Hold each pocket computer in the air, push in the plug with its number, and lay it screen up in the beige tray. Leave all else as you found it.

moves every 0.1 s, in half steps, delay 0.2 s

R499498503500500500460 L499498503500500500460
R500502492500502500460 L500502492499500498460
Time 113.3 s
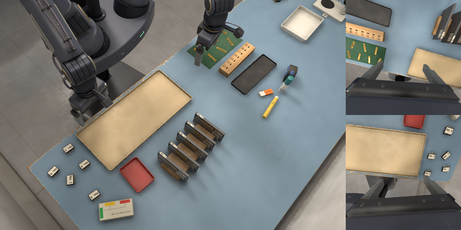C563 R451719360500600500446500416110e409617411 L545706417500600500446500416110e518630489

R500508475500504500460 L502508474496502495460
R500518448500508500500 L506518446493504492500
R501526424500512500460 L509528422490506487500
R503532409498514501460 L508534405486506483460
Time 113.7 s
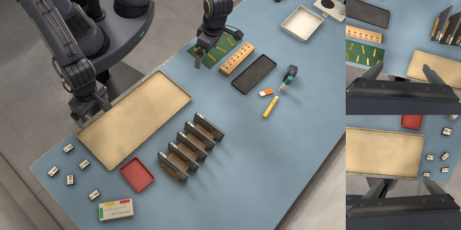C563 R451720356500600501445500417101e411617409 L546707413503600498446500416103e518631487

R501534403498514501471 L508534399486506481460
R501534401497516499500 L510534396486508481461
R502534399497516499500 L511534394486508481500
R502534399498516501500 L512538396486508481500
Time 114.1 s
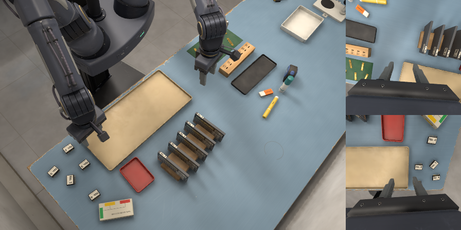C563 R451727336500600501437500423050e420623395 L548714392514599490442500419046e517639474

R503536403500514500500 L510542405486506483500
R502540405497514499500 L507546420487506485500
R503546409497514499500 L506546439490504488500
R503548428498512501500 L505538463493502492500
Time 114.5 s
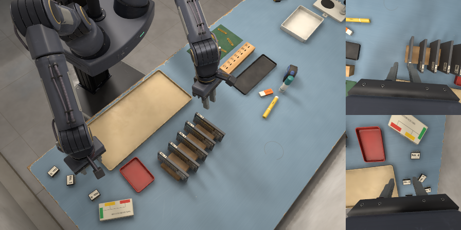C563 R452736314500600501428500430050e428634379 L550723371525595480438500422028e514653458

R502550447498508501500 L503532482
R501542468 L499518496497502499500
R500532485497502499500
R501516496
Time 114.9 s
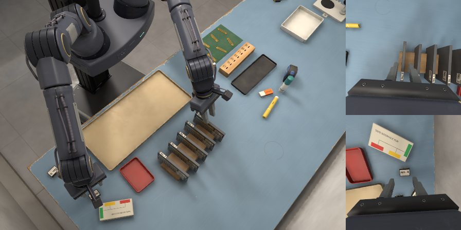C563 R453746300500600500423500436050e433649367 L551731363529593477437500423028e512663452

R501506502
R501500502500500500500
hold
R499496503
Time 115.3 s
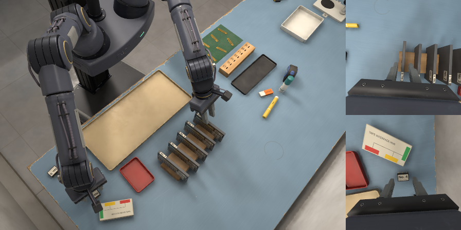C563 R453750299500600500423500436050e433653365 L551731363529593476436500423028e512663452

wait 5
R499496504 L500496506
hold
hold
R499496503
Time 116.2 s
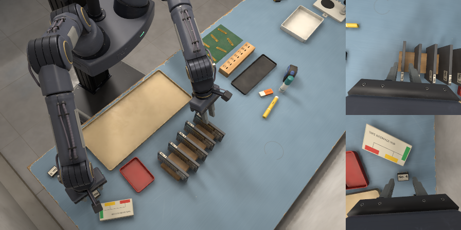C563 R453750299500600500423500436050e433652365 L551731363529593476436500423028e512663452

hold
R499498503 L499502503
R501506502 L499518503
R501514502 L501538502499498498500
R501522502 L501558502
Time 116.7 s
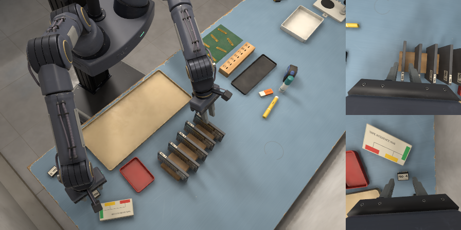C563 R453750299500600500423500436050e433652365 L551732364529593476436500423028e512663452

R501524502 L499564503
R501518504 L499550503
R499510503 L499530503
L499512503
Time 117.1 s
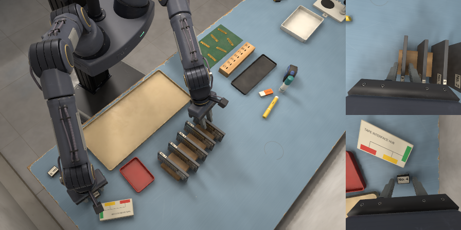C563 R453755299500600500423500436050e434655364 L551744363529593477437500422028e512667450

hold
hold
R501496502500502500474 L499498504500500500472
hold
hold
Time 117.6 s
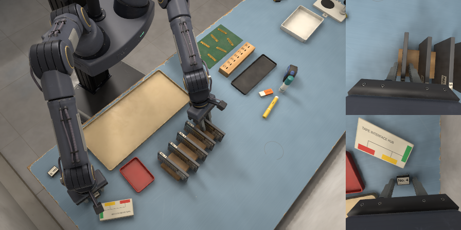C563 R453756299500600500423500437050e434655363 L551747363530593476437500422028e512669450

R499498504
hold
hold
hold
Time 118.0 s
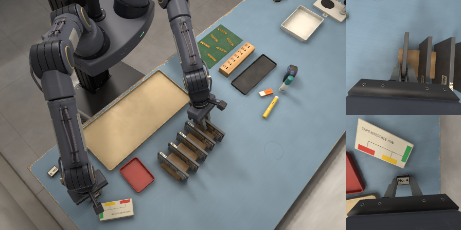C563 R453756299500600500422500437034e434655363 L551747364530593476437500422010e512669450

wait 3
R499488503 L501486502
R499474503 L501474502
R501456502 L499456503
R500444508 L495442504498500501500
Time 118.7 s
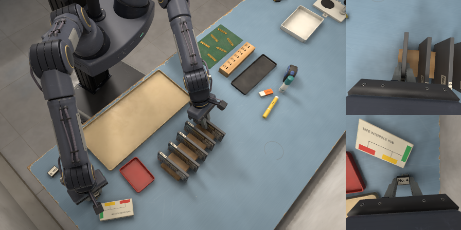C563 R453754299500600500422500437034e434654364 L551744363529593476437500422010e512668450

R505438536505498494500 L479422507495500504500
R511438570511496488500 L455416512492502507500
R514448592516496483500 L428426506483502514500
R519458607519496479500 L409444497477502522500
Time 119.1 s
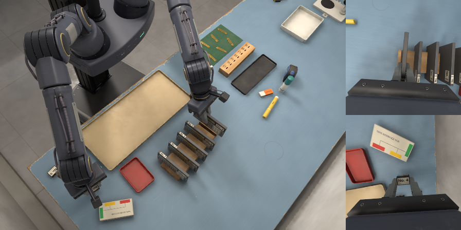C563 R454744303503600502423503436034e432648367 L548733364528593474437498423010e512662452

R518466612519496479500 L405470490474502525500
R521468615521494479500 L403484486470504526500
R518470612521494481500 L407494485470504526500
R519470616521494479500 L405498484470504526500
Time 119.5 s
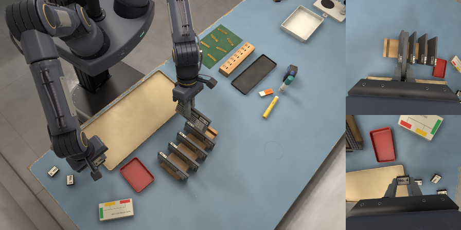C563 R457735325516598514427521436034e425636377 L530723362514590459438476426010e510648460

R519470614521496479500 L407500485470502526500
R519470616521496479500 L407500485470502526500
R521470615521494479500 L408500487470504526500
R523470608521494479500 L408498489472504525500
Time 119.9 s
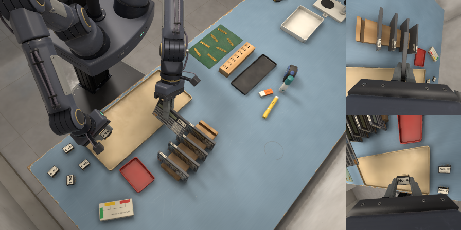C563 R462728352531590531435544438034e417626389 L508723358495578438444446437010e511643465

R527470600519496479500 L410498494474502523500
R528472583517496482500 L418498500477502520500
R527480554513496488500 L435498508483502514500
R524488524508498491500 L462498512490502507500
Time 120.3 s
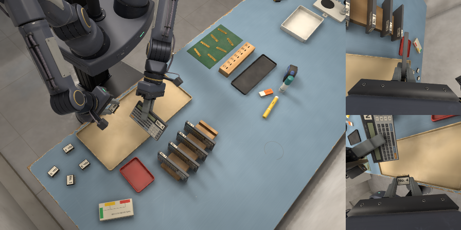C563 R467723370541581542443558442034e414623395 L491723356483565426453429448010e512643465

R515494508 L482498510
L495498506
hold
hold
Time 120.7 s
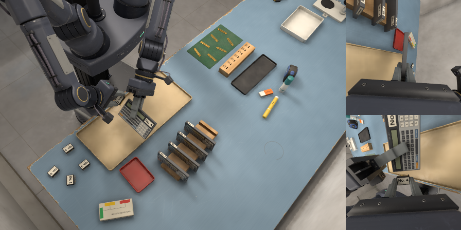C563 R471721375544577546447564444034e413623396 L484723357479559422456423453010e512643465

L499498503
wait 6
R503498501
R506498500
R506498498
R506498498
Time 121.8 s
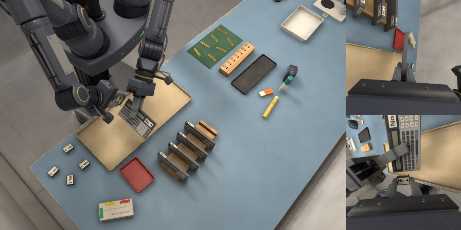C563 R471721374544577546447564444034e414623396 L484723357479560422456423453010e512643465

R505498496
R505498496
R507498496
R510498493497500499500
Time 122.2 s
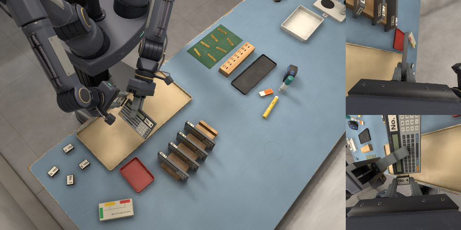C563 R472721373544577546447564444034e414623395 L484723357479559422456423453010e512643465

R512500490497502497500
R513500488497502497500
R516500483495502497500
R516498483494504495500
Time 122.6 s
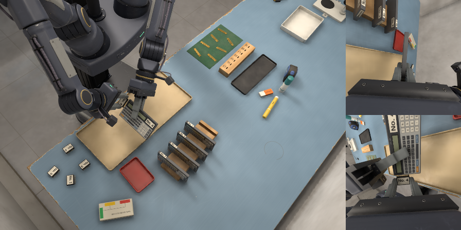C563 R474721372544576547448565444034e415624394 L485723357480559422456423453010e512644465

R512498486
R509498489495504497500
R500498500498502501500
R492496509501504502500
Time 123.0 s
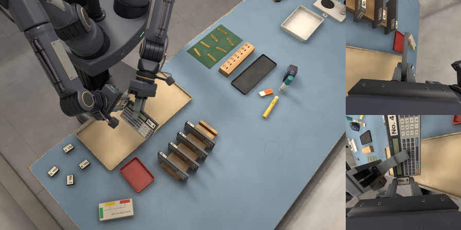C563 R475721371545576547449565444034e415624393 L486723356481559422456424453010e512644465

R489496512501504502500
R491496511501502502500
R497498505
R501498502
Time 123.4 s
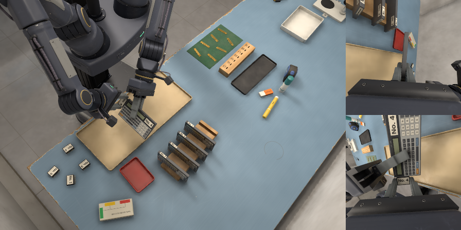C563 R473721372544577547447564445034e415624394 L484723357479559422456423454010e513644465

hold
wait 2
R499498503500500500510
hold
hold
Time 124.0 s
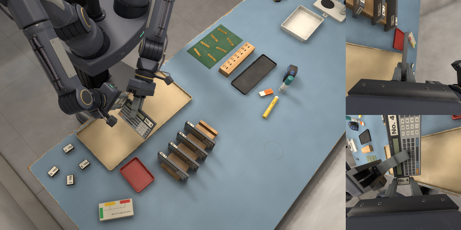C563 R473721372544577547447564445034e415624394 L484723357479559423456423453010e513644465

hold
hold
hold
R495494497498500501538
R488488489
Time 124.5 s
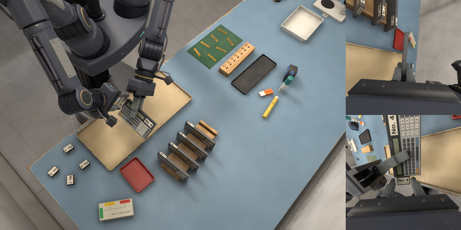C563 R473721372544576547447564445044e415624394 L484723357479560422456424453010e512643465

R482480474
R482474457
R502476447
R531488446
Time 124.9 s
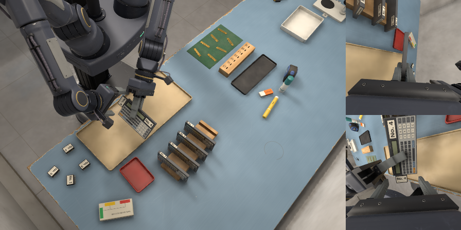C563 R471718368544577546447564444082e414623394 L484723357479560422456423453010e512643465

R554498452
R561502454
R557510468499500498500
R550526491
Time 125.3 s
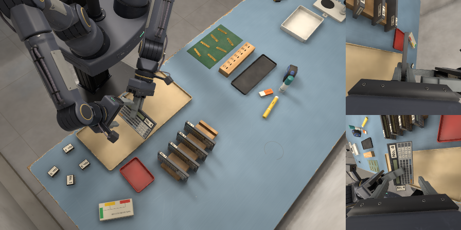C563 R478716357544577547447564444082e418627388 L484723357479560422456423453010e512643465

R538532509
R523526514
R510514512
hold
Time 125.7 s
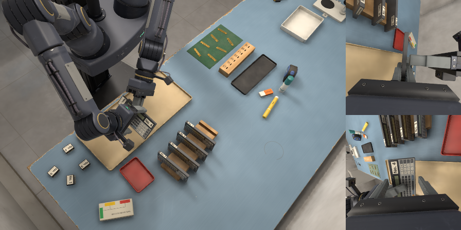C563 R488722354544577547447564444082e423633381 L484723357479560422456423453010e512643465

R501500504
hold
R499498503500500500477
hold
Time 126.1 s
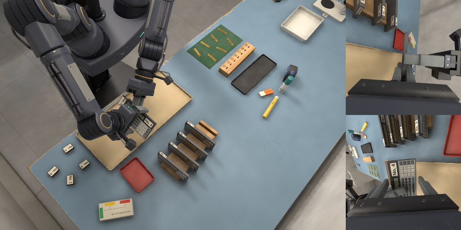C563 R489723355544577547447564444082e424633380 L484723357479560422456423453010e512643465

hold
hold
hold
hold
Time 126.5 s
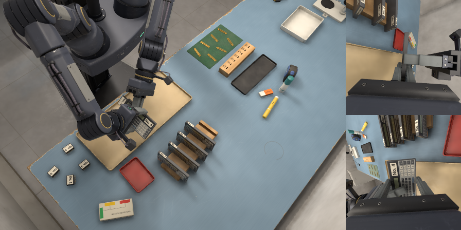C563 R488723355544577547447564445070e424633380 L484723357479560422456423453010e512643465

hold
hold
L501498502500500500518
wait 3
L499498504
hold
L502490514
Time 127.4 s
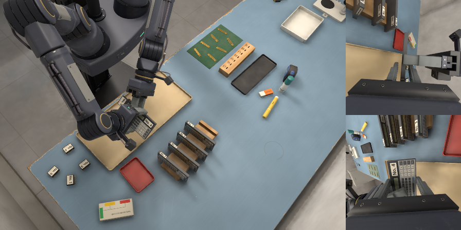C563 R488723355544577547447564444069e424633380 L484723357479560422456423453028e512643465

L506476532
R496500501498500501500 L520460550501500497500
R491502499495500504500 L539452563506498494500
R482510495490500509500 L560464551512498486500
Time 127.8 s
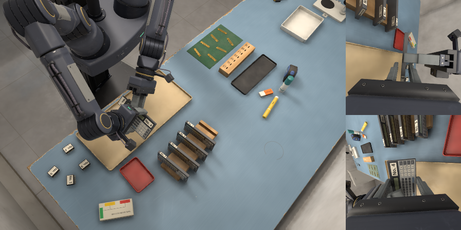C563 R488723355544577547447564444069e424633380 L485720361479560423456424453028e514639471

R472516490486500515500 L573486519521496479500e488482516
R461524483481500519500 L582506493527496473500
R454528479477500522500 L584516480527494471500
R448530481474500525500 L585520478526494469500
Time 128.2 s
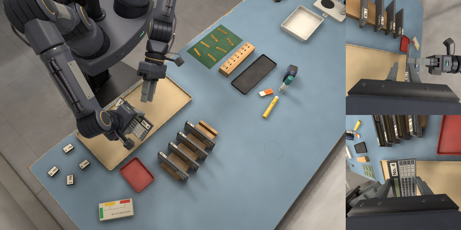C563 R485726354539582542444557440069e424632381 L496715369486568428450432446028e513633477

R448528481474500525500 L581520477527496471500
R447530479474500525500 L582520474527496471500
R449530478474500525500 L582520473527494471500
R450532480474500525500 L578522474524494469500
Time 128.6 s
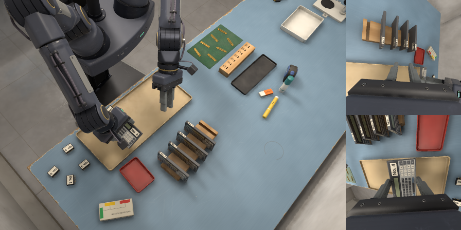C563 R475732349525593526436536432069e424629385 L514719364504582442440456433028e508638469

R447540479474500525500 L580524475524496469500
R457548482479500519500 L573526479521496474500
R467554487484500515500 L564528482520496477500
R479550494490500509500 L545526488514496483500
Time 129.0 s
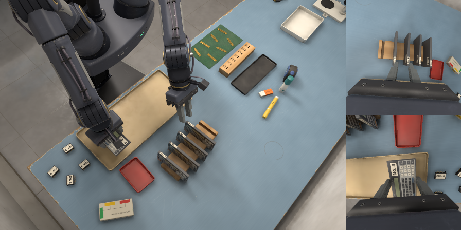C563 R464740344508599508432511428069e427628387 L531724358524588459436482425028e504650456

R491542499 L525524494507498489500
R497530503 L512516498503500495500
R499520504
R501512502 L501500502499500498500
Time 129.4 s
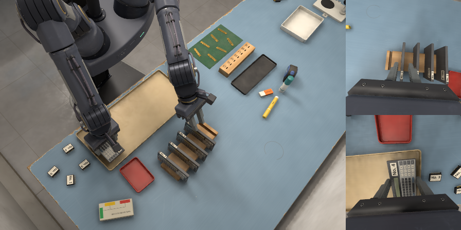C563 R459751341500600500431500427069e431631383 L541730355535589470436499423028e503663448

R501506502
hold
hold
R499498503500500500510
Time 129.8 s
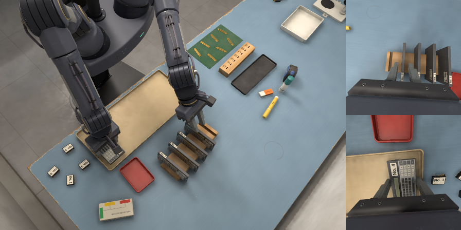C563 R459755341500600500431500427069e432633381 L542731354536588470436500423028e503665447

R499498503500500500505
hold
hold
hold
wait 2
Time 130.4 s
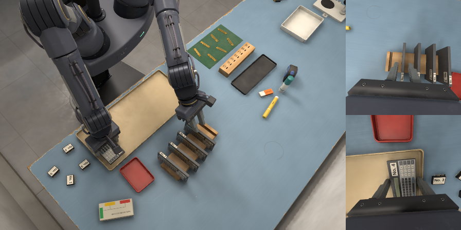C563 R459755342500600500431500427074e433633381 L542731354536588470436500423028e503665447

hold
R501492502
R499482503
R499468503
R498458501498498501476
R488452487498488501500
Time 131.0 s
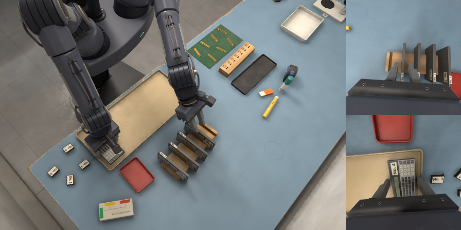C563 R459753342500600500431500427074e432633382 L542731354536588470436500423028e503665447

R473454475500476500500
R461470464500466500500
R458488459500462500500
R457498457500460500500
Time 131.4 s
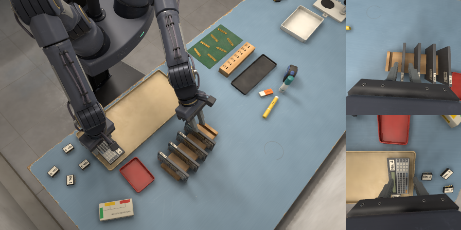C563 R454743336500600500443500418050e426629385 L542731354536588470436500423028e503665447

R460502458500460500500
R458502459500460500500
R458502459500460500500
R458502459498460501500
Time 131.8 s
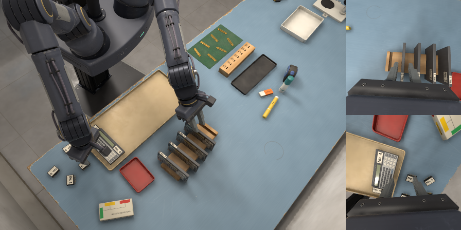C563 R447744328500600500466500406050e423632382 L542731354536588470436500423028e503665447

R458504459498460501500
R458504459500462500500
R460508460500464500500
R463512463498466501500
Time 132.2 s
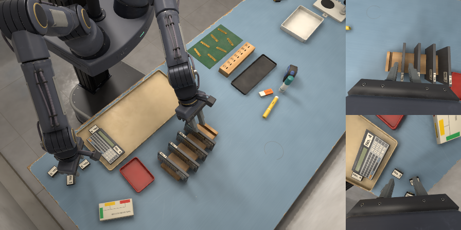C563 R438745319500600500495500400050e419636378 L542731354536588470436500423028e503665447

R473516473498472501500
R482518483500482500500
R489518491500490500500
R495510497
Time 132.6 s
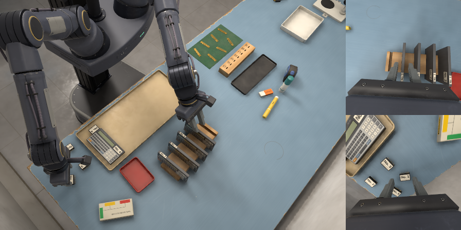C563 R431748311500600500517500401050e416641373 L542731354536588470436500423028e503665447

R498502501
hold
hold
hold
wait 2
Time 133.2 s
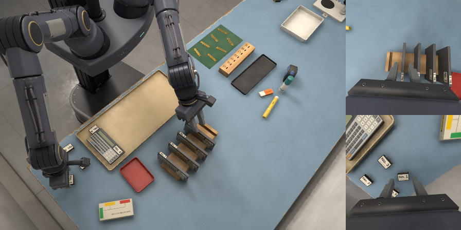C563 R430750310500600500520500402050e416643371 L542731354536588470436500423028e503665447

R501504502 L499516503
R501512502 L501536502
R501520502 L501556504500498500500
R499522504 L501562502
R499518504 L499548503
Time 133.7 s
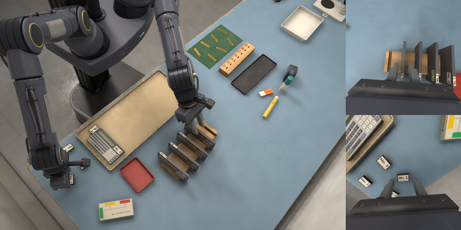C563 R430752310500600500520500402050e416644371 L542736354536588470436500423028e503666447

R499512503 L499532503
L499512504
L499504504
hold
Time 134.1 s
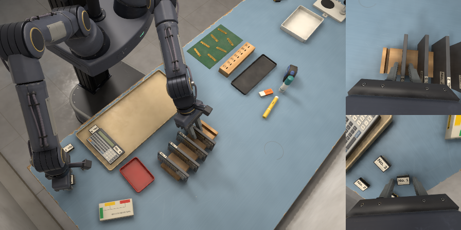C563 R430756310500600500520500402050e416646369 L542746354537588470437500422028e503671445

R501498502500500500474 L499498503500500500472
hold
hold
hold
hold
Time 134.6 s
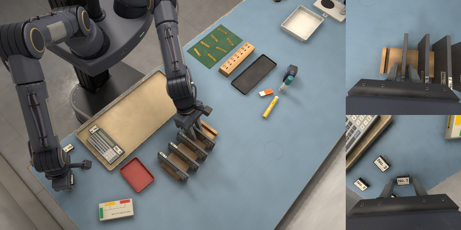C563 R431756310500600500520500402050e416646369 L542746354537588470437500422028e503671445

hold
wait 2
R499486503 L499488504
R499474503 L499474504
R501456504 L499456503
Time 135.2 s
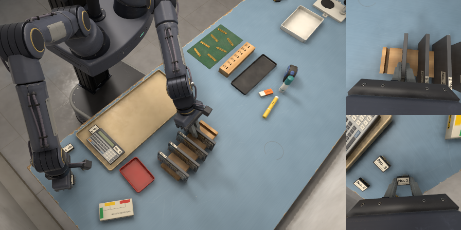C563 R431756310500600500520500402034e416646369 L542746354537588470437500422010e503671445

R502446508499502498500 L497442503
R513440527506510498500 L480424508495500504500
R522442552513518496500 L458414513490502507500
R532452570519524494500 L435426512484502515500
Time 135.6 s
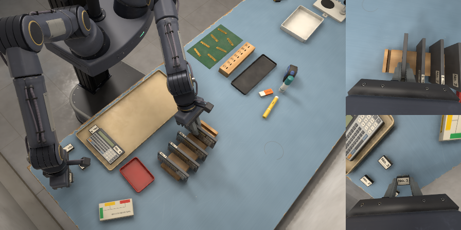C563 R431748311500600500519500402034e416642372 L542738354537588470437500422010e503668446

R536462577523528493500 L419446509477502522500
R539470578523528493500 L418470505472502525500e507440542
R536474577523528493500 L421486502470504526500e514454538
R536476577523528493500 L425496500472504525500e511468530
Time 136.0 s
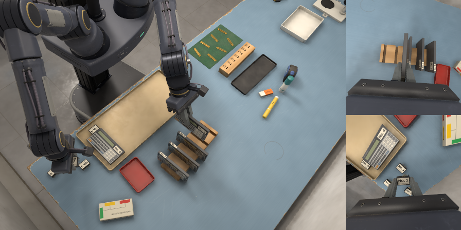C563 R437738323505599512503512401034e416635379 L529724356527587460437485424010e501651454

R539476578524528495500 L422500499472504525500e507476523
R539476578522528495500 L422500499470502526500e508482518
R538476576521528493500 L424500499470502526500
R538476576523528493500 L425498500472504525500
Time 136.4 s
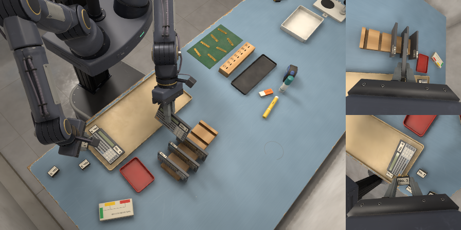C563 R445733339513596526484528405034e415631384 L513723355511581442440459431010e503643461

R538476576523530493500 L420498504472504525500
R540476574521530493500 L423496509474502523500
R542476573521528493500 L426496512477502520500
R543476572523528493500 L446498515483502514500
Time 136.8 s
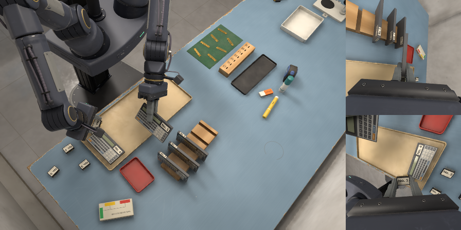C563 R453729355524590537466543416034e414627389 L497723355495568427449435443010e504640464

R546476567523528493500 L467500515492502507500
R544476555519524494500 L485498511
R543480543517520495500 L492498507498500501500
R535486525511514495500 L499498503
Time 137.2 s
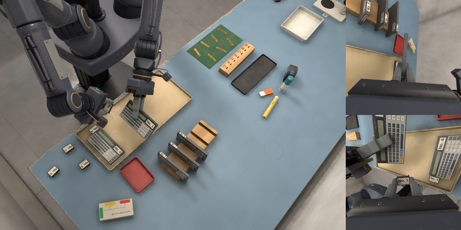C563 R462724369536582544453557433034e413623395 L485723357488557419456424453010e501639464

R528492508505508496500
R515496502504504499500
R504498501
hold
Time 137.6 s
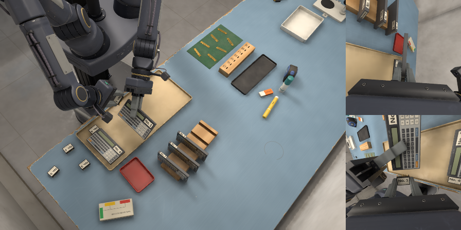C563 R470721375544577547448564444034e413623396 L484723358488557419456423453010e501638464

hold
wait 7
R503498501
R504498499
R505498496
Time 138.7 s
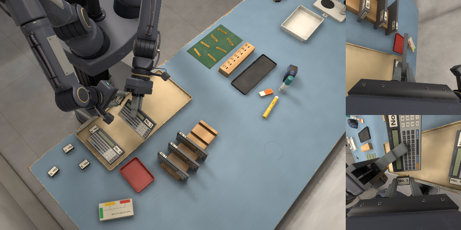C563 R471721375544576547447564445034e414623396 L484723358488557419456423453010e501638464

R505498496
R506498498
R506498498
R507500496497500499500
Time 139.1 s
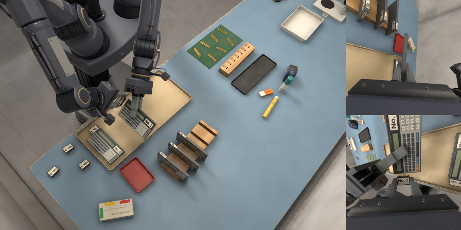C563 R472721373544577547447564445034e414623395 L484723357488557419456423453010e501638464

R510500491
R511498488497502497500
R515498487
R516500485495504497500
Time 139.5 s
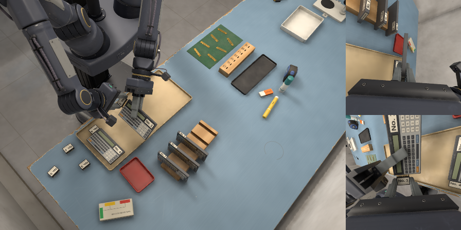C563 R473721373544576547448564444034e415624393 L485723357488557418456423453010e501638464

R517500482494504495500
hold
hold
R499496498497504499500
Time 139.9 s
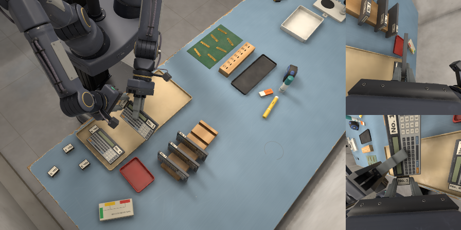C563 R475722371544576547448565444034e415625392 L486723356490556418456423453010e500639464

R492496507499504503500
R491496511501502502500
R493496511501502502500
hold
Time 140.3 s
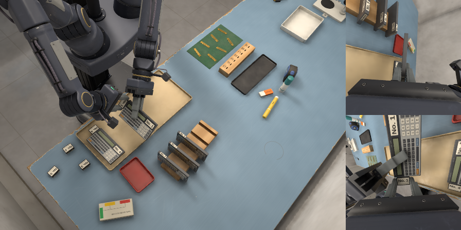C563 R474721371544576547448564444034e415624393 L485723357488556418456423453010e501639464

R501498502
hold
hold
hold
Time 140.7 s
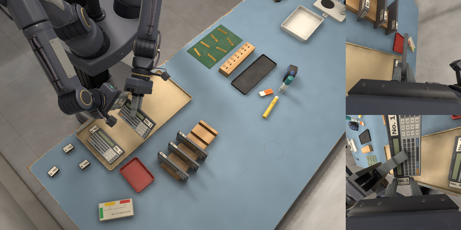C563 R473721372544576547447564445034e415624393 L484723358487557419456423453010e501638464

R499498503498500501510
hold
hold
hold
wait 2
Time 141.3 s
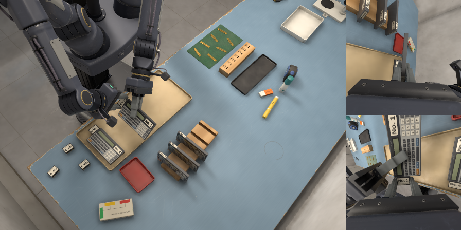C563 R473721372544577547447564444039e415624393 L484723358488557419456423453010e501638464

R499496503500500500538
R492490494
R484484482
R480476464
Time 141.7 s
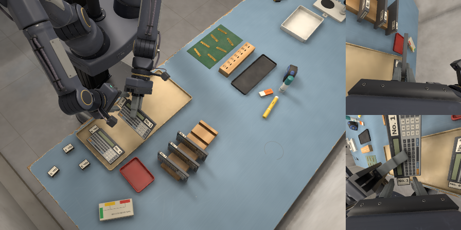C563 R473721372544577547447564444065e415624394 L484723358488557419456423453010e500638464

R489472451e495510483
R515482447
R542492447
R558500452
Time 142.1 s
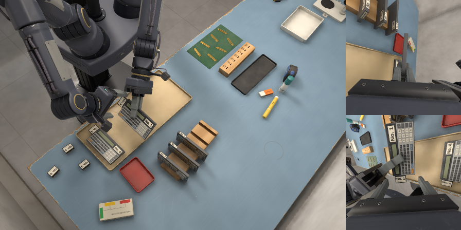C563 R470717365544577547447564444082e414625393 L484723358488557419456423453010e501638464

R560504458
R554518479
R545532503
R529532514
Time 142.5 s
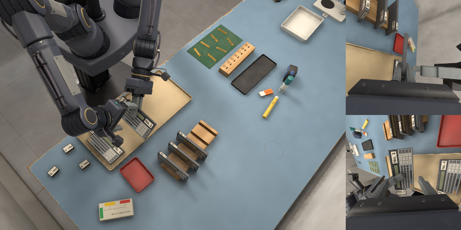C563 R483717353544577547447564444082e421632381 L485723357488557419456423453010e500638464

R517522516
R505508509
hold
R499498503
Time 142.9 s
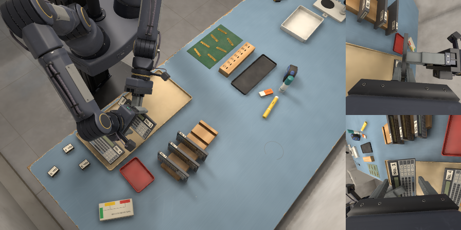C563 R488723355544577547447564444082e423634379 L484723358488557419456423453010e500638464

R499498503499500498477
hold
hold
hold
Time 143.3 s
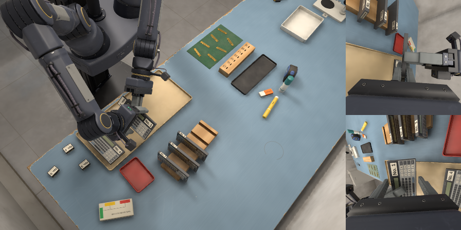C563 R488723355544576547448564444080e423634379 L484723357488557419456423453010e500638464

hold
hold
hold
hold
L499498503500500500518
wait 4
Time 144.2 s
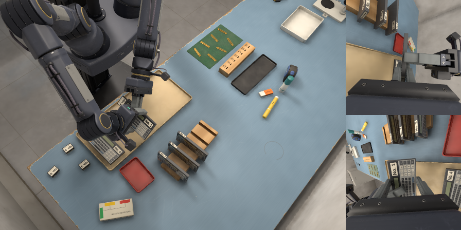C563 R488723355544576547448564444069e423634379 L484723357488557419456423453010e500638464

hold
L500490515
L504476534
R499500503499500503500 L516462552501500497500
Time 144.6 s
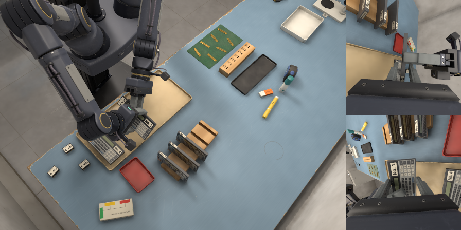C563 R488723355544577547448564444069e423634379 L484722358488557419456423453028e500637465

R495504504495500506500 L530454562506498492500
R491510505490500509500 L547464544512498486500
R485516505485500513500 L561486508520496477500
R480522504480500517500 L571508478525494471500
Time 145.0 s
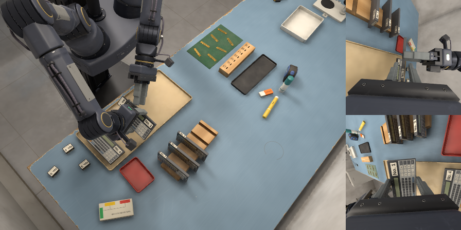C563 R488724355542579545446562443069e423634380 L489715368491560420454427451028e501631473

R476528505477500522500 L570516463526494469500
R475528506474500525500 L572518461524494469500
R475528506474500525500 L575518458526494469500e484546442
R475528506474500525500 L572518457524494469500
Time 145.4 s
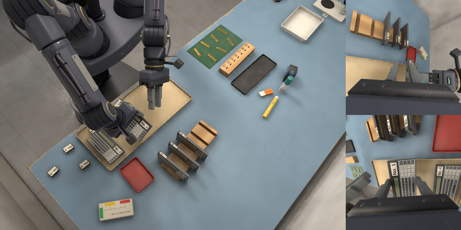C563 R483731356529591530438542434069e424629385 L506717362509574433442450436028e496633468

R472530505474500525500 L572518457524494469500
R472534505474500525500 L569520458524494469500
R472540505474500525500 L570522457524494469500
R478546505479500519500 L563522461521496473500
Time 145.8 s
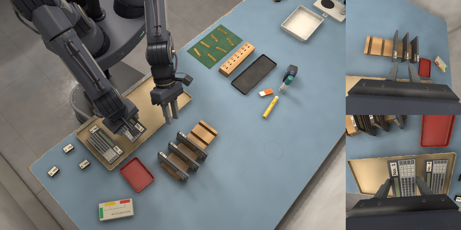C563 R478737356514598515433520429069e427627388 L519721353526581447437473428028e495642459

R483552505484500515500 L555526468518496476500
R489550504490500509500 L539524477512496484500
R495544504 L524524488507498489500
R499530503 L511514496503500495500
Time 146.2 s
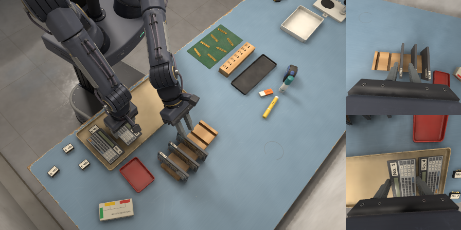C563 R474747357501600501431501427069e433627388 L532727345542581460436496423028e493661446

R499520503 L503506501
R499512503
R499506503
hold
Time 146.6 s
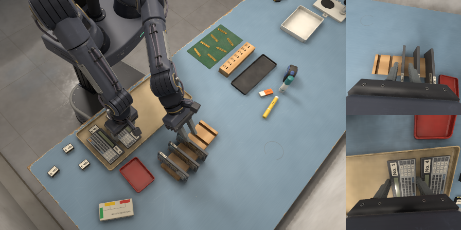C563 R474754357500600500431500427069e438631385 L534730344545581462436500423028e493670443

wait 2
R501498504500500500510
R501498504500500500505
hold
R499498503
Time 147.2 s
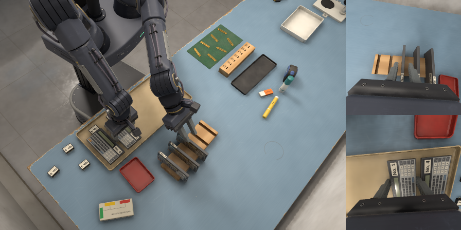C563 R474755357500600500431500427069e438631384 L534730344545581462436499423028e493670443

hold
hold
hold
hold
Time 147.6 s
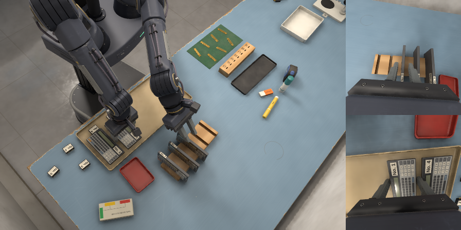C563 R474755357500600500431500427074e438631384 L534730344545581462436499423028e493670443

hold
R499492503
R499484503
R501470502
R496458499500500500476
R474452485
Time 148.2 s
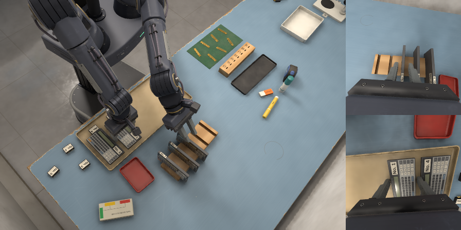C563 R473752357500600500431500427074e437630386 L534730344545581462436499423028e493670443

R449454470500498500500
R427470456500494500500
R416486446498494501500
R412498446499494503500
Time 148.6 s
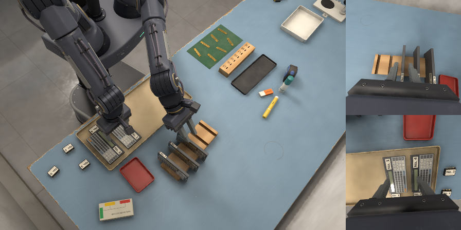C563 R466744352501600500432500426066e430626389 L534730344545581462436499423028e493670443

R412500446500494500500
R412502446500496500500
R409502443498496501500
R411504444498494501500
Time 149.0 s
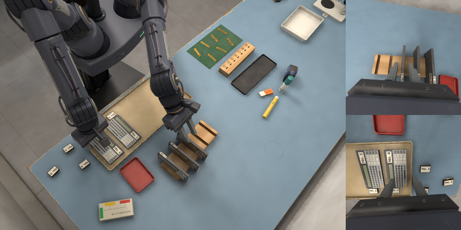C563 R446743338501600500436500423050e421627387 L534730344545581462436499423028e493670443

R411504444500494500500
R414506447500494500500
R417510448498494501500
R433514458498496501500
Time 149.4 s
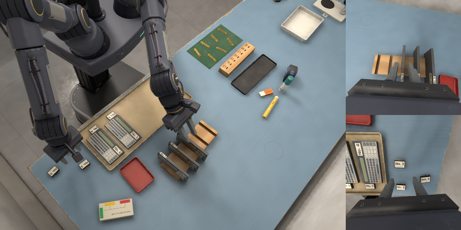C563 R429745328501600500439500421050e418630384 L534730344545581462436499423028e493670443

R444518467
R464518480501498502500
R482514491
R495508497498498501500
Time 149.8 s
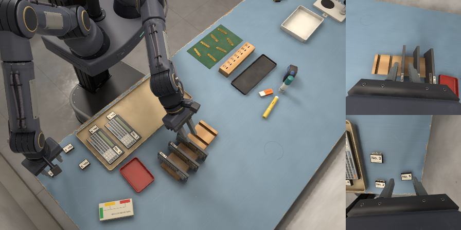C563 R416748319501600500441500419050e413636378 L534730344545581462436499423028e493670443

hold
hold
hold
hold
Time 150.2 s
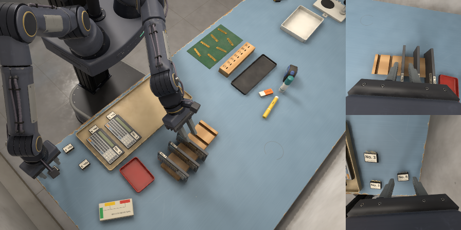C563 R415750318500600500442500419050e413638376 L534729344545581462436499423028e493670443

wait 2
R499504504 L499516503
R499512504 L501536502499498498500
R499522503 L501556502
R501524502 L501560502500500500500
R501518502 L499552504
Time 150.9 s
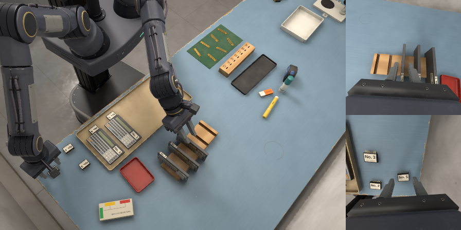C563 R415752318500600500442500419050e413639375 L534735344546581463437500422028e493674442

R501510502 L499532504
R499504503 L499512503
L499502503
hold
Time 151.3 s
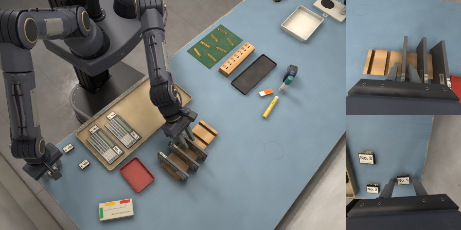C563 R415756318500600500442500419050e413641374 L534744344545581463437500423028e493677441

R501498502500500500474 L499498504500500500472
hold
hold
hold
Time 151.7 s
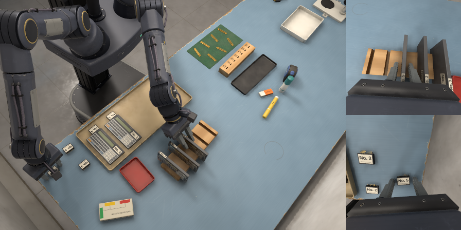C563 R415756318500600500442500419050e413641373 L534745344545581463437500423028e493678441

hold
hold
hold
hold
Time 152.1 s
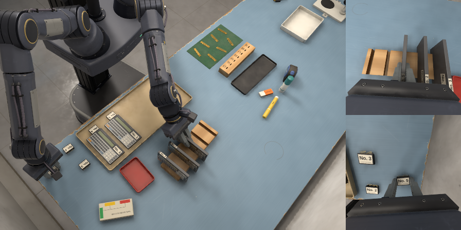C563 R415756318500600500442500419034e413641373 L534745344545581463437500423010e493678441

R499486503 L499486503
R499474503 L499474503
R499456504 L499454503
R502446508 L495442506
R522438529506502494500 L479426513495500504500
R544438553513504490500 L460416519490500507500
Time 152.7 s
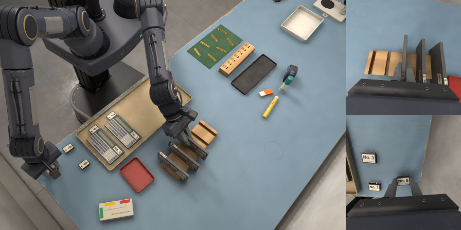C563 R415751318500600500442500419034e413638376 L534740344545581463437500422010e493676441

R561446573519504486500 L442428522483502514500
R570456585522504483500 L432448523475504520500
R572466589523506480500 L431474521472504525500
R574468590523506480500 L433486519472502525500
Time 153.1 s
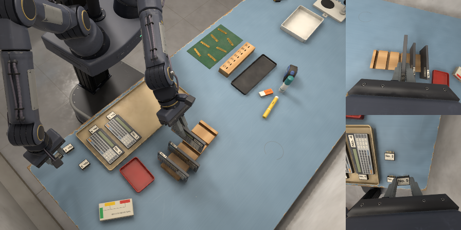C563 R425738330508599509440512421034e413629386 L525724347539580455436488424010e490653450

R574470590523506480500 L432496517472502525500
R574470588523504480500 L436498516472504525500
R574470590523504480500 L438500515470504526500
R576468589523506480500 L436500516470502526500
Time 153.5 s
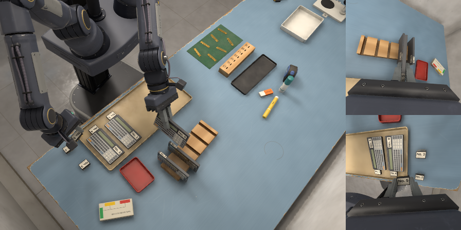C563 R438733346520595523440530426034e412626391 L512722350526576440439465429010e489644456

R577468587523506480500 L434500518472502525500
R578468583521504481500 L433498521472504525500
R576472569520504483500 L438498523474504523500
R569476552519504486500 L443496524478502517500
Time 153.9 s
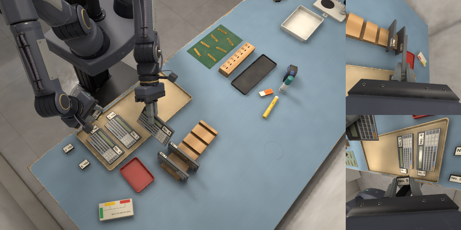C563 R454726364534587537443550435034e412623396 L499722353511565425447440440010e486638460

R556482531513504490500 L452498521485502513500
R539490511506502494500 L466498519492502507500e472496505
R519496500 L485498513497500503500e480498502
L494496506498500501500e490500501
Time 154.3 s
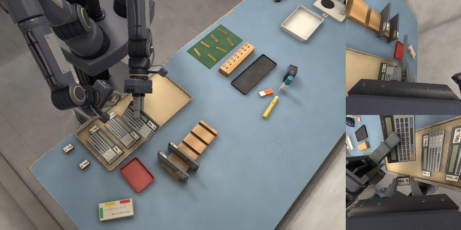C563 R468722375543578546446563444034e413622397 L487722357501553415455425452010e481636462

hold
R499498503
hold
L499498503
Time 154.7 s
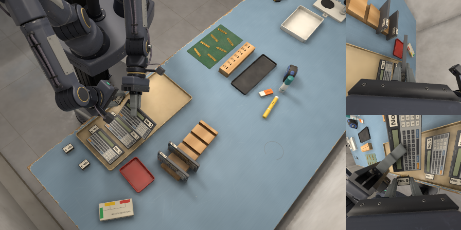C563 R471721375544577547447564444034e413623396 L485722358500552415456423453010e478635463

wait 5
R502498499
R505500496
R507500496
R505498496
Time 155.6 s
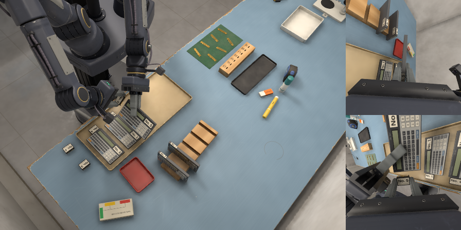C563 R471721374544577547447564444034e413623396 L485722358500552415456423453010e478635463

R506498498
R506498498
R507500496497500499500
R510500491497500497500
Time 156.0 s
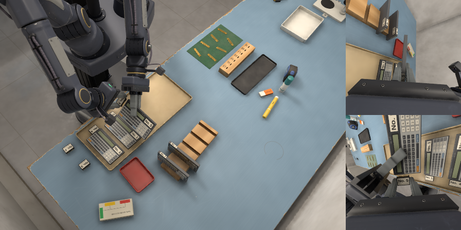C563 R472721373544577547447564444034e414624395 L485722358500552415456423453010e478635463

R513500488
R514498485497502497500
R516500483494504495500
R517500480
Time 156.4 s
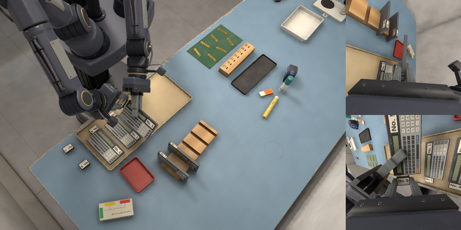C563 R474722372544576547449565444034e415624393 L486722358501552414456424453010e478636463

hold
hold
R500496500496506499500
R492494509499504503500
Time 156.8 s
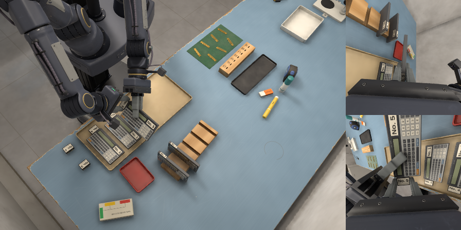C563 R475722370544576547450565443034e415625391 L487722357502552414456424453010e478636462

R490494514501504502500
R491496511501502502500
hold
R501498502
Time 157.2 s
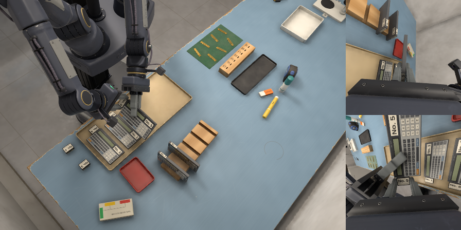C563 R474721372545577546447564444034e415624393 L485722358500552415456423453010e479635463

hold
hold
hold
R499498503500500500510
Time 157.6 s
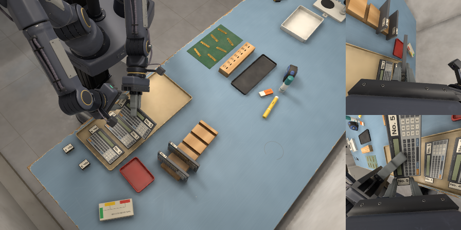C563 R474721372544577546447564444034e415624393 L485722358500552415456423453010e479635463

hold
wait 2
R498496501500500500538
R492492494
R485484484
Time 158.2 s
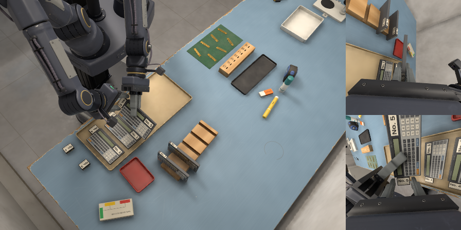C563 R474721372544577547447564444044e415624393 L485722358500552415456423453010e478635463

R484474467
R489466451
R514478443
R542492447
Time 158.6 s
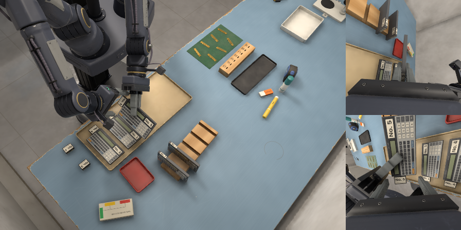C563 R471718366544577547447564444082e414625393 L485722358500552415456423453010e479635463

R560500452e522532451
R560504458
R554518479
R547532502
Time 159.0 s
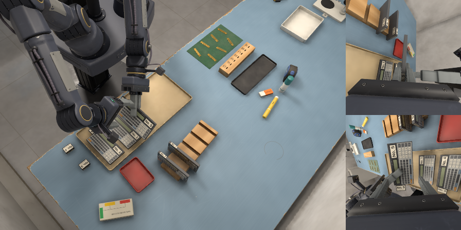C563 R478716356544577547447564444082e418629386 L485722358500552415456423453010e478635463

R531532513
R515520514
R505508509
hold
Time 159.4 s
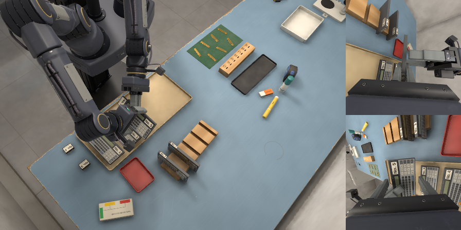C563 R488722354544577547447564444082e423634379 L485722358500552415456423453010e478635463

hold
R499498503499500498477
hold
hold
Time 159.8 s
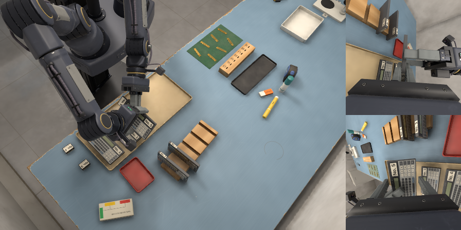C563 R488723355544577547448564444082e423634379 L485722358500552415456423453010e478635463

hold
hold
hold
hold
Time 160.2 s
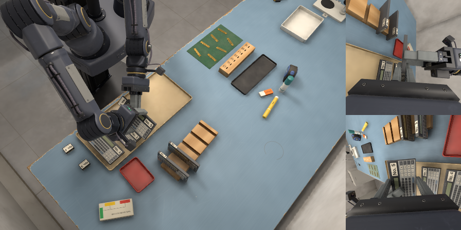C563 R488723355545576547448565444069e423634379 L485722358500552415456423453010e478635463

hold
L499498503500500500518
hold
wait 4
L500490515
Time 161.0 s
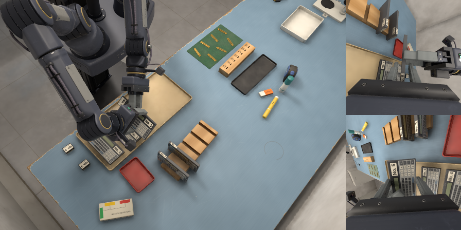C563 R488723355545576547448565444069e423634379 L485722358500552415456423453028e478635463

L501478537
R500500506499500503500 L504464561503500501500
R499504509495500506500 L515458581508500504500
R500510515490500509500 L534464582518500509500
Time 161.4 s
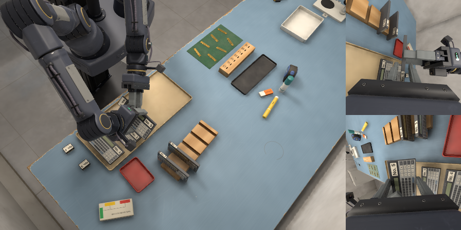C563 R488723355545576547448565444069e423634379 L485720361500552415456423453028e478633466

R500516519485500513500 L553482569529500514500
R501522525481500519500 L566496551534498515500
R498528528477502522500 L571500541536498516500
R497528532474500525500 L570502537536500516500
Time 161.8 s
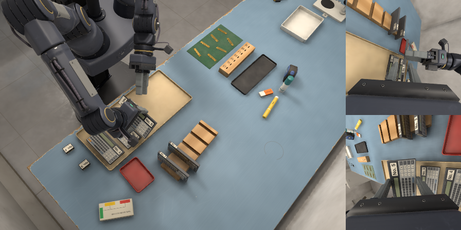C563 R488726357540582542444558440069e424632381 L491714377497562422460427444028e494624480

R497528532474500525500 L570502535536500516500
R499528532474500525500 L569504533537500518500
R497530530476500522500 L566506532535500518500
R497534530476500522500 L566506532535500518500
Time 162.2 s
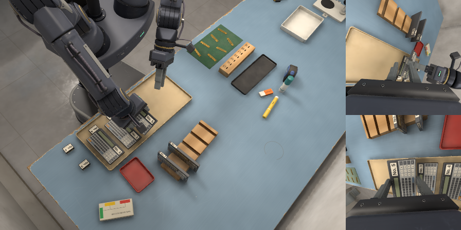C563 R488732363524593526436536432069e427628387 L506714384490580440469441426028e518630488

R497540532474500525500 L565504534536500516500
R498546528477500522500 L565504534536500516500
R500552521484500515500 L560504532534500515500
R498552513490500509500 L549502524527498513500
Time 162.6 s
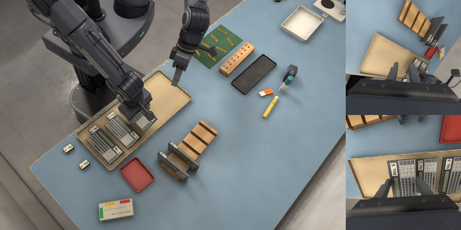C563 R488740369508599508432511428069e435626391 L520716391479590463475458413028e528638487

R498544507 L535502518519498509500
R497530503 L519500513512500505500
R499520503
R501512502
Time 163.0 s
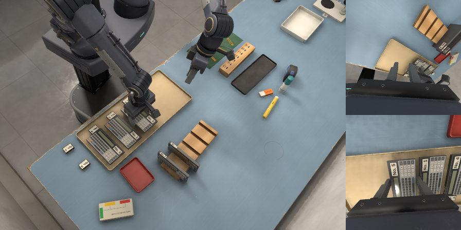C563 R488751372500600500431500427069e445629391 L531716396470593480479474406028e532645482

R499506503
R499502503
hold
hold
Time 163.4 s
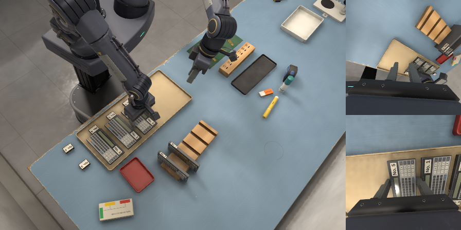C563 R488755372500600500431500427069e448630389 L532716396470594483479476405028e532645481

hold
hold
R501500502500500500510
R501500502500500500505
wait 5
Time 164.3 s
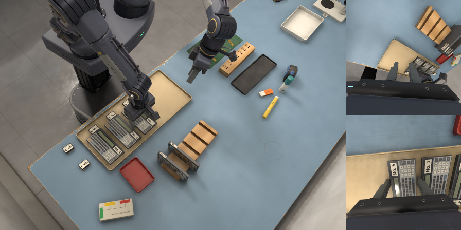C563 R488755372500600500431500427075e448631389 L532716396470594483479476405028e532645481

hold
R499490503
R499482503
R499470503
R500456500500500500460
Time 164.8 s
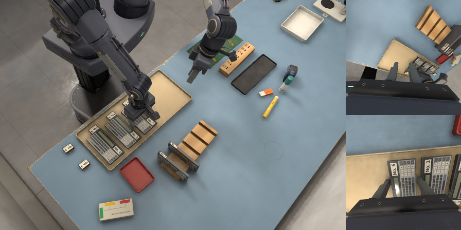C563 R488754372500600500431500427074e448630389 L532716396470594483479476405028e532645481

R505434496497500499460
R512418490497500497460
R527418473491498490500
R546430454487498485460
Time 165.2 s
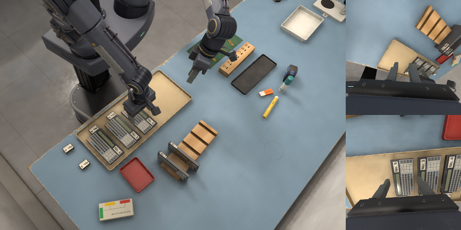C563 R489743371501600499431500427074e442626393 L532716396470594483479476405028e532645481

R562454437481496481473
R574472427478496476500
R574484422477496474500
R576486422477496474500
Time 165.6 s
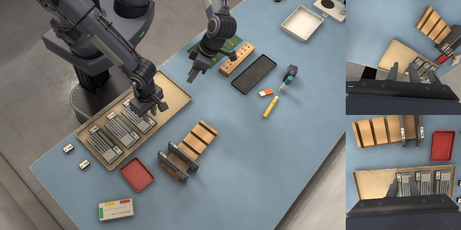C563 R499731360513598489433500426028e437623396 L532716396470594483479476405028e532645481

R575488424477496474500
R570492430478496476500
R559500440481498479500
R546506454485498484500
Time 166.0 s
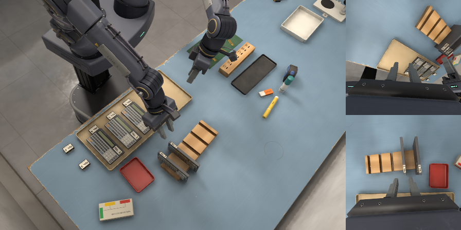C563 R517728342533590473436500424028e444628391 L532716396470594483479476405028e532645481

R527512473490498488500
R513514488494498494500
R503510497
hold
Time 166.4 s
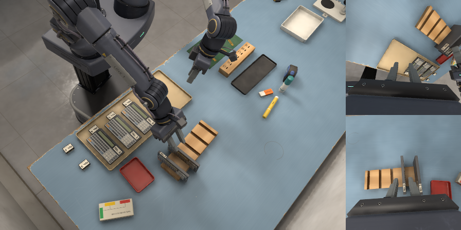C563 R524731335541585467437500423028e448631388 L532716396470594483479476405028e532645481

hold
hold
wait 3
R501516502
R503536501
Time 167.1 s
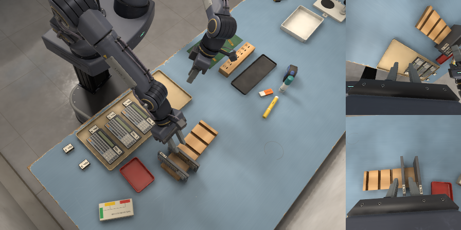C563 R524731335541585466437500423028e449632388 L532716396470594483479476405028e532645481

R501556504
R501562502
R499552503
R499532503
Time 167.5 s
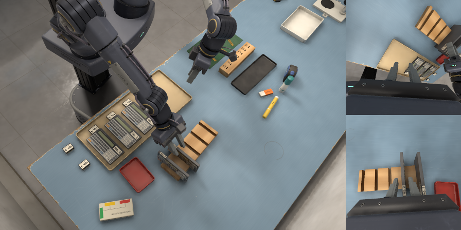C563 R525742335541585466437500423028e455636386 L532716396470594483479476405028e532645481

R499512503
hold
hold
R499498503500500500472
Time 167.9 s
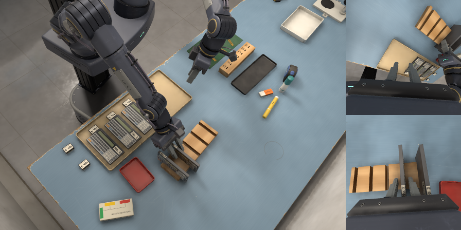C563 R524746335541585466437500423028e457638385 L532716396470594483479476405028e532645481

hold
hold
hold
hold
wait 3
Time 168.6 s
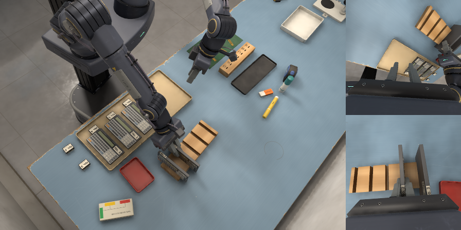C563 R524746335541585466437500423010e457638385 L532716396470594483479476405028e532645481

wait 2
R499486503
R499474503
R501456502
R498444507
R488438529497494503500
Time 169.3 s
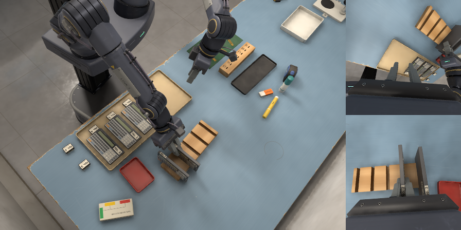C563 R524743335541585466437500423010e456637385 L532716396470594483479476405028e532645481

R475446554494486508500
R463462576493478513500
R457482589492476515500
R454494596492474515500
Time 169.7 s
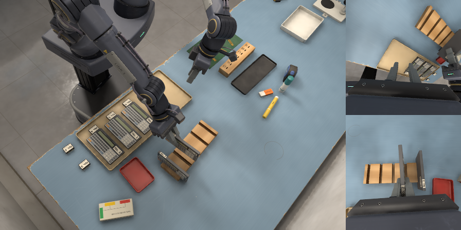C563 R520731344540586467444494417010e447627393 L532716396470594483479476405028e532645481

R454498596492474515500e476470545
R453498596491474518500e476472543 L494500495501500502500
R455498591491476518500e478476543 L487502485501502504500
R458500586492478515500e479480540 L477506474500502508500
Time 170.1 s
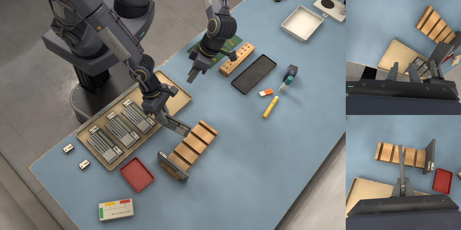C563 R510731364536588469462484409010e442620404 L532716396469594483479476405028e532646481

R464500572495480512500e480486531 L472510463501502510500
R474500552496486508500e486490521 L465510456502504512500
R482500535497492505500 L464510452502504514500
R491498519499496503500 L468510458502502512500
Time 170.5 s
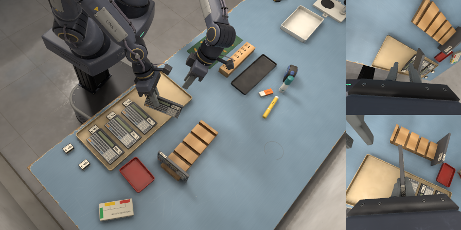C563 R503731378533590470476477406010e438617410 L527718389463592485479476405028e531650475

L472510465503502510500
L480504477502502506500
L487502485499502504500
L494500494499500503500
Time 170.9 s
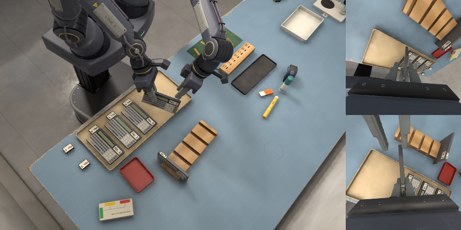C563 R502731381532590470479476405010e436616412 L521720381456589488479476405028e528659465

hold
R499498503
hold
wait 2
L490514501
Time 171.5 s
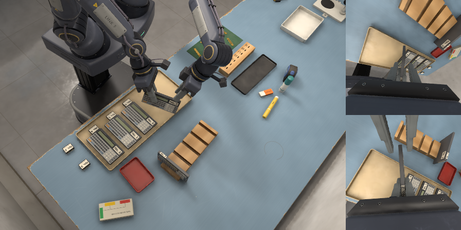C563 R502731381532590470479476405010e436616412 L520721379454588488479476405028e527662462

L479532500
L470548499
L469554495
L474546496
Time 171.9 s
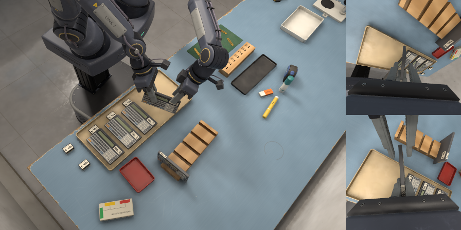C563 R502731381532590470479476405010e436616412 L516727378454588488479476405028e527663462

L483530499
L492512500
hold
hold
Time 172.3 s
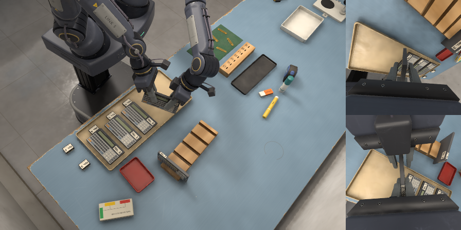C563 R502731381532590470479476405010e436616412 L513734377454588488479476405028e527665460

L499498504500498500472
hold
hold
hold
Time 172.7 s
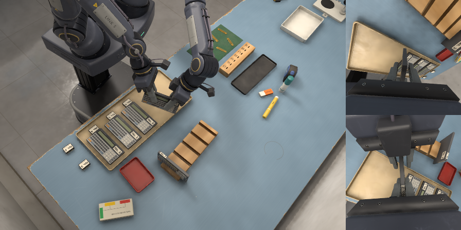C563 R502731381532590470479476405010e436616412 L512734377454588487480476405028e527665460

hold
hold
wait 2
R501498502500500500518
hold
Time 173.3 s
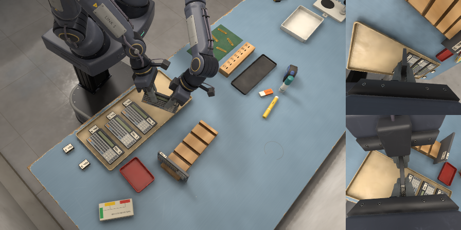C563 R502731381532590470479476405010e436616412 L513734377455588487480476405010e527665460

hold
hold
R499498503
hold
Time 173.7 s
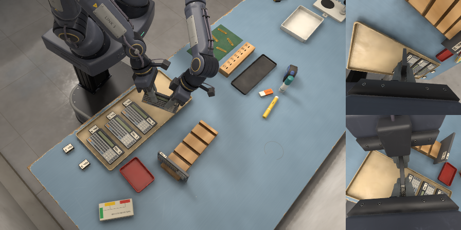C563 R502731381532590470479476405016e436616411 L513734377454588487480476405010e527665460

R490490507
R477474513
R458454521
R440436529
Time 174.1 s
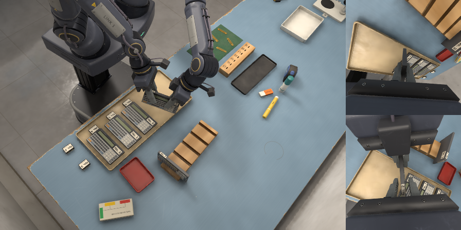C563 R501729381532590470479476405028e435616411 L513734377454588487480476405010e527665460

R425446515503506503500
R412474488508514506500
R408504460513520508522
R407522445515524508500
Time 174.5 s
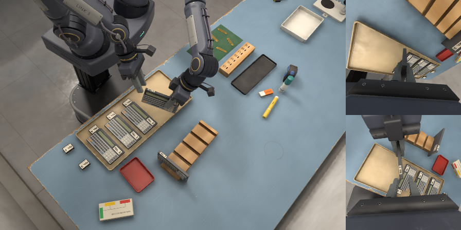C563 R487719385531591471477477405028e412616412 L512734378455588487480476405010e527665461

R410528440515526508500 L497496499496504501500
R412530439516526510500 L494492495490506503500e511508503
R415530441514524510500 L489490491485510505500
R414530439513524508500 L483486486477516507500
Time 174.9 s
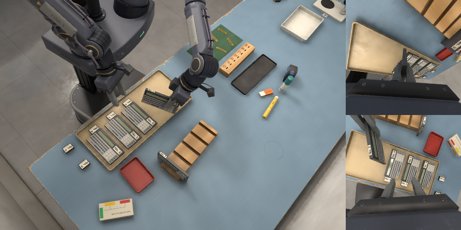C563 R468724373521595477462486409050e402618413 L512734377454588487479474406010e527665460

R414530439515524508500 L478482482471520509500
R414530439516524510500 L474478479469520508500
R416532440514524510500 L475480481469520508500
R416534440513524508500 L476480482469522508500
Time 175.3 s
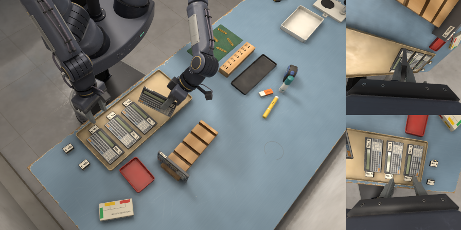C563 R451730360512598485447494415050e408617412 L508731373448582478470458415010e530666462

R418540444513522508500 L476480482469522510500
R425544448513520507500 L475480481469520510500
R434548456511518507500 L476480482469520510500
R453546469508514506500 L479482486473518506500
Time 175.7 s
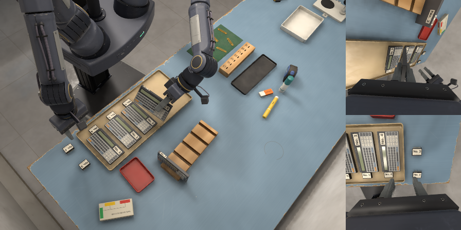C563 R431740345503600496432499426050e426621398 L503727368438572468460436435010e533670464

R469540480505510503500 L484484488476516505500
R485530492 L487488492483512505500
R493520498 L491492497490506503500
L494496502496502501500
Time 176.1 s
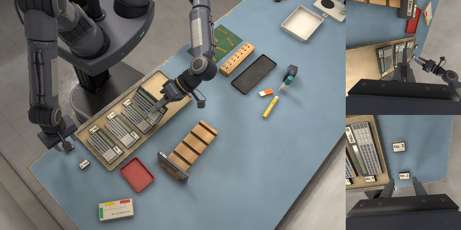C563 R424748340501600500427501432050e430627389 L499724365432564464456425450010e535673464

L499496503
hold
hold
hold
hold
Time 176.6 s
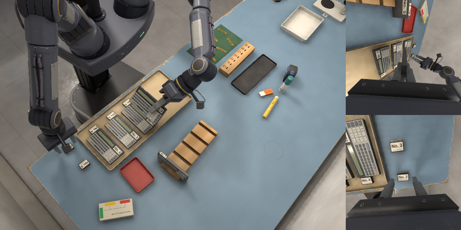C563 R424750340501600500427500432050e431628386 L499724364431562464456424453010e535675463

hold
R499504504
R499512504
R501520502501500502500
R501524502
R501518502
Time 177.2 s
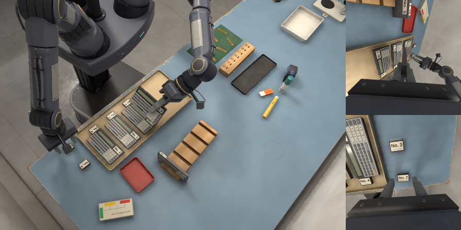C563 R424752340500600500427500432050e431629386 L499724364431562464456424453010e535675463

R499510503
hold
hold
hold
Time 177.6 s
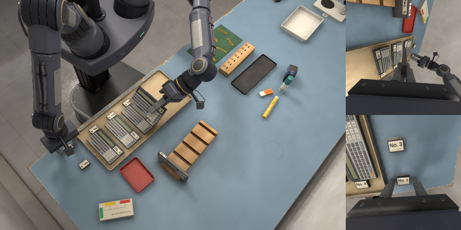C563 R424756340500600500427500432050e432632383 L499724364431562464456424453010e535675463

R499498503500502500474
hold
hold
R501498502
hold
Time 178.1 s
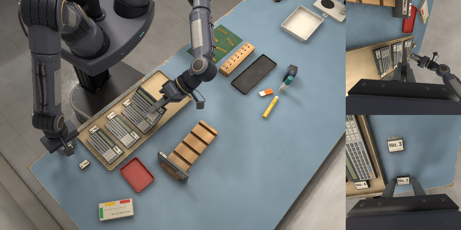C563 R424756340500600500426500432037e432632383 L499724364431562464456424453010e535675463

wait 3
R499488503
R499474503
R499458503e500480527
R504446505499500498500e497474537
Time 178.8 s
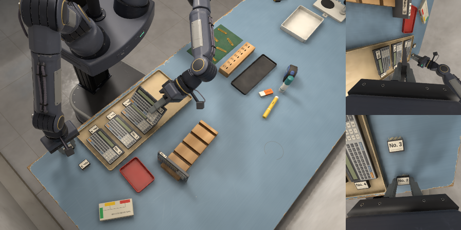C563 R424755340500600500426500432034e432631383 L499724364431562464456424453010e535675463

R522438524505498494500
R542438548511498488500
R558448566518498484500
R569456575521498481500
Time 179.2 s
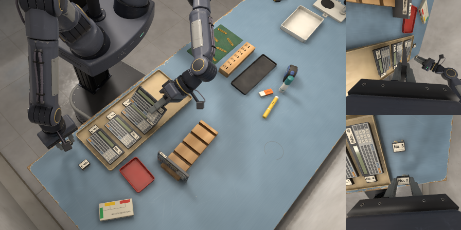C563 R427743343503600502427503432034e429624394 L499724364431562464456424453010e535675463

R572466578521498479500
R576468581520498477500
R574468582521496479500
R573468580523496478500
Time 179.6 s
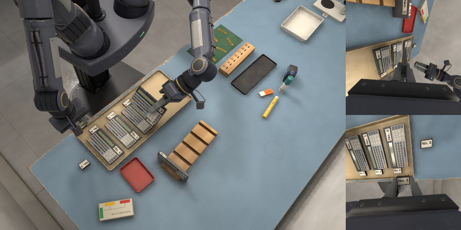C563 R439736356514598514429520432034e424620400 L499724364431562464456424453010e535675463

R576468581523498478500
R577468579521498479500
R579468578520498477500
R580468574520498477500
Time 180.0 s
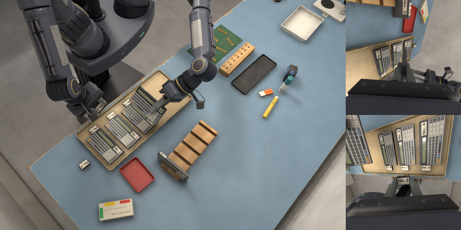C563 R457729374530590531436543436034e418618406 L499724364431562464456424453010e535675463

R573472559519498481500
R566476542516498485500
R553484521511498488500
R535490506
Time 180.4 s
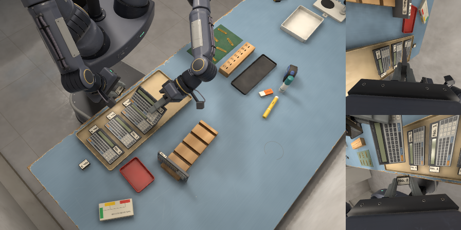C563 R473723388541580543444560442034e419618406 L499724364431562464456424453010e535675463

R516496499501500497500
R504498501
hold
hold
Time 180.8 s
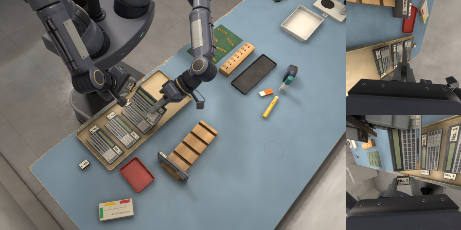C563 R479721389544577547447564444034e421618404 L499724364431562464456424453010e535675463

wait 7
R502498499
R504498499
R506498498
R505498496
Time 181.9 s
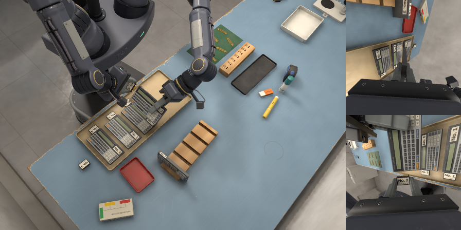C563 R480721389544577547447564444034e422618404 L499724364431562464456424453010e535675463

R505498496
R505498496
R507498496
R510498493497502499500
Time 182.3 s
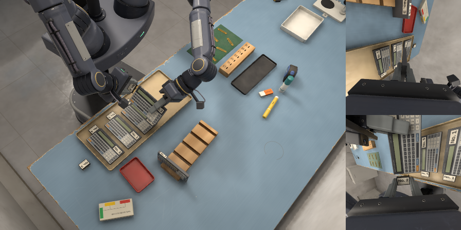C563 R481721387544577547447564444034e423618403 L499724364431562464456424453010e535675463

R514498491497502497500
R515498489
R517496486494502495500
R518496484
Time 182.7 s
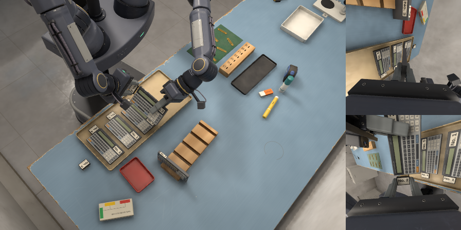C563 R482721387544577547447564444034e424619402 L500724364431562463456423453010e535675463

R515496487494504495500
hold
R499496498497504499500
R491496505500504500500
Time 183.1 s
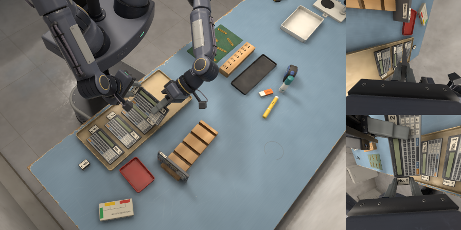C563 R484721385544577547448564443034e426619402 L501724364432563462456423453010e535675463

R488498510501502502500
R490498509
R495498506
R501498502
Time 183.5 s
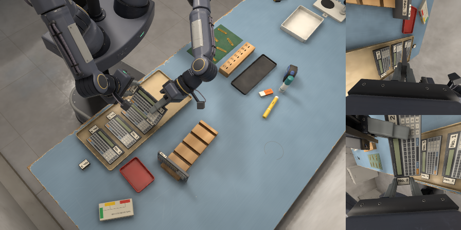C563 R482721386544577547447564445034e424619403 L499724364431562464456423453010e535675463

hold
hold
hold
R499498503500500500540
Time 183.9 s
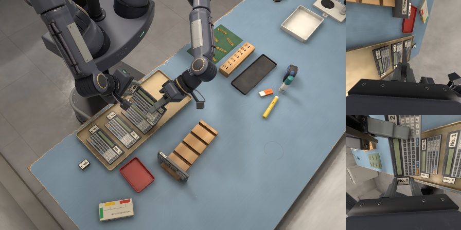C563 R482721386544577547447564445034e424619403 L499724364431562464456423453010e535675463

R499498503500500500540
R499498503500500500540
R499498503498500501540
R501498502498500501540
R501498504499500498540
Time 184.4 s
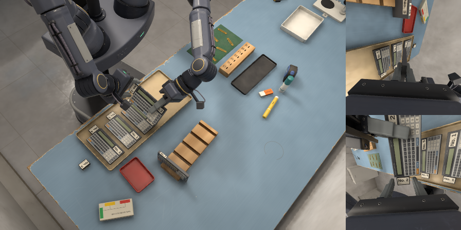C563 R482721386544577547447564445056e424619402 L499724364431562464456424453010e535675463

hold
R499498503500500500500
hold
hold
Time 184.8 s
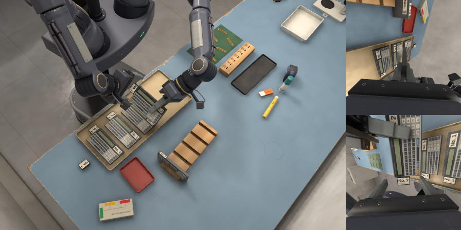C563 R482721386544577547447564444095e424619403 L499724364431562464456424453010e535675463

R501500502
R505502494
R509504482
R523508468e543512478
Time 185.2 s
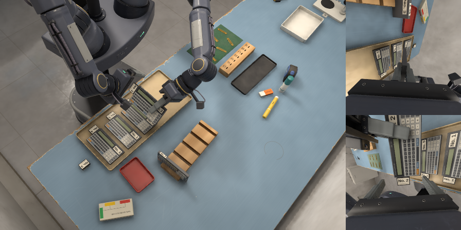C563 R482721386544577547447564444104e424619403 L499724364431562464456424453010e535675463

R534508456500500500478e554516473
R540506454
R536502461
R528500475
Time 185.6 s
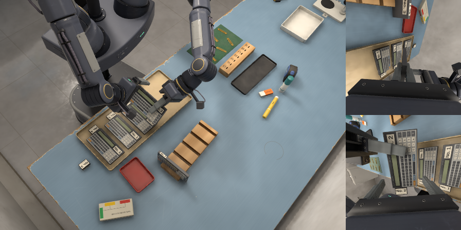C563 R488723378544577547447564444103e432621398 L499724364431562464456424453010e535675463

R516498485
R508496493
hold
hold
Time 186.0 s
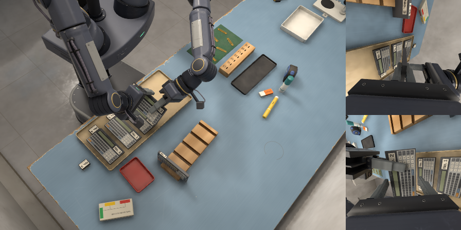C563 R493723373544577547447564445082e438624395 L499724364431562464456424453010e535675463

R499500504499502498477
hold
R499498503500500500500
hold
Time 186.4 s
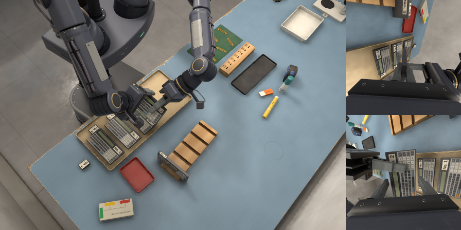C563 R493723373545576546447565445082e438624395 L499724364431562464456424453010e535675463

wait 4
L499498504500500500518
hold
hold
hold
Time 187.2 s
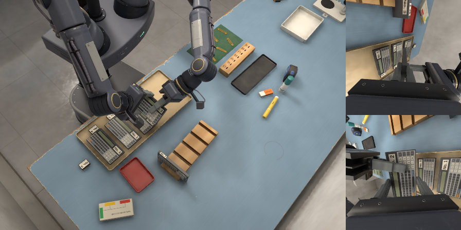C563 R493723373545576547447565445069e438624395 L499724364431562464456424453010e535675463

hold
hold
L509490508
L526474515
R501500504498500501500 L547458529502498499500
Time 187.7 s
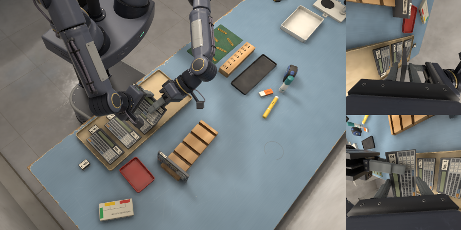C563 R493723373544576547447564445069e438624395 L499724365431562464456424453028e535675463

R502502508495500504500 L564448545506496498500
R503508516490500509500 L572454562511492496500
R505516522485500513500 L564476572522486495500
R506524527481500519500 L556492579529480493500e519456555
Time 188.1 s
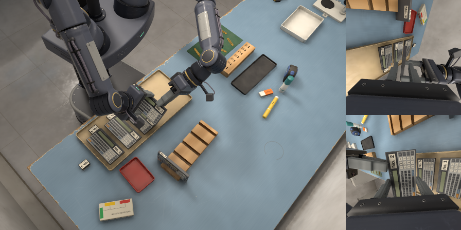C563 R493724373544578546446563444069e438624395 L508717370432563464456425451028e538670469

R507528529477500522500 L545504578533480492500e513462548
R508530533474500525500 L543508579533478492500e506458546
R509528535474500525500 L540510575533478492500e500460540
R509530535474500525500 L540510575532480490500
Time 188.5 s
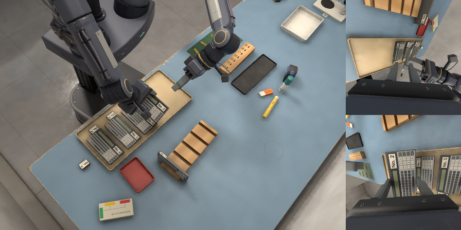C563 R495729378533588535439548437069e440622400 L520714385439573468461437433028e542660480

R508532533474500523500 L538510574531480490500
R510534531474498523500 L537510570529480493500
R508540531474498523500 L533508565529482493500
R506548527477500522500 L525506555524486495500
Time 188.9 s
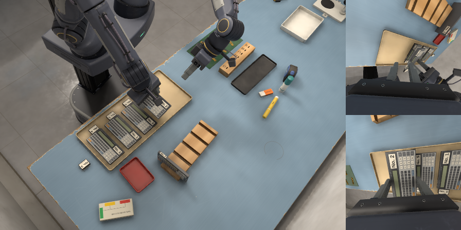C563 R497736385516597517433524430069e447620408 L528716401448582478469458415028e542652489

R505554522484500515500 L519504540517490495500
R502550514490500509500 L510502524510494497500
R500544506
R499530503 L499498503
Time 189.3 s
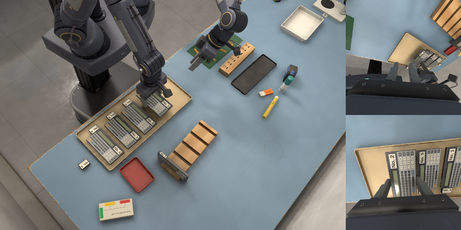C563 R499746390502600501431502427069e462623418 L535718412453587486478474406028e540647493

R498522501
R498514501
R498506501
hold
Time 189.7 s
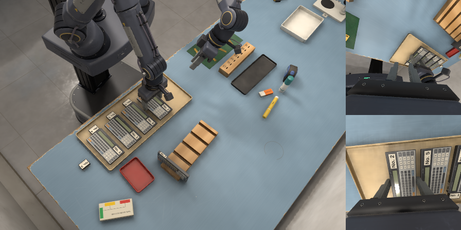C563 R499754391500600500431500427069e469627418 L535718413454588487479475405028e540647493

hold
hold
L498500501
R498500501 L497500499
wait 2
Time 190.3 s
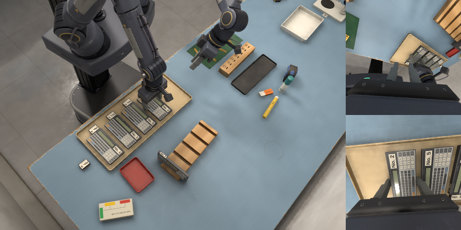C563 R499755391500600500431500427069e470628417 L535718413454588487479475405028e540647493

hold
R498498501500500500510
R498498501500500500505
hold
hold
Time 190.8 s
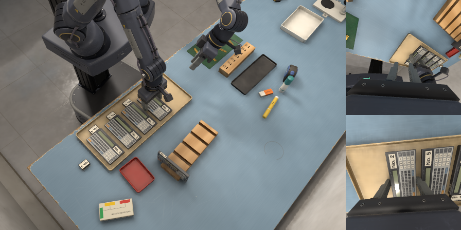C563 R499755390500600500431500427072e469628417 L535718413454588487479475405028e540647493

R498500501
hold
hold
hold
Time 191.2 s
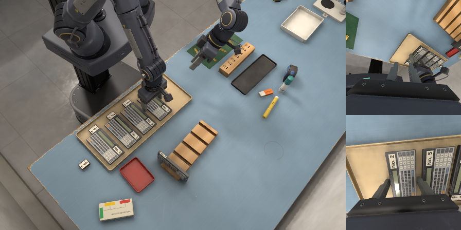C563 R499755390500600500431500427074e469628417 L535718413454588487479475405028e540647493

R498492501
R498482501
R499470503e489486518
R500456500500500500460e480480523
R502434493497500499460e460472521
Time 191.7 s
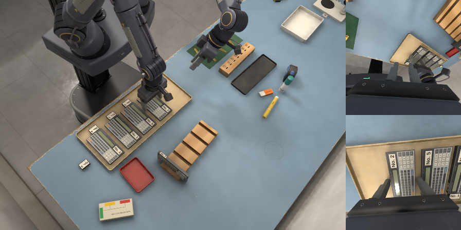C563 R499753390500600500431500427074e468627417 L535718413454588487479475405028e540647493

R504418480497500497460e445468517
R510420453493498492500
R517434428488498487460
R523456405484498482473
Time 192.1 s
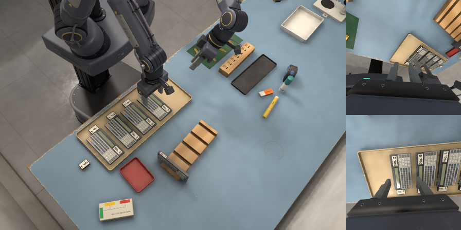C563 R499739387502600498432500427062e460621422 L535718413454588487479475405028e540647493

R524474394481498481500
R525486392481496481500
R527488391481496479500
R525488392481496479500
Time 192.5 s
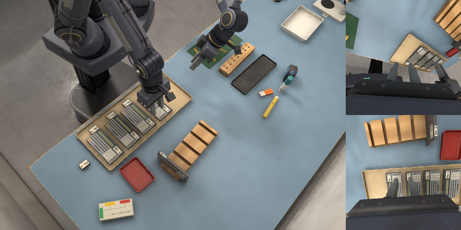C563 R505730364517598486433500426028e454621415 L535718413454588487479475405028e540647493

R525488392481496479500
R524492396481498481500
R524496402483498480500
R521500418485498484500
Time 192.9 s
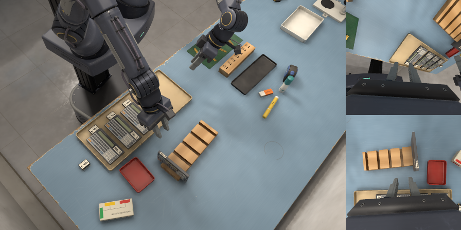C563 R510728344530592475435500424028e454623406 L535718413454588487479475405028e540647493

R515506435487498485500
R513512460493498490500
R506514479496500495500
R502508493497500499500
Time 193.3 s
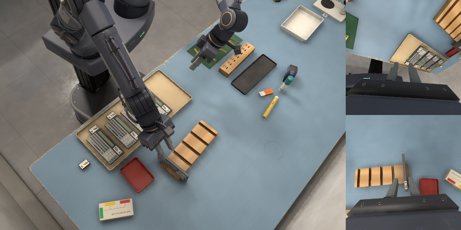C563 R514729327540586467436500423028e453629395 L535718413454588487479475405028e540647493

hold
hold
hold
hold
hold
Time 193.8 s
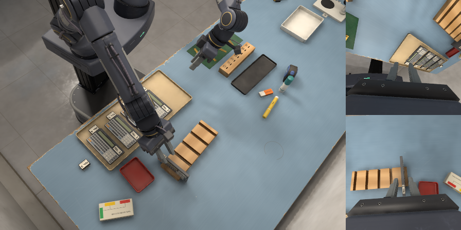C563 R515731325541585466436500423028e453631392 L535718413454588487479475405028e540647493

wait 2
R501516504
R501536504
R501556502
R501562502
R499550503
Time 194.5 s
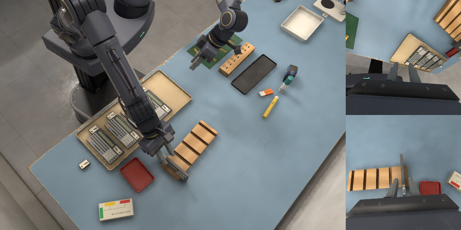C563 R515736326541585466436500423028e454632391 L535718413454588487479475405028e540647493

R499532503
R499514503
hold
hold
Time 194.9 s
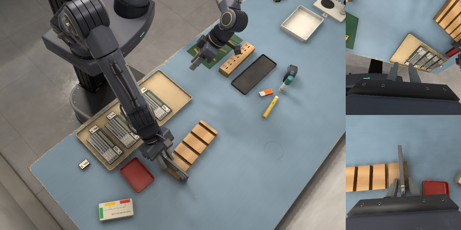C563 R515746326541585466436500423028e456638385 L535718413454588487479475405028e540647493

R499498503499500498472
hold
hold
hold
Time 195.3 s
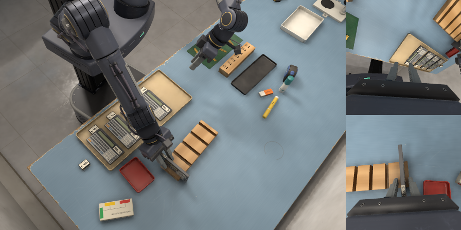C563 R515746326541585466436500423028e456638385 L535718413454588487479475405028e540647493

hold
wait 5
R501496502
hold
hold
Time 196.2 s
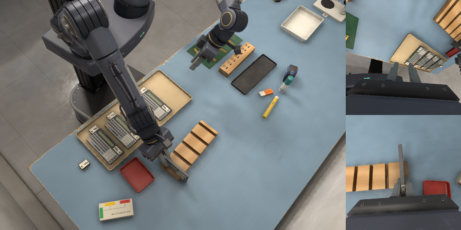C563 R515746326541585466436500423010e456638384 L535718413454588487479475405028e540647493

hold
R499486503
R499474503
R499456503
R498444507498498501500
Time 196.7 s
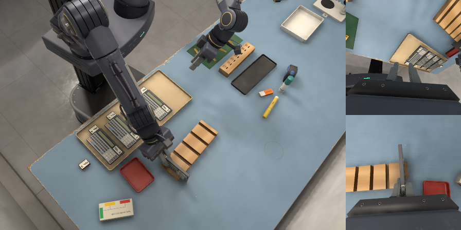C563 R515745326541585466436500423010e456638385 L535718412454588487479475405028e540647493

R492440534497492505500
R485446565497486509500
R478462591493480513500
R474482604492476513500 L498498501
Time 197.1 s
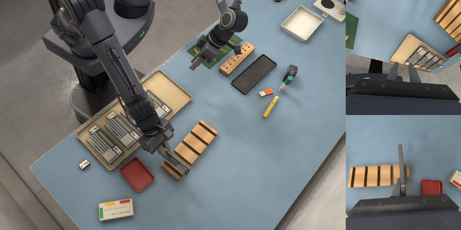C563 R514734330540585467439498421010e453631391 L535718412454588488479476405028e540647493

R474494611492474515500 L495500489
R473498609492476515500 L488500474
R474500613492474515500 L478502457
R473500609492474515500 L470504444
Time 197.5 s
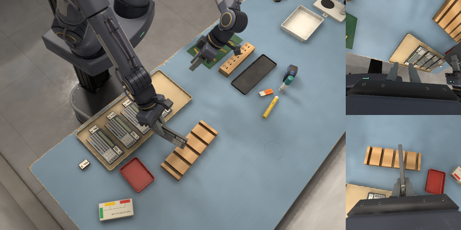C563 R509731351537587469455488412010e449622404 L534718411454588487479475405028e540647492

R475498600492478515500 L467504435
R477498589493480513500 L469504434
R483498568495484510500 L467504433
R488500543496490508500 L467504435
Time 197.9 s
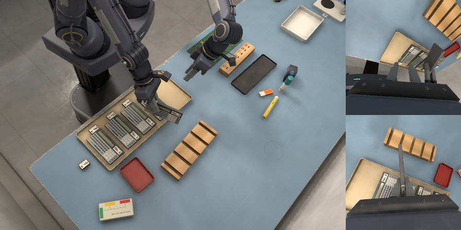C563 R504731373534589470472479406010e447617420 L528719398454588488479476405028e537651482

R494500523 L470504438
L473504446
L478502457
L485500471
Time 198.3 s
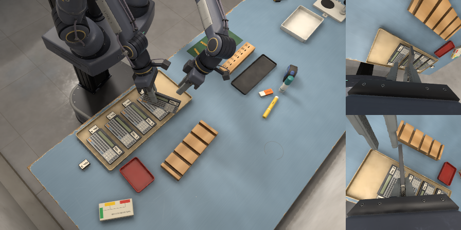C563 R502731381531590470479475405010e447615428 L522720385454588488479476405028e531658469

L493500490
L497500499
hold
hold
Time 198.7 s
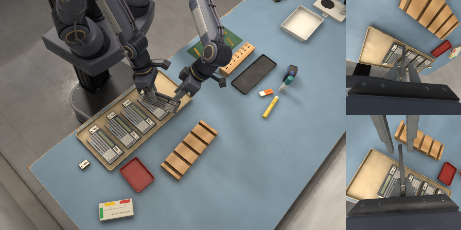C563 R502731381531590470479476405010e447615428 L519721379454588488479476405028e527662462

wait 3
L499496504
hold
L501498502
hold
hold
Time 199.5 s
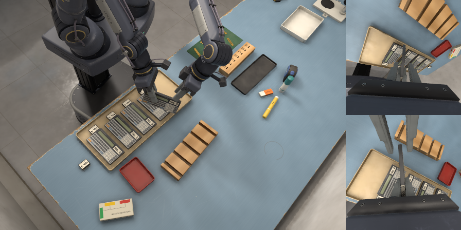C563 R502731381532590470479476405010e447615428 L520721379454588487479475405028e527662463

L488514502
L479532500500498500500
L472548498e508516498
Re505500503 L469554495
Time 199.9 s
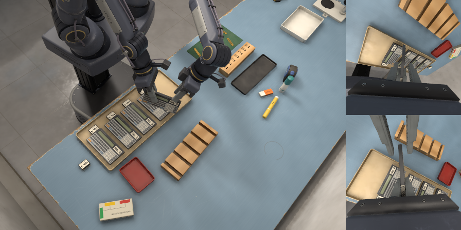C563 R502731381532590470479476405010e447615428 L518723379454588488479476405028e527662462

L474544496
L483528499
L492514500
hold
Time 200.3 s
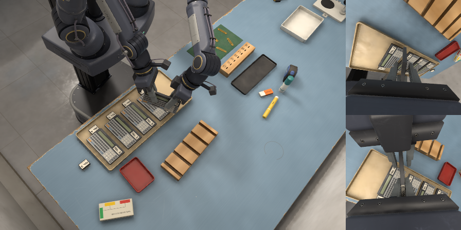C563 R502731381532590470479476405010e447615429 L513733378454588487480476405028e528665461

hold
L499498503500500500472
hold
hold
hold
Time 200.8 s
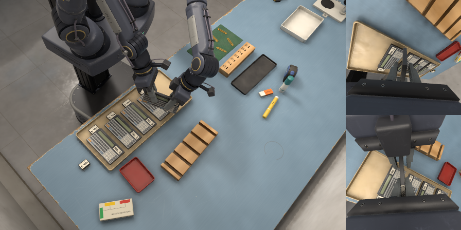C563 R502731381532590470479476405010e447615429 L512734378454588487480476405028e528666461

hold
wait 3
R499498503499500498518
hold
hold
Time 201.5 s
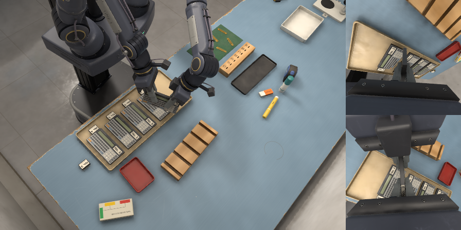C563 R502731381532590470479476405010e447615429 L512734378454588487480476405010e528666461

R499498503500500500500
hold
L499496503
R491488505
R477472513
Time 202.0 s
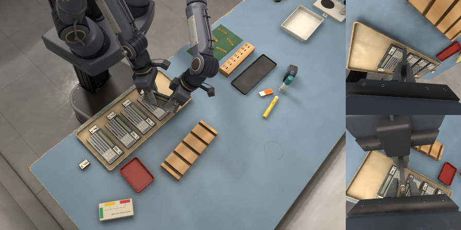C563 R502731381532590470479476405028e447615428 L512734378454588487480476405010e528666461

R464458520
R457452522
R452450521
R444464503503506503500
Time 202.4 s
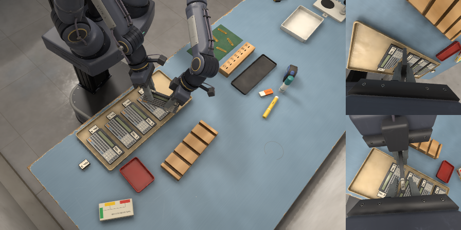C563 R498726383532590470479476405028e439613432 L512734378454588487480476405010e528666461

R430484471508514506500
R425506440513520508522
R428520424515524508500
R434528422513524508500 L498496501496502501500
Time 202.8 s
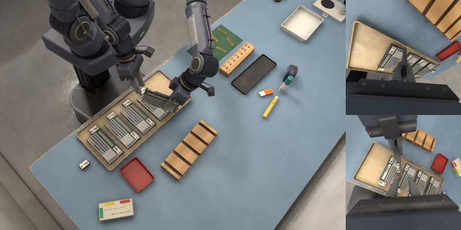C563 R486719383529591471475478406028e423612433 L512734378454588487480476405010e528666461

R440526429511520509500e522508451 L495494497492504502500
R443524432513520508500e545508463 L490490495489508504500
R443524430513522508500e564510463 L484488488481514506500
R439528425513522508500e565516453 L480484483475518506500
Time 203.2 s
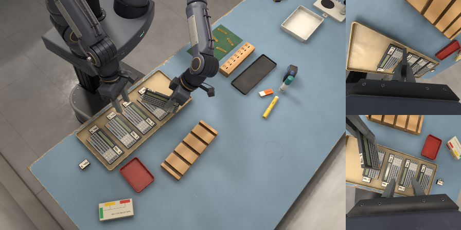C563 R472724367520595477462486409050e422613421 L512734377453587486479473406010e529666462

R436530423513522508500e561524441 L478482482471520507500
R433532420513524508500e556532432 L477480480469520508500
R436532422513524508500e554540425 L477480480469520510500
R436536423515522508500e550548419 L475480481469520510500
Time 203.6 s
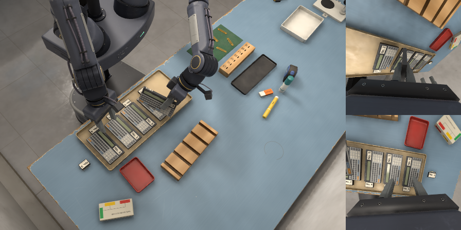C563 R460730351511598485449493414050e435616411 L508731374448582478469457415010e531666463

R440542429513520507500e545556417 L476480482469522508500
R444546434511520507500 L474480483469522508500
R455546449508516506500 L476480484471520509500
R468544466508512504500 L479482486475516508500
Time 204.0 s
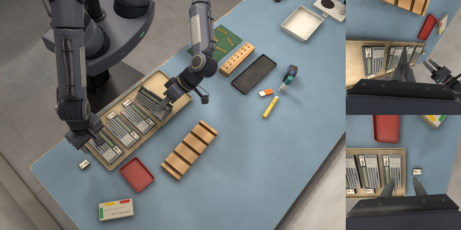C563 R448739334504600494436498423050e445626395 L503728369439573469461438432010e534670464

R481536481 L482486491481514506500
R491524492 L490490495487508504500
R497512499 L496494499492504502500
hold
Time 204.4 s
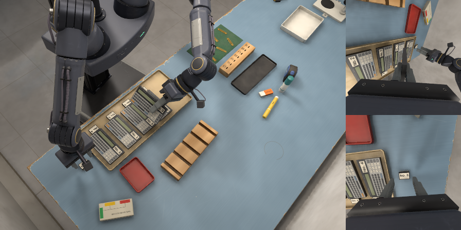C563 R441748326500600500429501429050e449636383 L499724365432564465456425450010e535674464

hold
hold
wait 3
R499504504
R499512504
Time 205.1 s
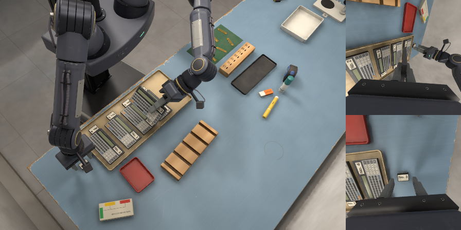C563 R440750325500600500429500429050e449637382 L498724365430562464456423453010e536675464

R499520503
R501524502
R501518502
R501510502
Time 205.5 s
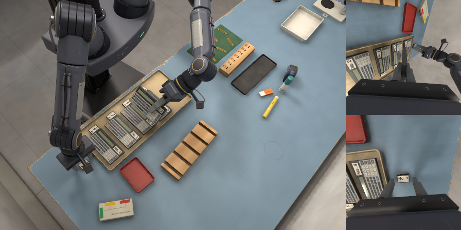C563 R440754325500600500429500429050e449638380 L498724365430562464456423453010e536675464

R499504503
hold
hold
R501498502500502500474
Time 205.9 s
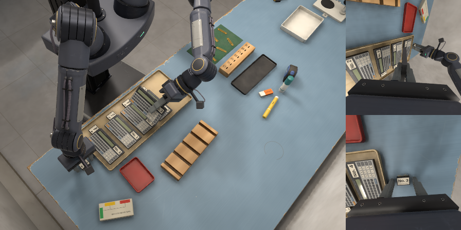C563 R440756325500600500429500429050e450640379 L498724365430562464456423453010e536675464

hold
hold
hold
hold
hold
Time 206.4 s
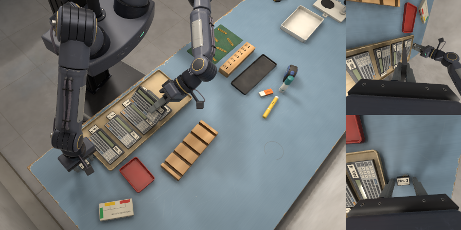C563 R441756325500600500429500430049e450640379 L498724365430562464456423453010e536675464

hold
hold
R499486503
R499474503
R499456503
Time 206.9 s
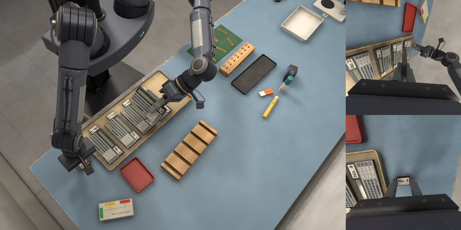C563 R441756325500600500429500430034e450640379 L498724365430562464456423453010e536675464

R502444508
R514440531505498496500
R529440558513498490500e484460543
R538448580518500484500e476460545
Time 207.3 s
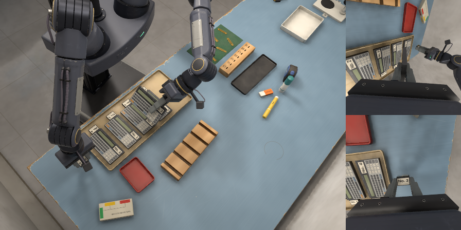C563 R441747326501600500429501430034e448636383 L498724365430562464456423453010e536675464

R546458593519500481500e469460543
R547466598521498479500e464464539
R550468600521498479500
R550470600521498479500
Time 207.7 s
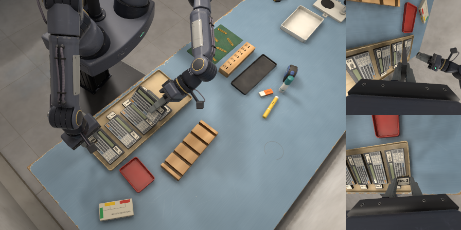C563 R449737343512599512431517430034e443627393 L498724365430562464456423453010e535676464

R551468602523498478500
R550468600523500480500
R550468600521500481500
R552468599521498479500
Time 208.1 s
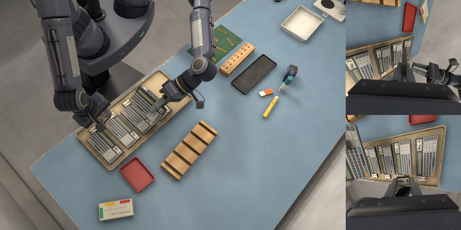C563 R460731363526593527435538434034e434620400 L498724365430562464456423453010e535675464

R554468594521498479500
R555470583521498481500
R551474564518500484500
R542482535511500488500
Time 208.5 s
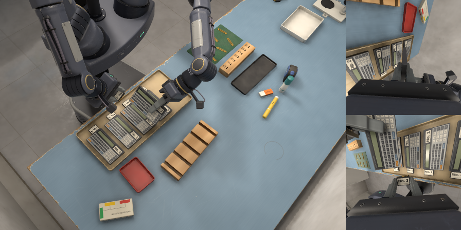C563 R471724383539583540443556440034e424617406 L498724365430562464456423453010e535675464

R532488515506500492500
R516494503
R504498501
hold
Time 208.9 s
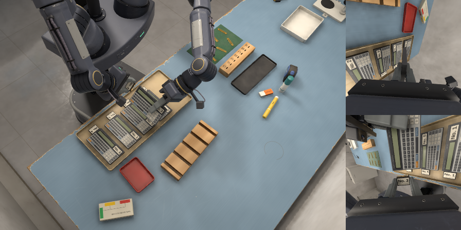C563 R479721389544577547447564445034e425617406 L498724365430562464456423453010e535675463

hold
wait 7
R504498499
R508498498e519502500
R508498498
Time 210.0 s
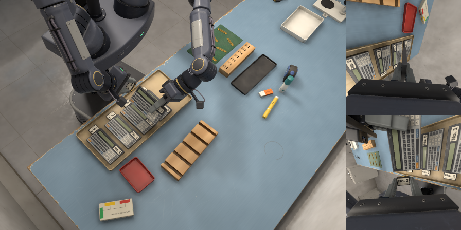C563 R479721389545577546447564445034e425617406 L498724365430562464456423453010e535675464

R506498498
R505498496
R505498496
R507498496
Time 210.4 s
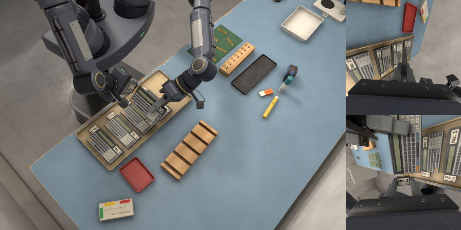C563 R481721388545577546447564445034e428618406 L498724365430562464456423453010e535676464

R511498495497502499500
R514498491
R515498489497502497500
R516498485
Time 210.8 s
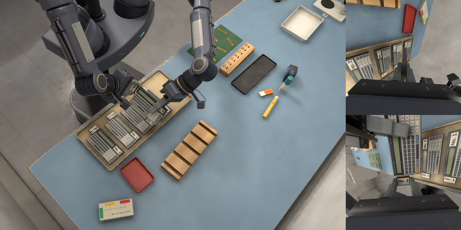C563 R482721387544577546447564445034e429618405 L499724364431562463456423453010e535676464

R518496484494502495500
R515496487
hold
R500498500497504499500
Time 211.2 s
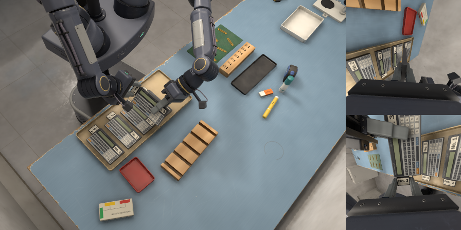C563 R484721385544577547448564444034e431618404 L501724364431562462456423453010e535676464

R492498507500504500500
R488496510501502502500
R490496509
R495498506
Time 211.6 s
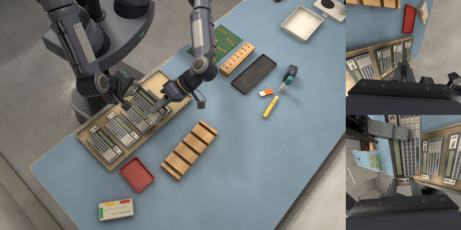C563 R482721386544577546447564445034e430618405 L499724365430562464456423453010e535676464

R501500502
hold
R501498502
hold
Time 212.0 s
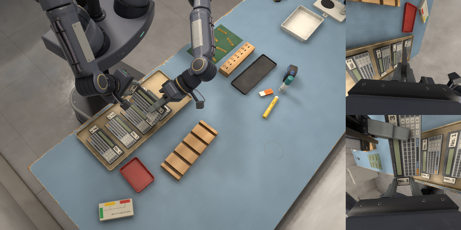C563 R482721386544577546447564445034e429618405 L499724365430562464456423453010e535676464

hold
R499498503500500500540
R499498503500500500540
R499498503500500500540
R501498502500500500540
R501498502500500500540
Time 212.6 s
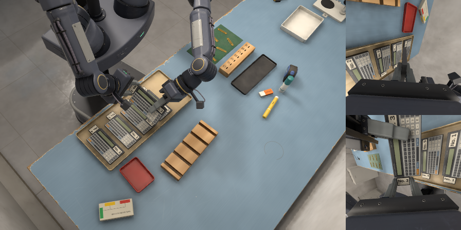C563 R482721386544577547447564445041e429618405 L498724365430562464456423453010e535676464

R499500503500500500540
R499500503499500498530
hold
hold
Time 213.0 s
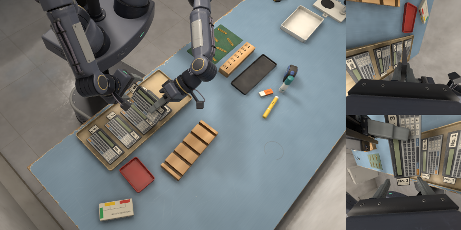C563 R482721386544577547447564445074e430618405 L498724365430562464456423453010e535676464

hold
hold
hold
R502498499
R505502490
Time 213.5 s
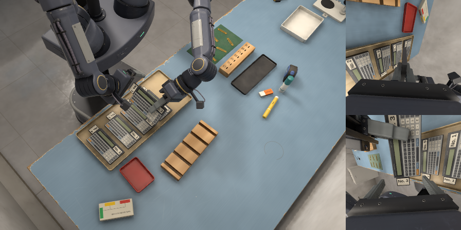C563 R482721386545576547447565445104e430618405 L498724365430562464456423453010e535676464

R516506476499500503500
R529508459
R538506455500498500478
R539504456
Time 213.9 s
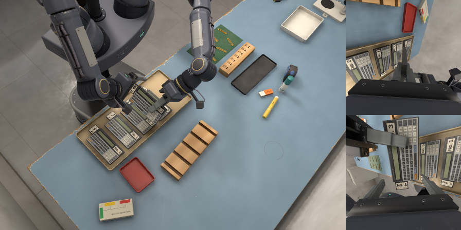C563 R485722382544577546446564445104e433619403 L498724365430562464456423453010e535676464

R534500467
R523498480
R512498490
hold
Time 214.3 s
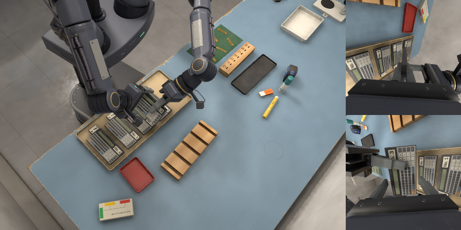C563 R492723374544577547447564444082e443623398 L498724365430562464456423453010e535675464

hold
hold
R501498502500500500477
hold
hold
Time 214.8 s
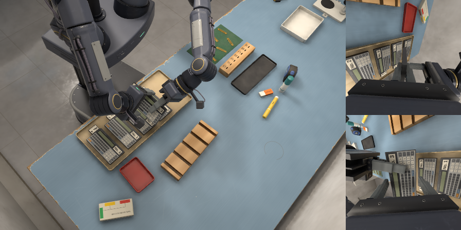C563 R493723373544577547447564445082e444624397 L498724365430562464456423453010e535675464

hold
hold
hold
hold
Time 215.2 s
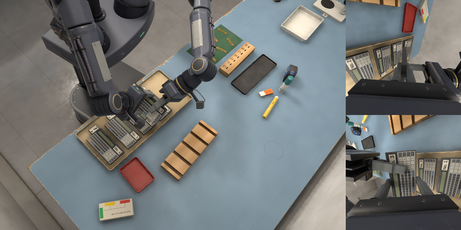C563 R493723373544577547447564445069e444624397 L498724365430562464456423453010e535675464

hold
L499498503500500500518
hold
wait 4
L507492508
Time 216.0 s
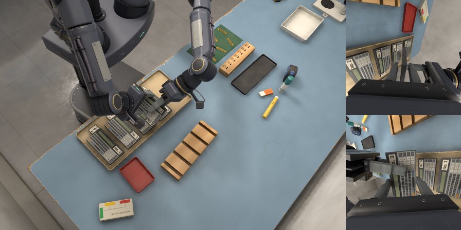C563 R493723373544577547447564445069e444624397 L498724365430562464456423453028e535676464

L522478516
R502498506496500501500 L542462527
R506502513495500504500 L558450538502498499500
R512510524490500509500 L567454554508494498500
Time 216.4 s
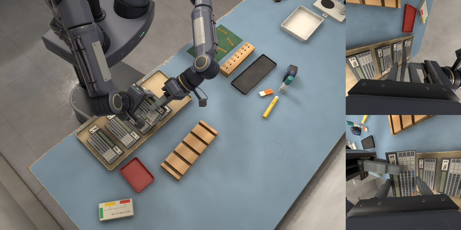C563 R494723373543577547447564444069e444624398 L503720367430562464456423453028e537673466

R518518536485500513500 L568470571515490495500
R526522549481500519500e519486542 L562488583521488493500
R530526556477500522500e531486551 L560496590525484494500
R536530560474500523500e539488559 L556504593527482494500
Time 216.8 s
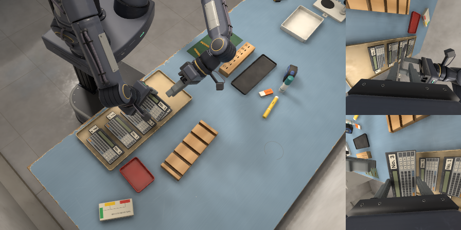C563 R497727378538583540443555440069e445622401 L515714378434566465457428445028e541667475

R534530561474500523500 L554508594529482493500
R533530559474500525500 L553508595529482493500e508464558
R533530559474500525500 L555508596529480491500e505466557
R534536561474500523500 L554510594529480491500
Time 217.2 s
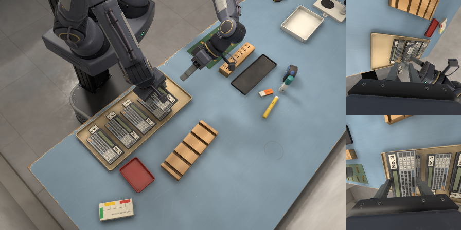C563 R504733390522595524435533431069e452620413 L527715398441576471463443427028e545657489

R533542559476500522500 L551510595531482492500
R528550550479500519500 L549510591529482493500
R520552536483500514500 L544508581525484492500
R509550522492500507500 L534504563521488493500
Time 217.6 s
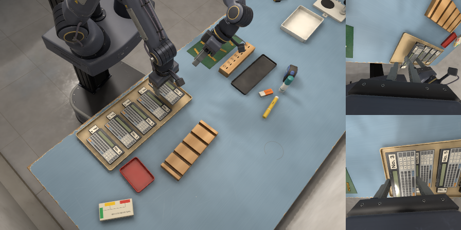C563 R512743403504600504431505428069e470626435 L540717420450585481473464411028e544648503

R503540510497500503500 L522502543516492497500
R498532501 L512502526508494498500
R499522498 L504500511504498499500
R498514501
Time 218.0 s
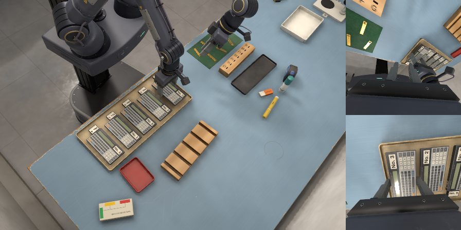C563 R513752406499600499431499428069e477631439 L546718429454588487479475406028e543645506

R498506501
hold
hold
hold
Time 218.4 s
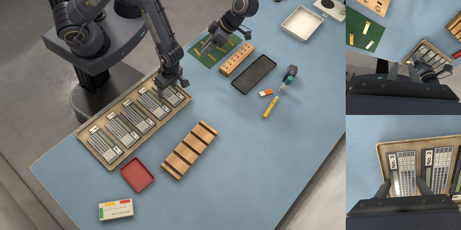C563 R513755406500600500431499428069e479633438 L546718430454588488479476405028e543645507

hold
hold
R497498499
L497500499
R497498499
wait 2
R498498501500500500510
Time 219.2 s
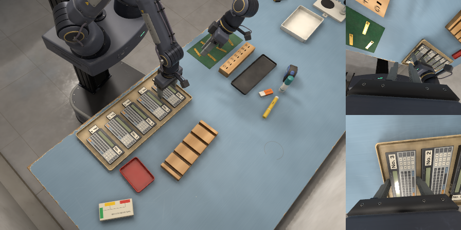C563 R513755406500600500431499428069e479633438 L546718430454588488479476405028e543645506

R498498501500500500505
hold
hold
R498496501
R498490501
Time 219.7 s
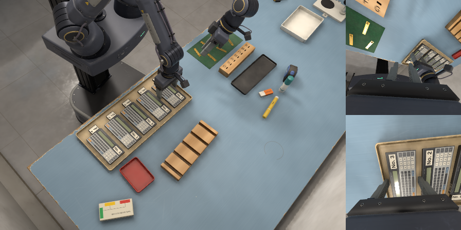C563 R513755406499600500431499428076e479633438 L546718430454588488479476405028e543645506

R498478501e490492509
R498464501e483486514
R500446492e474478510
R500428475e465474501
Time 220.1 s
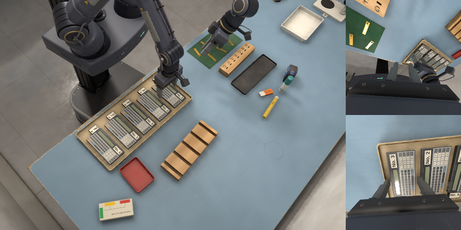C563 R513752406500600500431499428074e478632439 L546718430454588488479476405028e543645506

R503418457e463474490
R505416442e471480480
R505424436e482486474
R505434436e488492474
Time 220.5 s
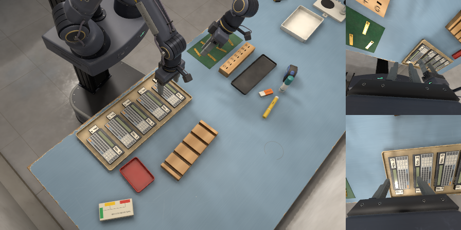C563 R514734398500600500431500428074e469625438 L546718430454588488479476405028e543645506

R503450451e493498479
R502464466e497500484
R501480483e501500491
R500492492e503502495
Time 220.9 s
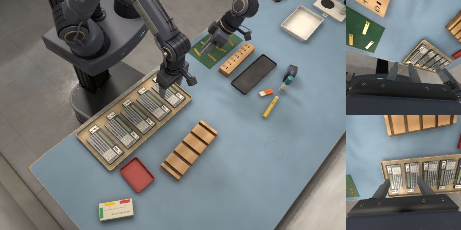C563 R515724387500600500431500428074e467624434 L546719430454588488479476405028e543645506

Re504502499
hold
hold
hold
hold
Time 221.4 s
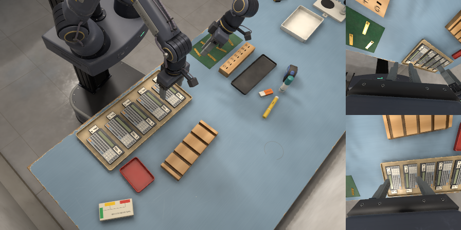C563 R515722386500600500431499428074e467624433 L546718430454588488479476405028e543645506

R499500503
hold
hold
hold
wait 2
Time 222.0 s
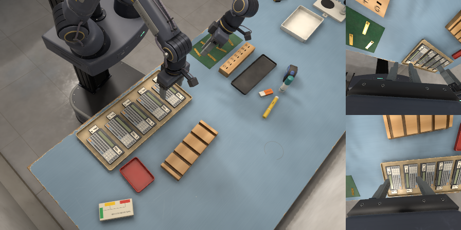C563 R515723386500600500431499428074e467624433 L546718430454588488479476405028e543645506

hold
hold
hold
hold
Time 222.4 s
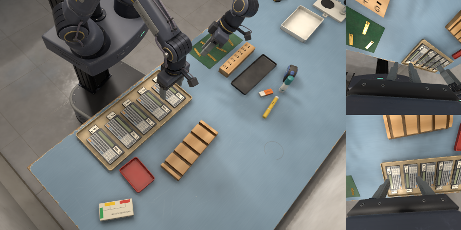C563 R515723386500600500431499428074e467624433 L546718430454588488479476405028e543645506

hold
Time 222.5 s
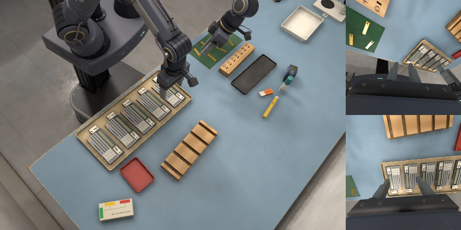C563 R515723386500600500431499428074e467624433 L546718430454588488479476405028e543645506

hold
hold
hold
hold
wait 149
done
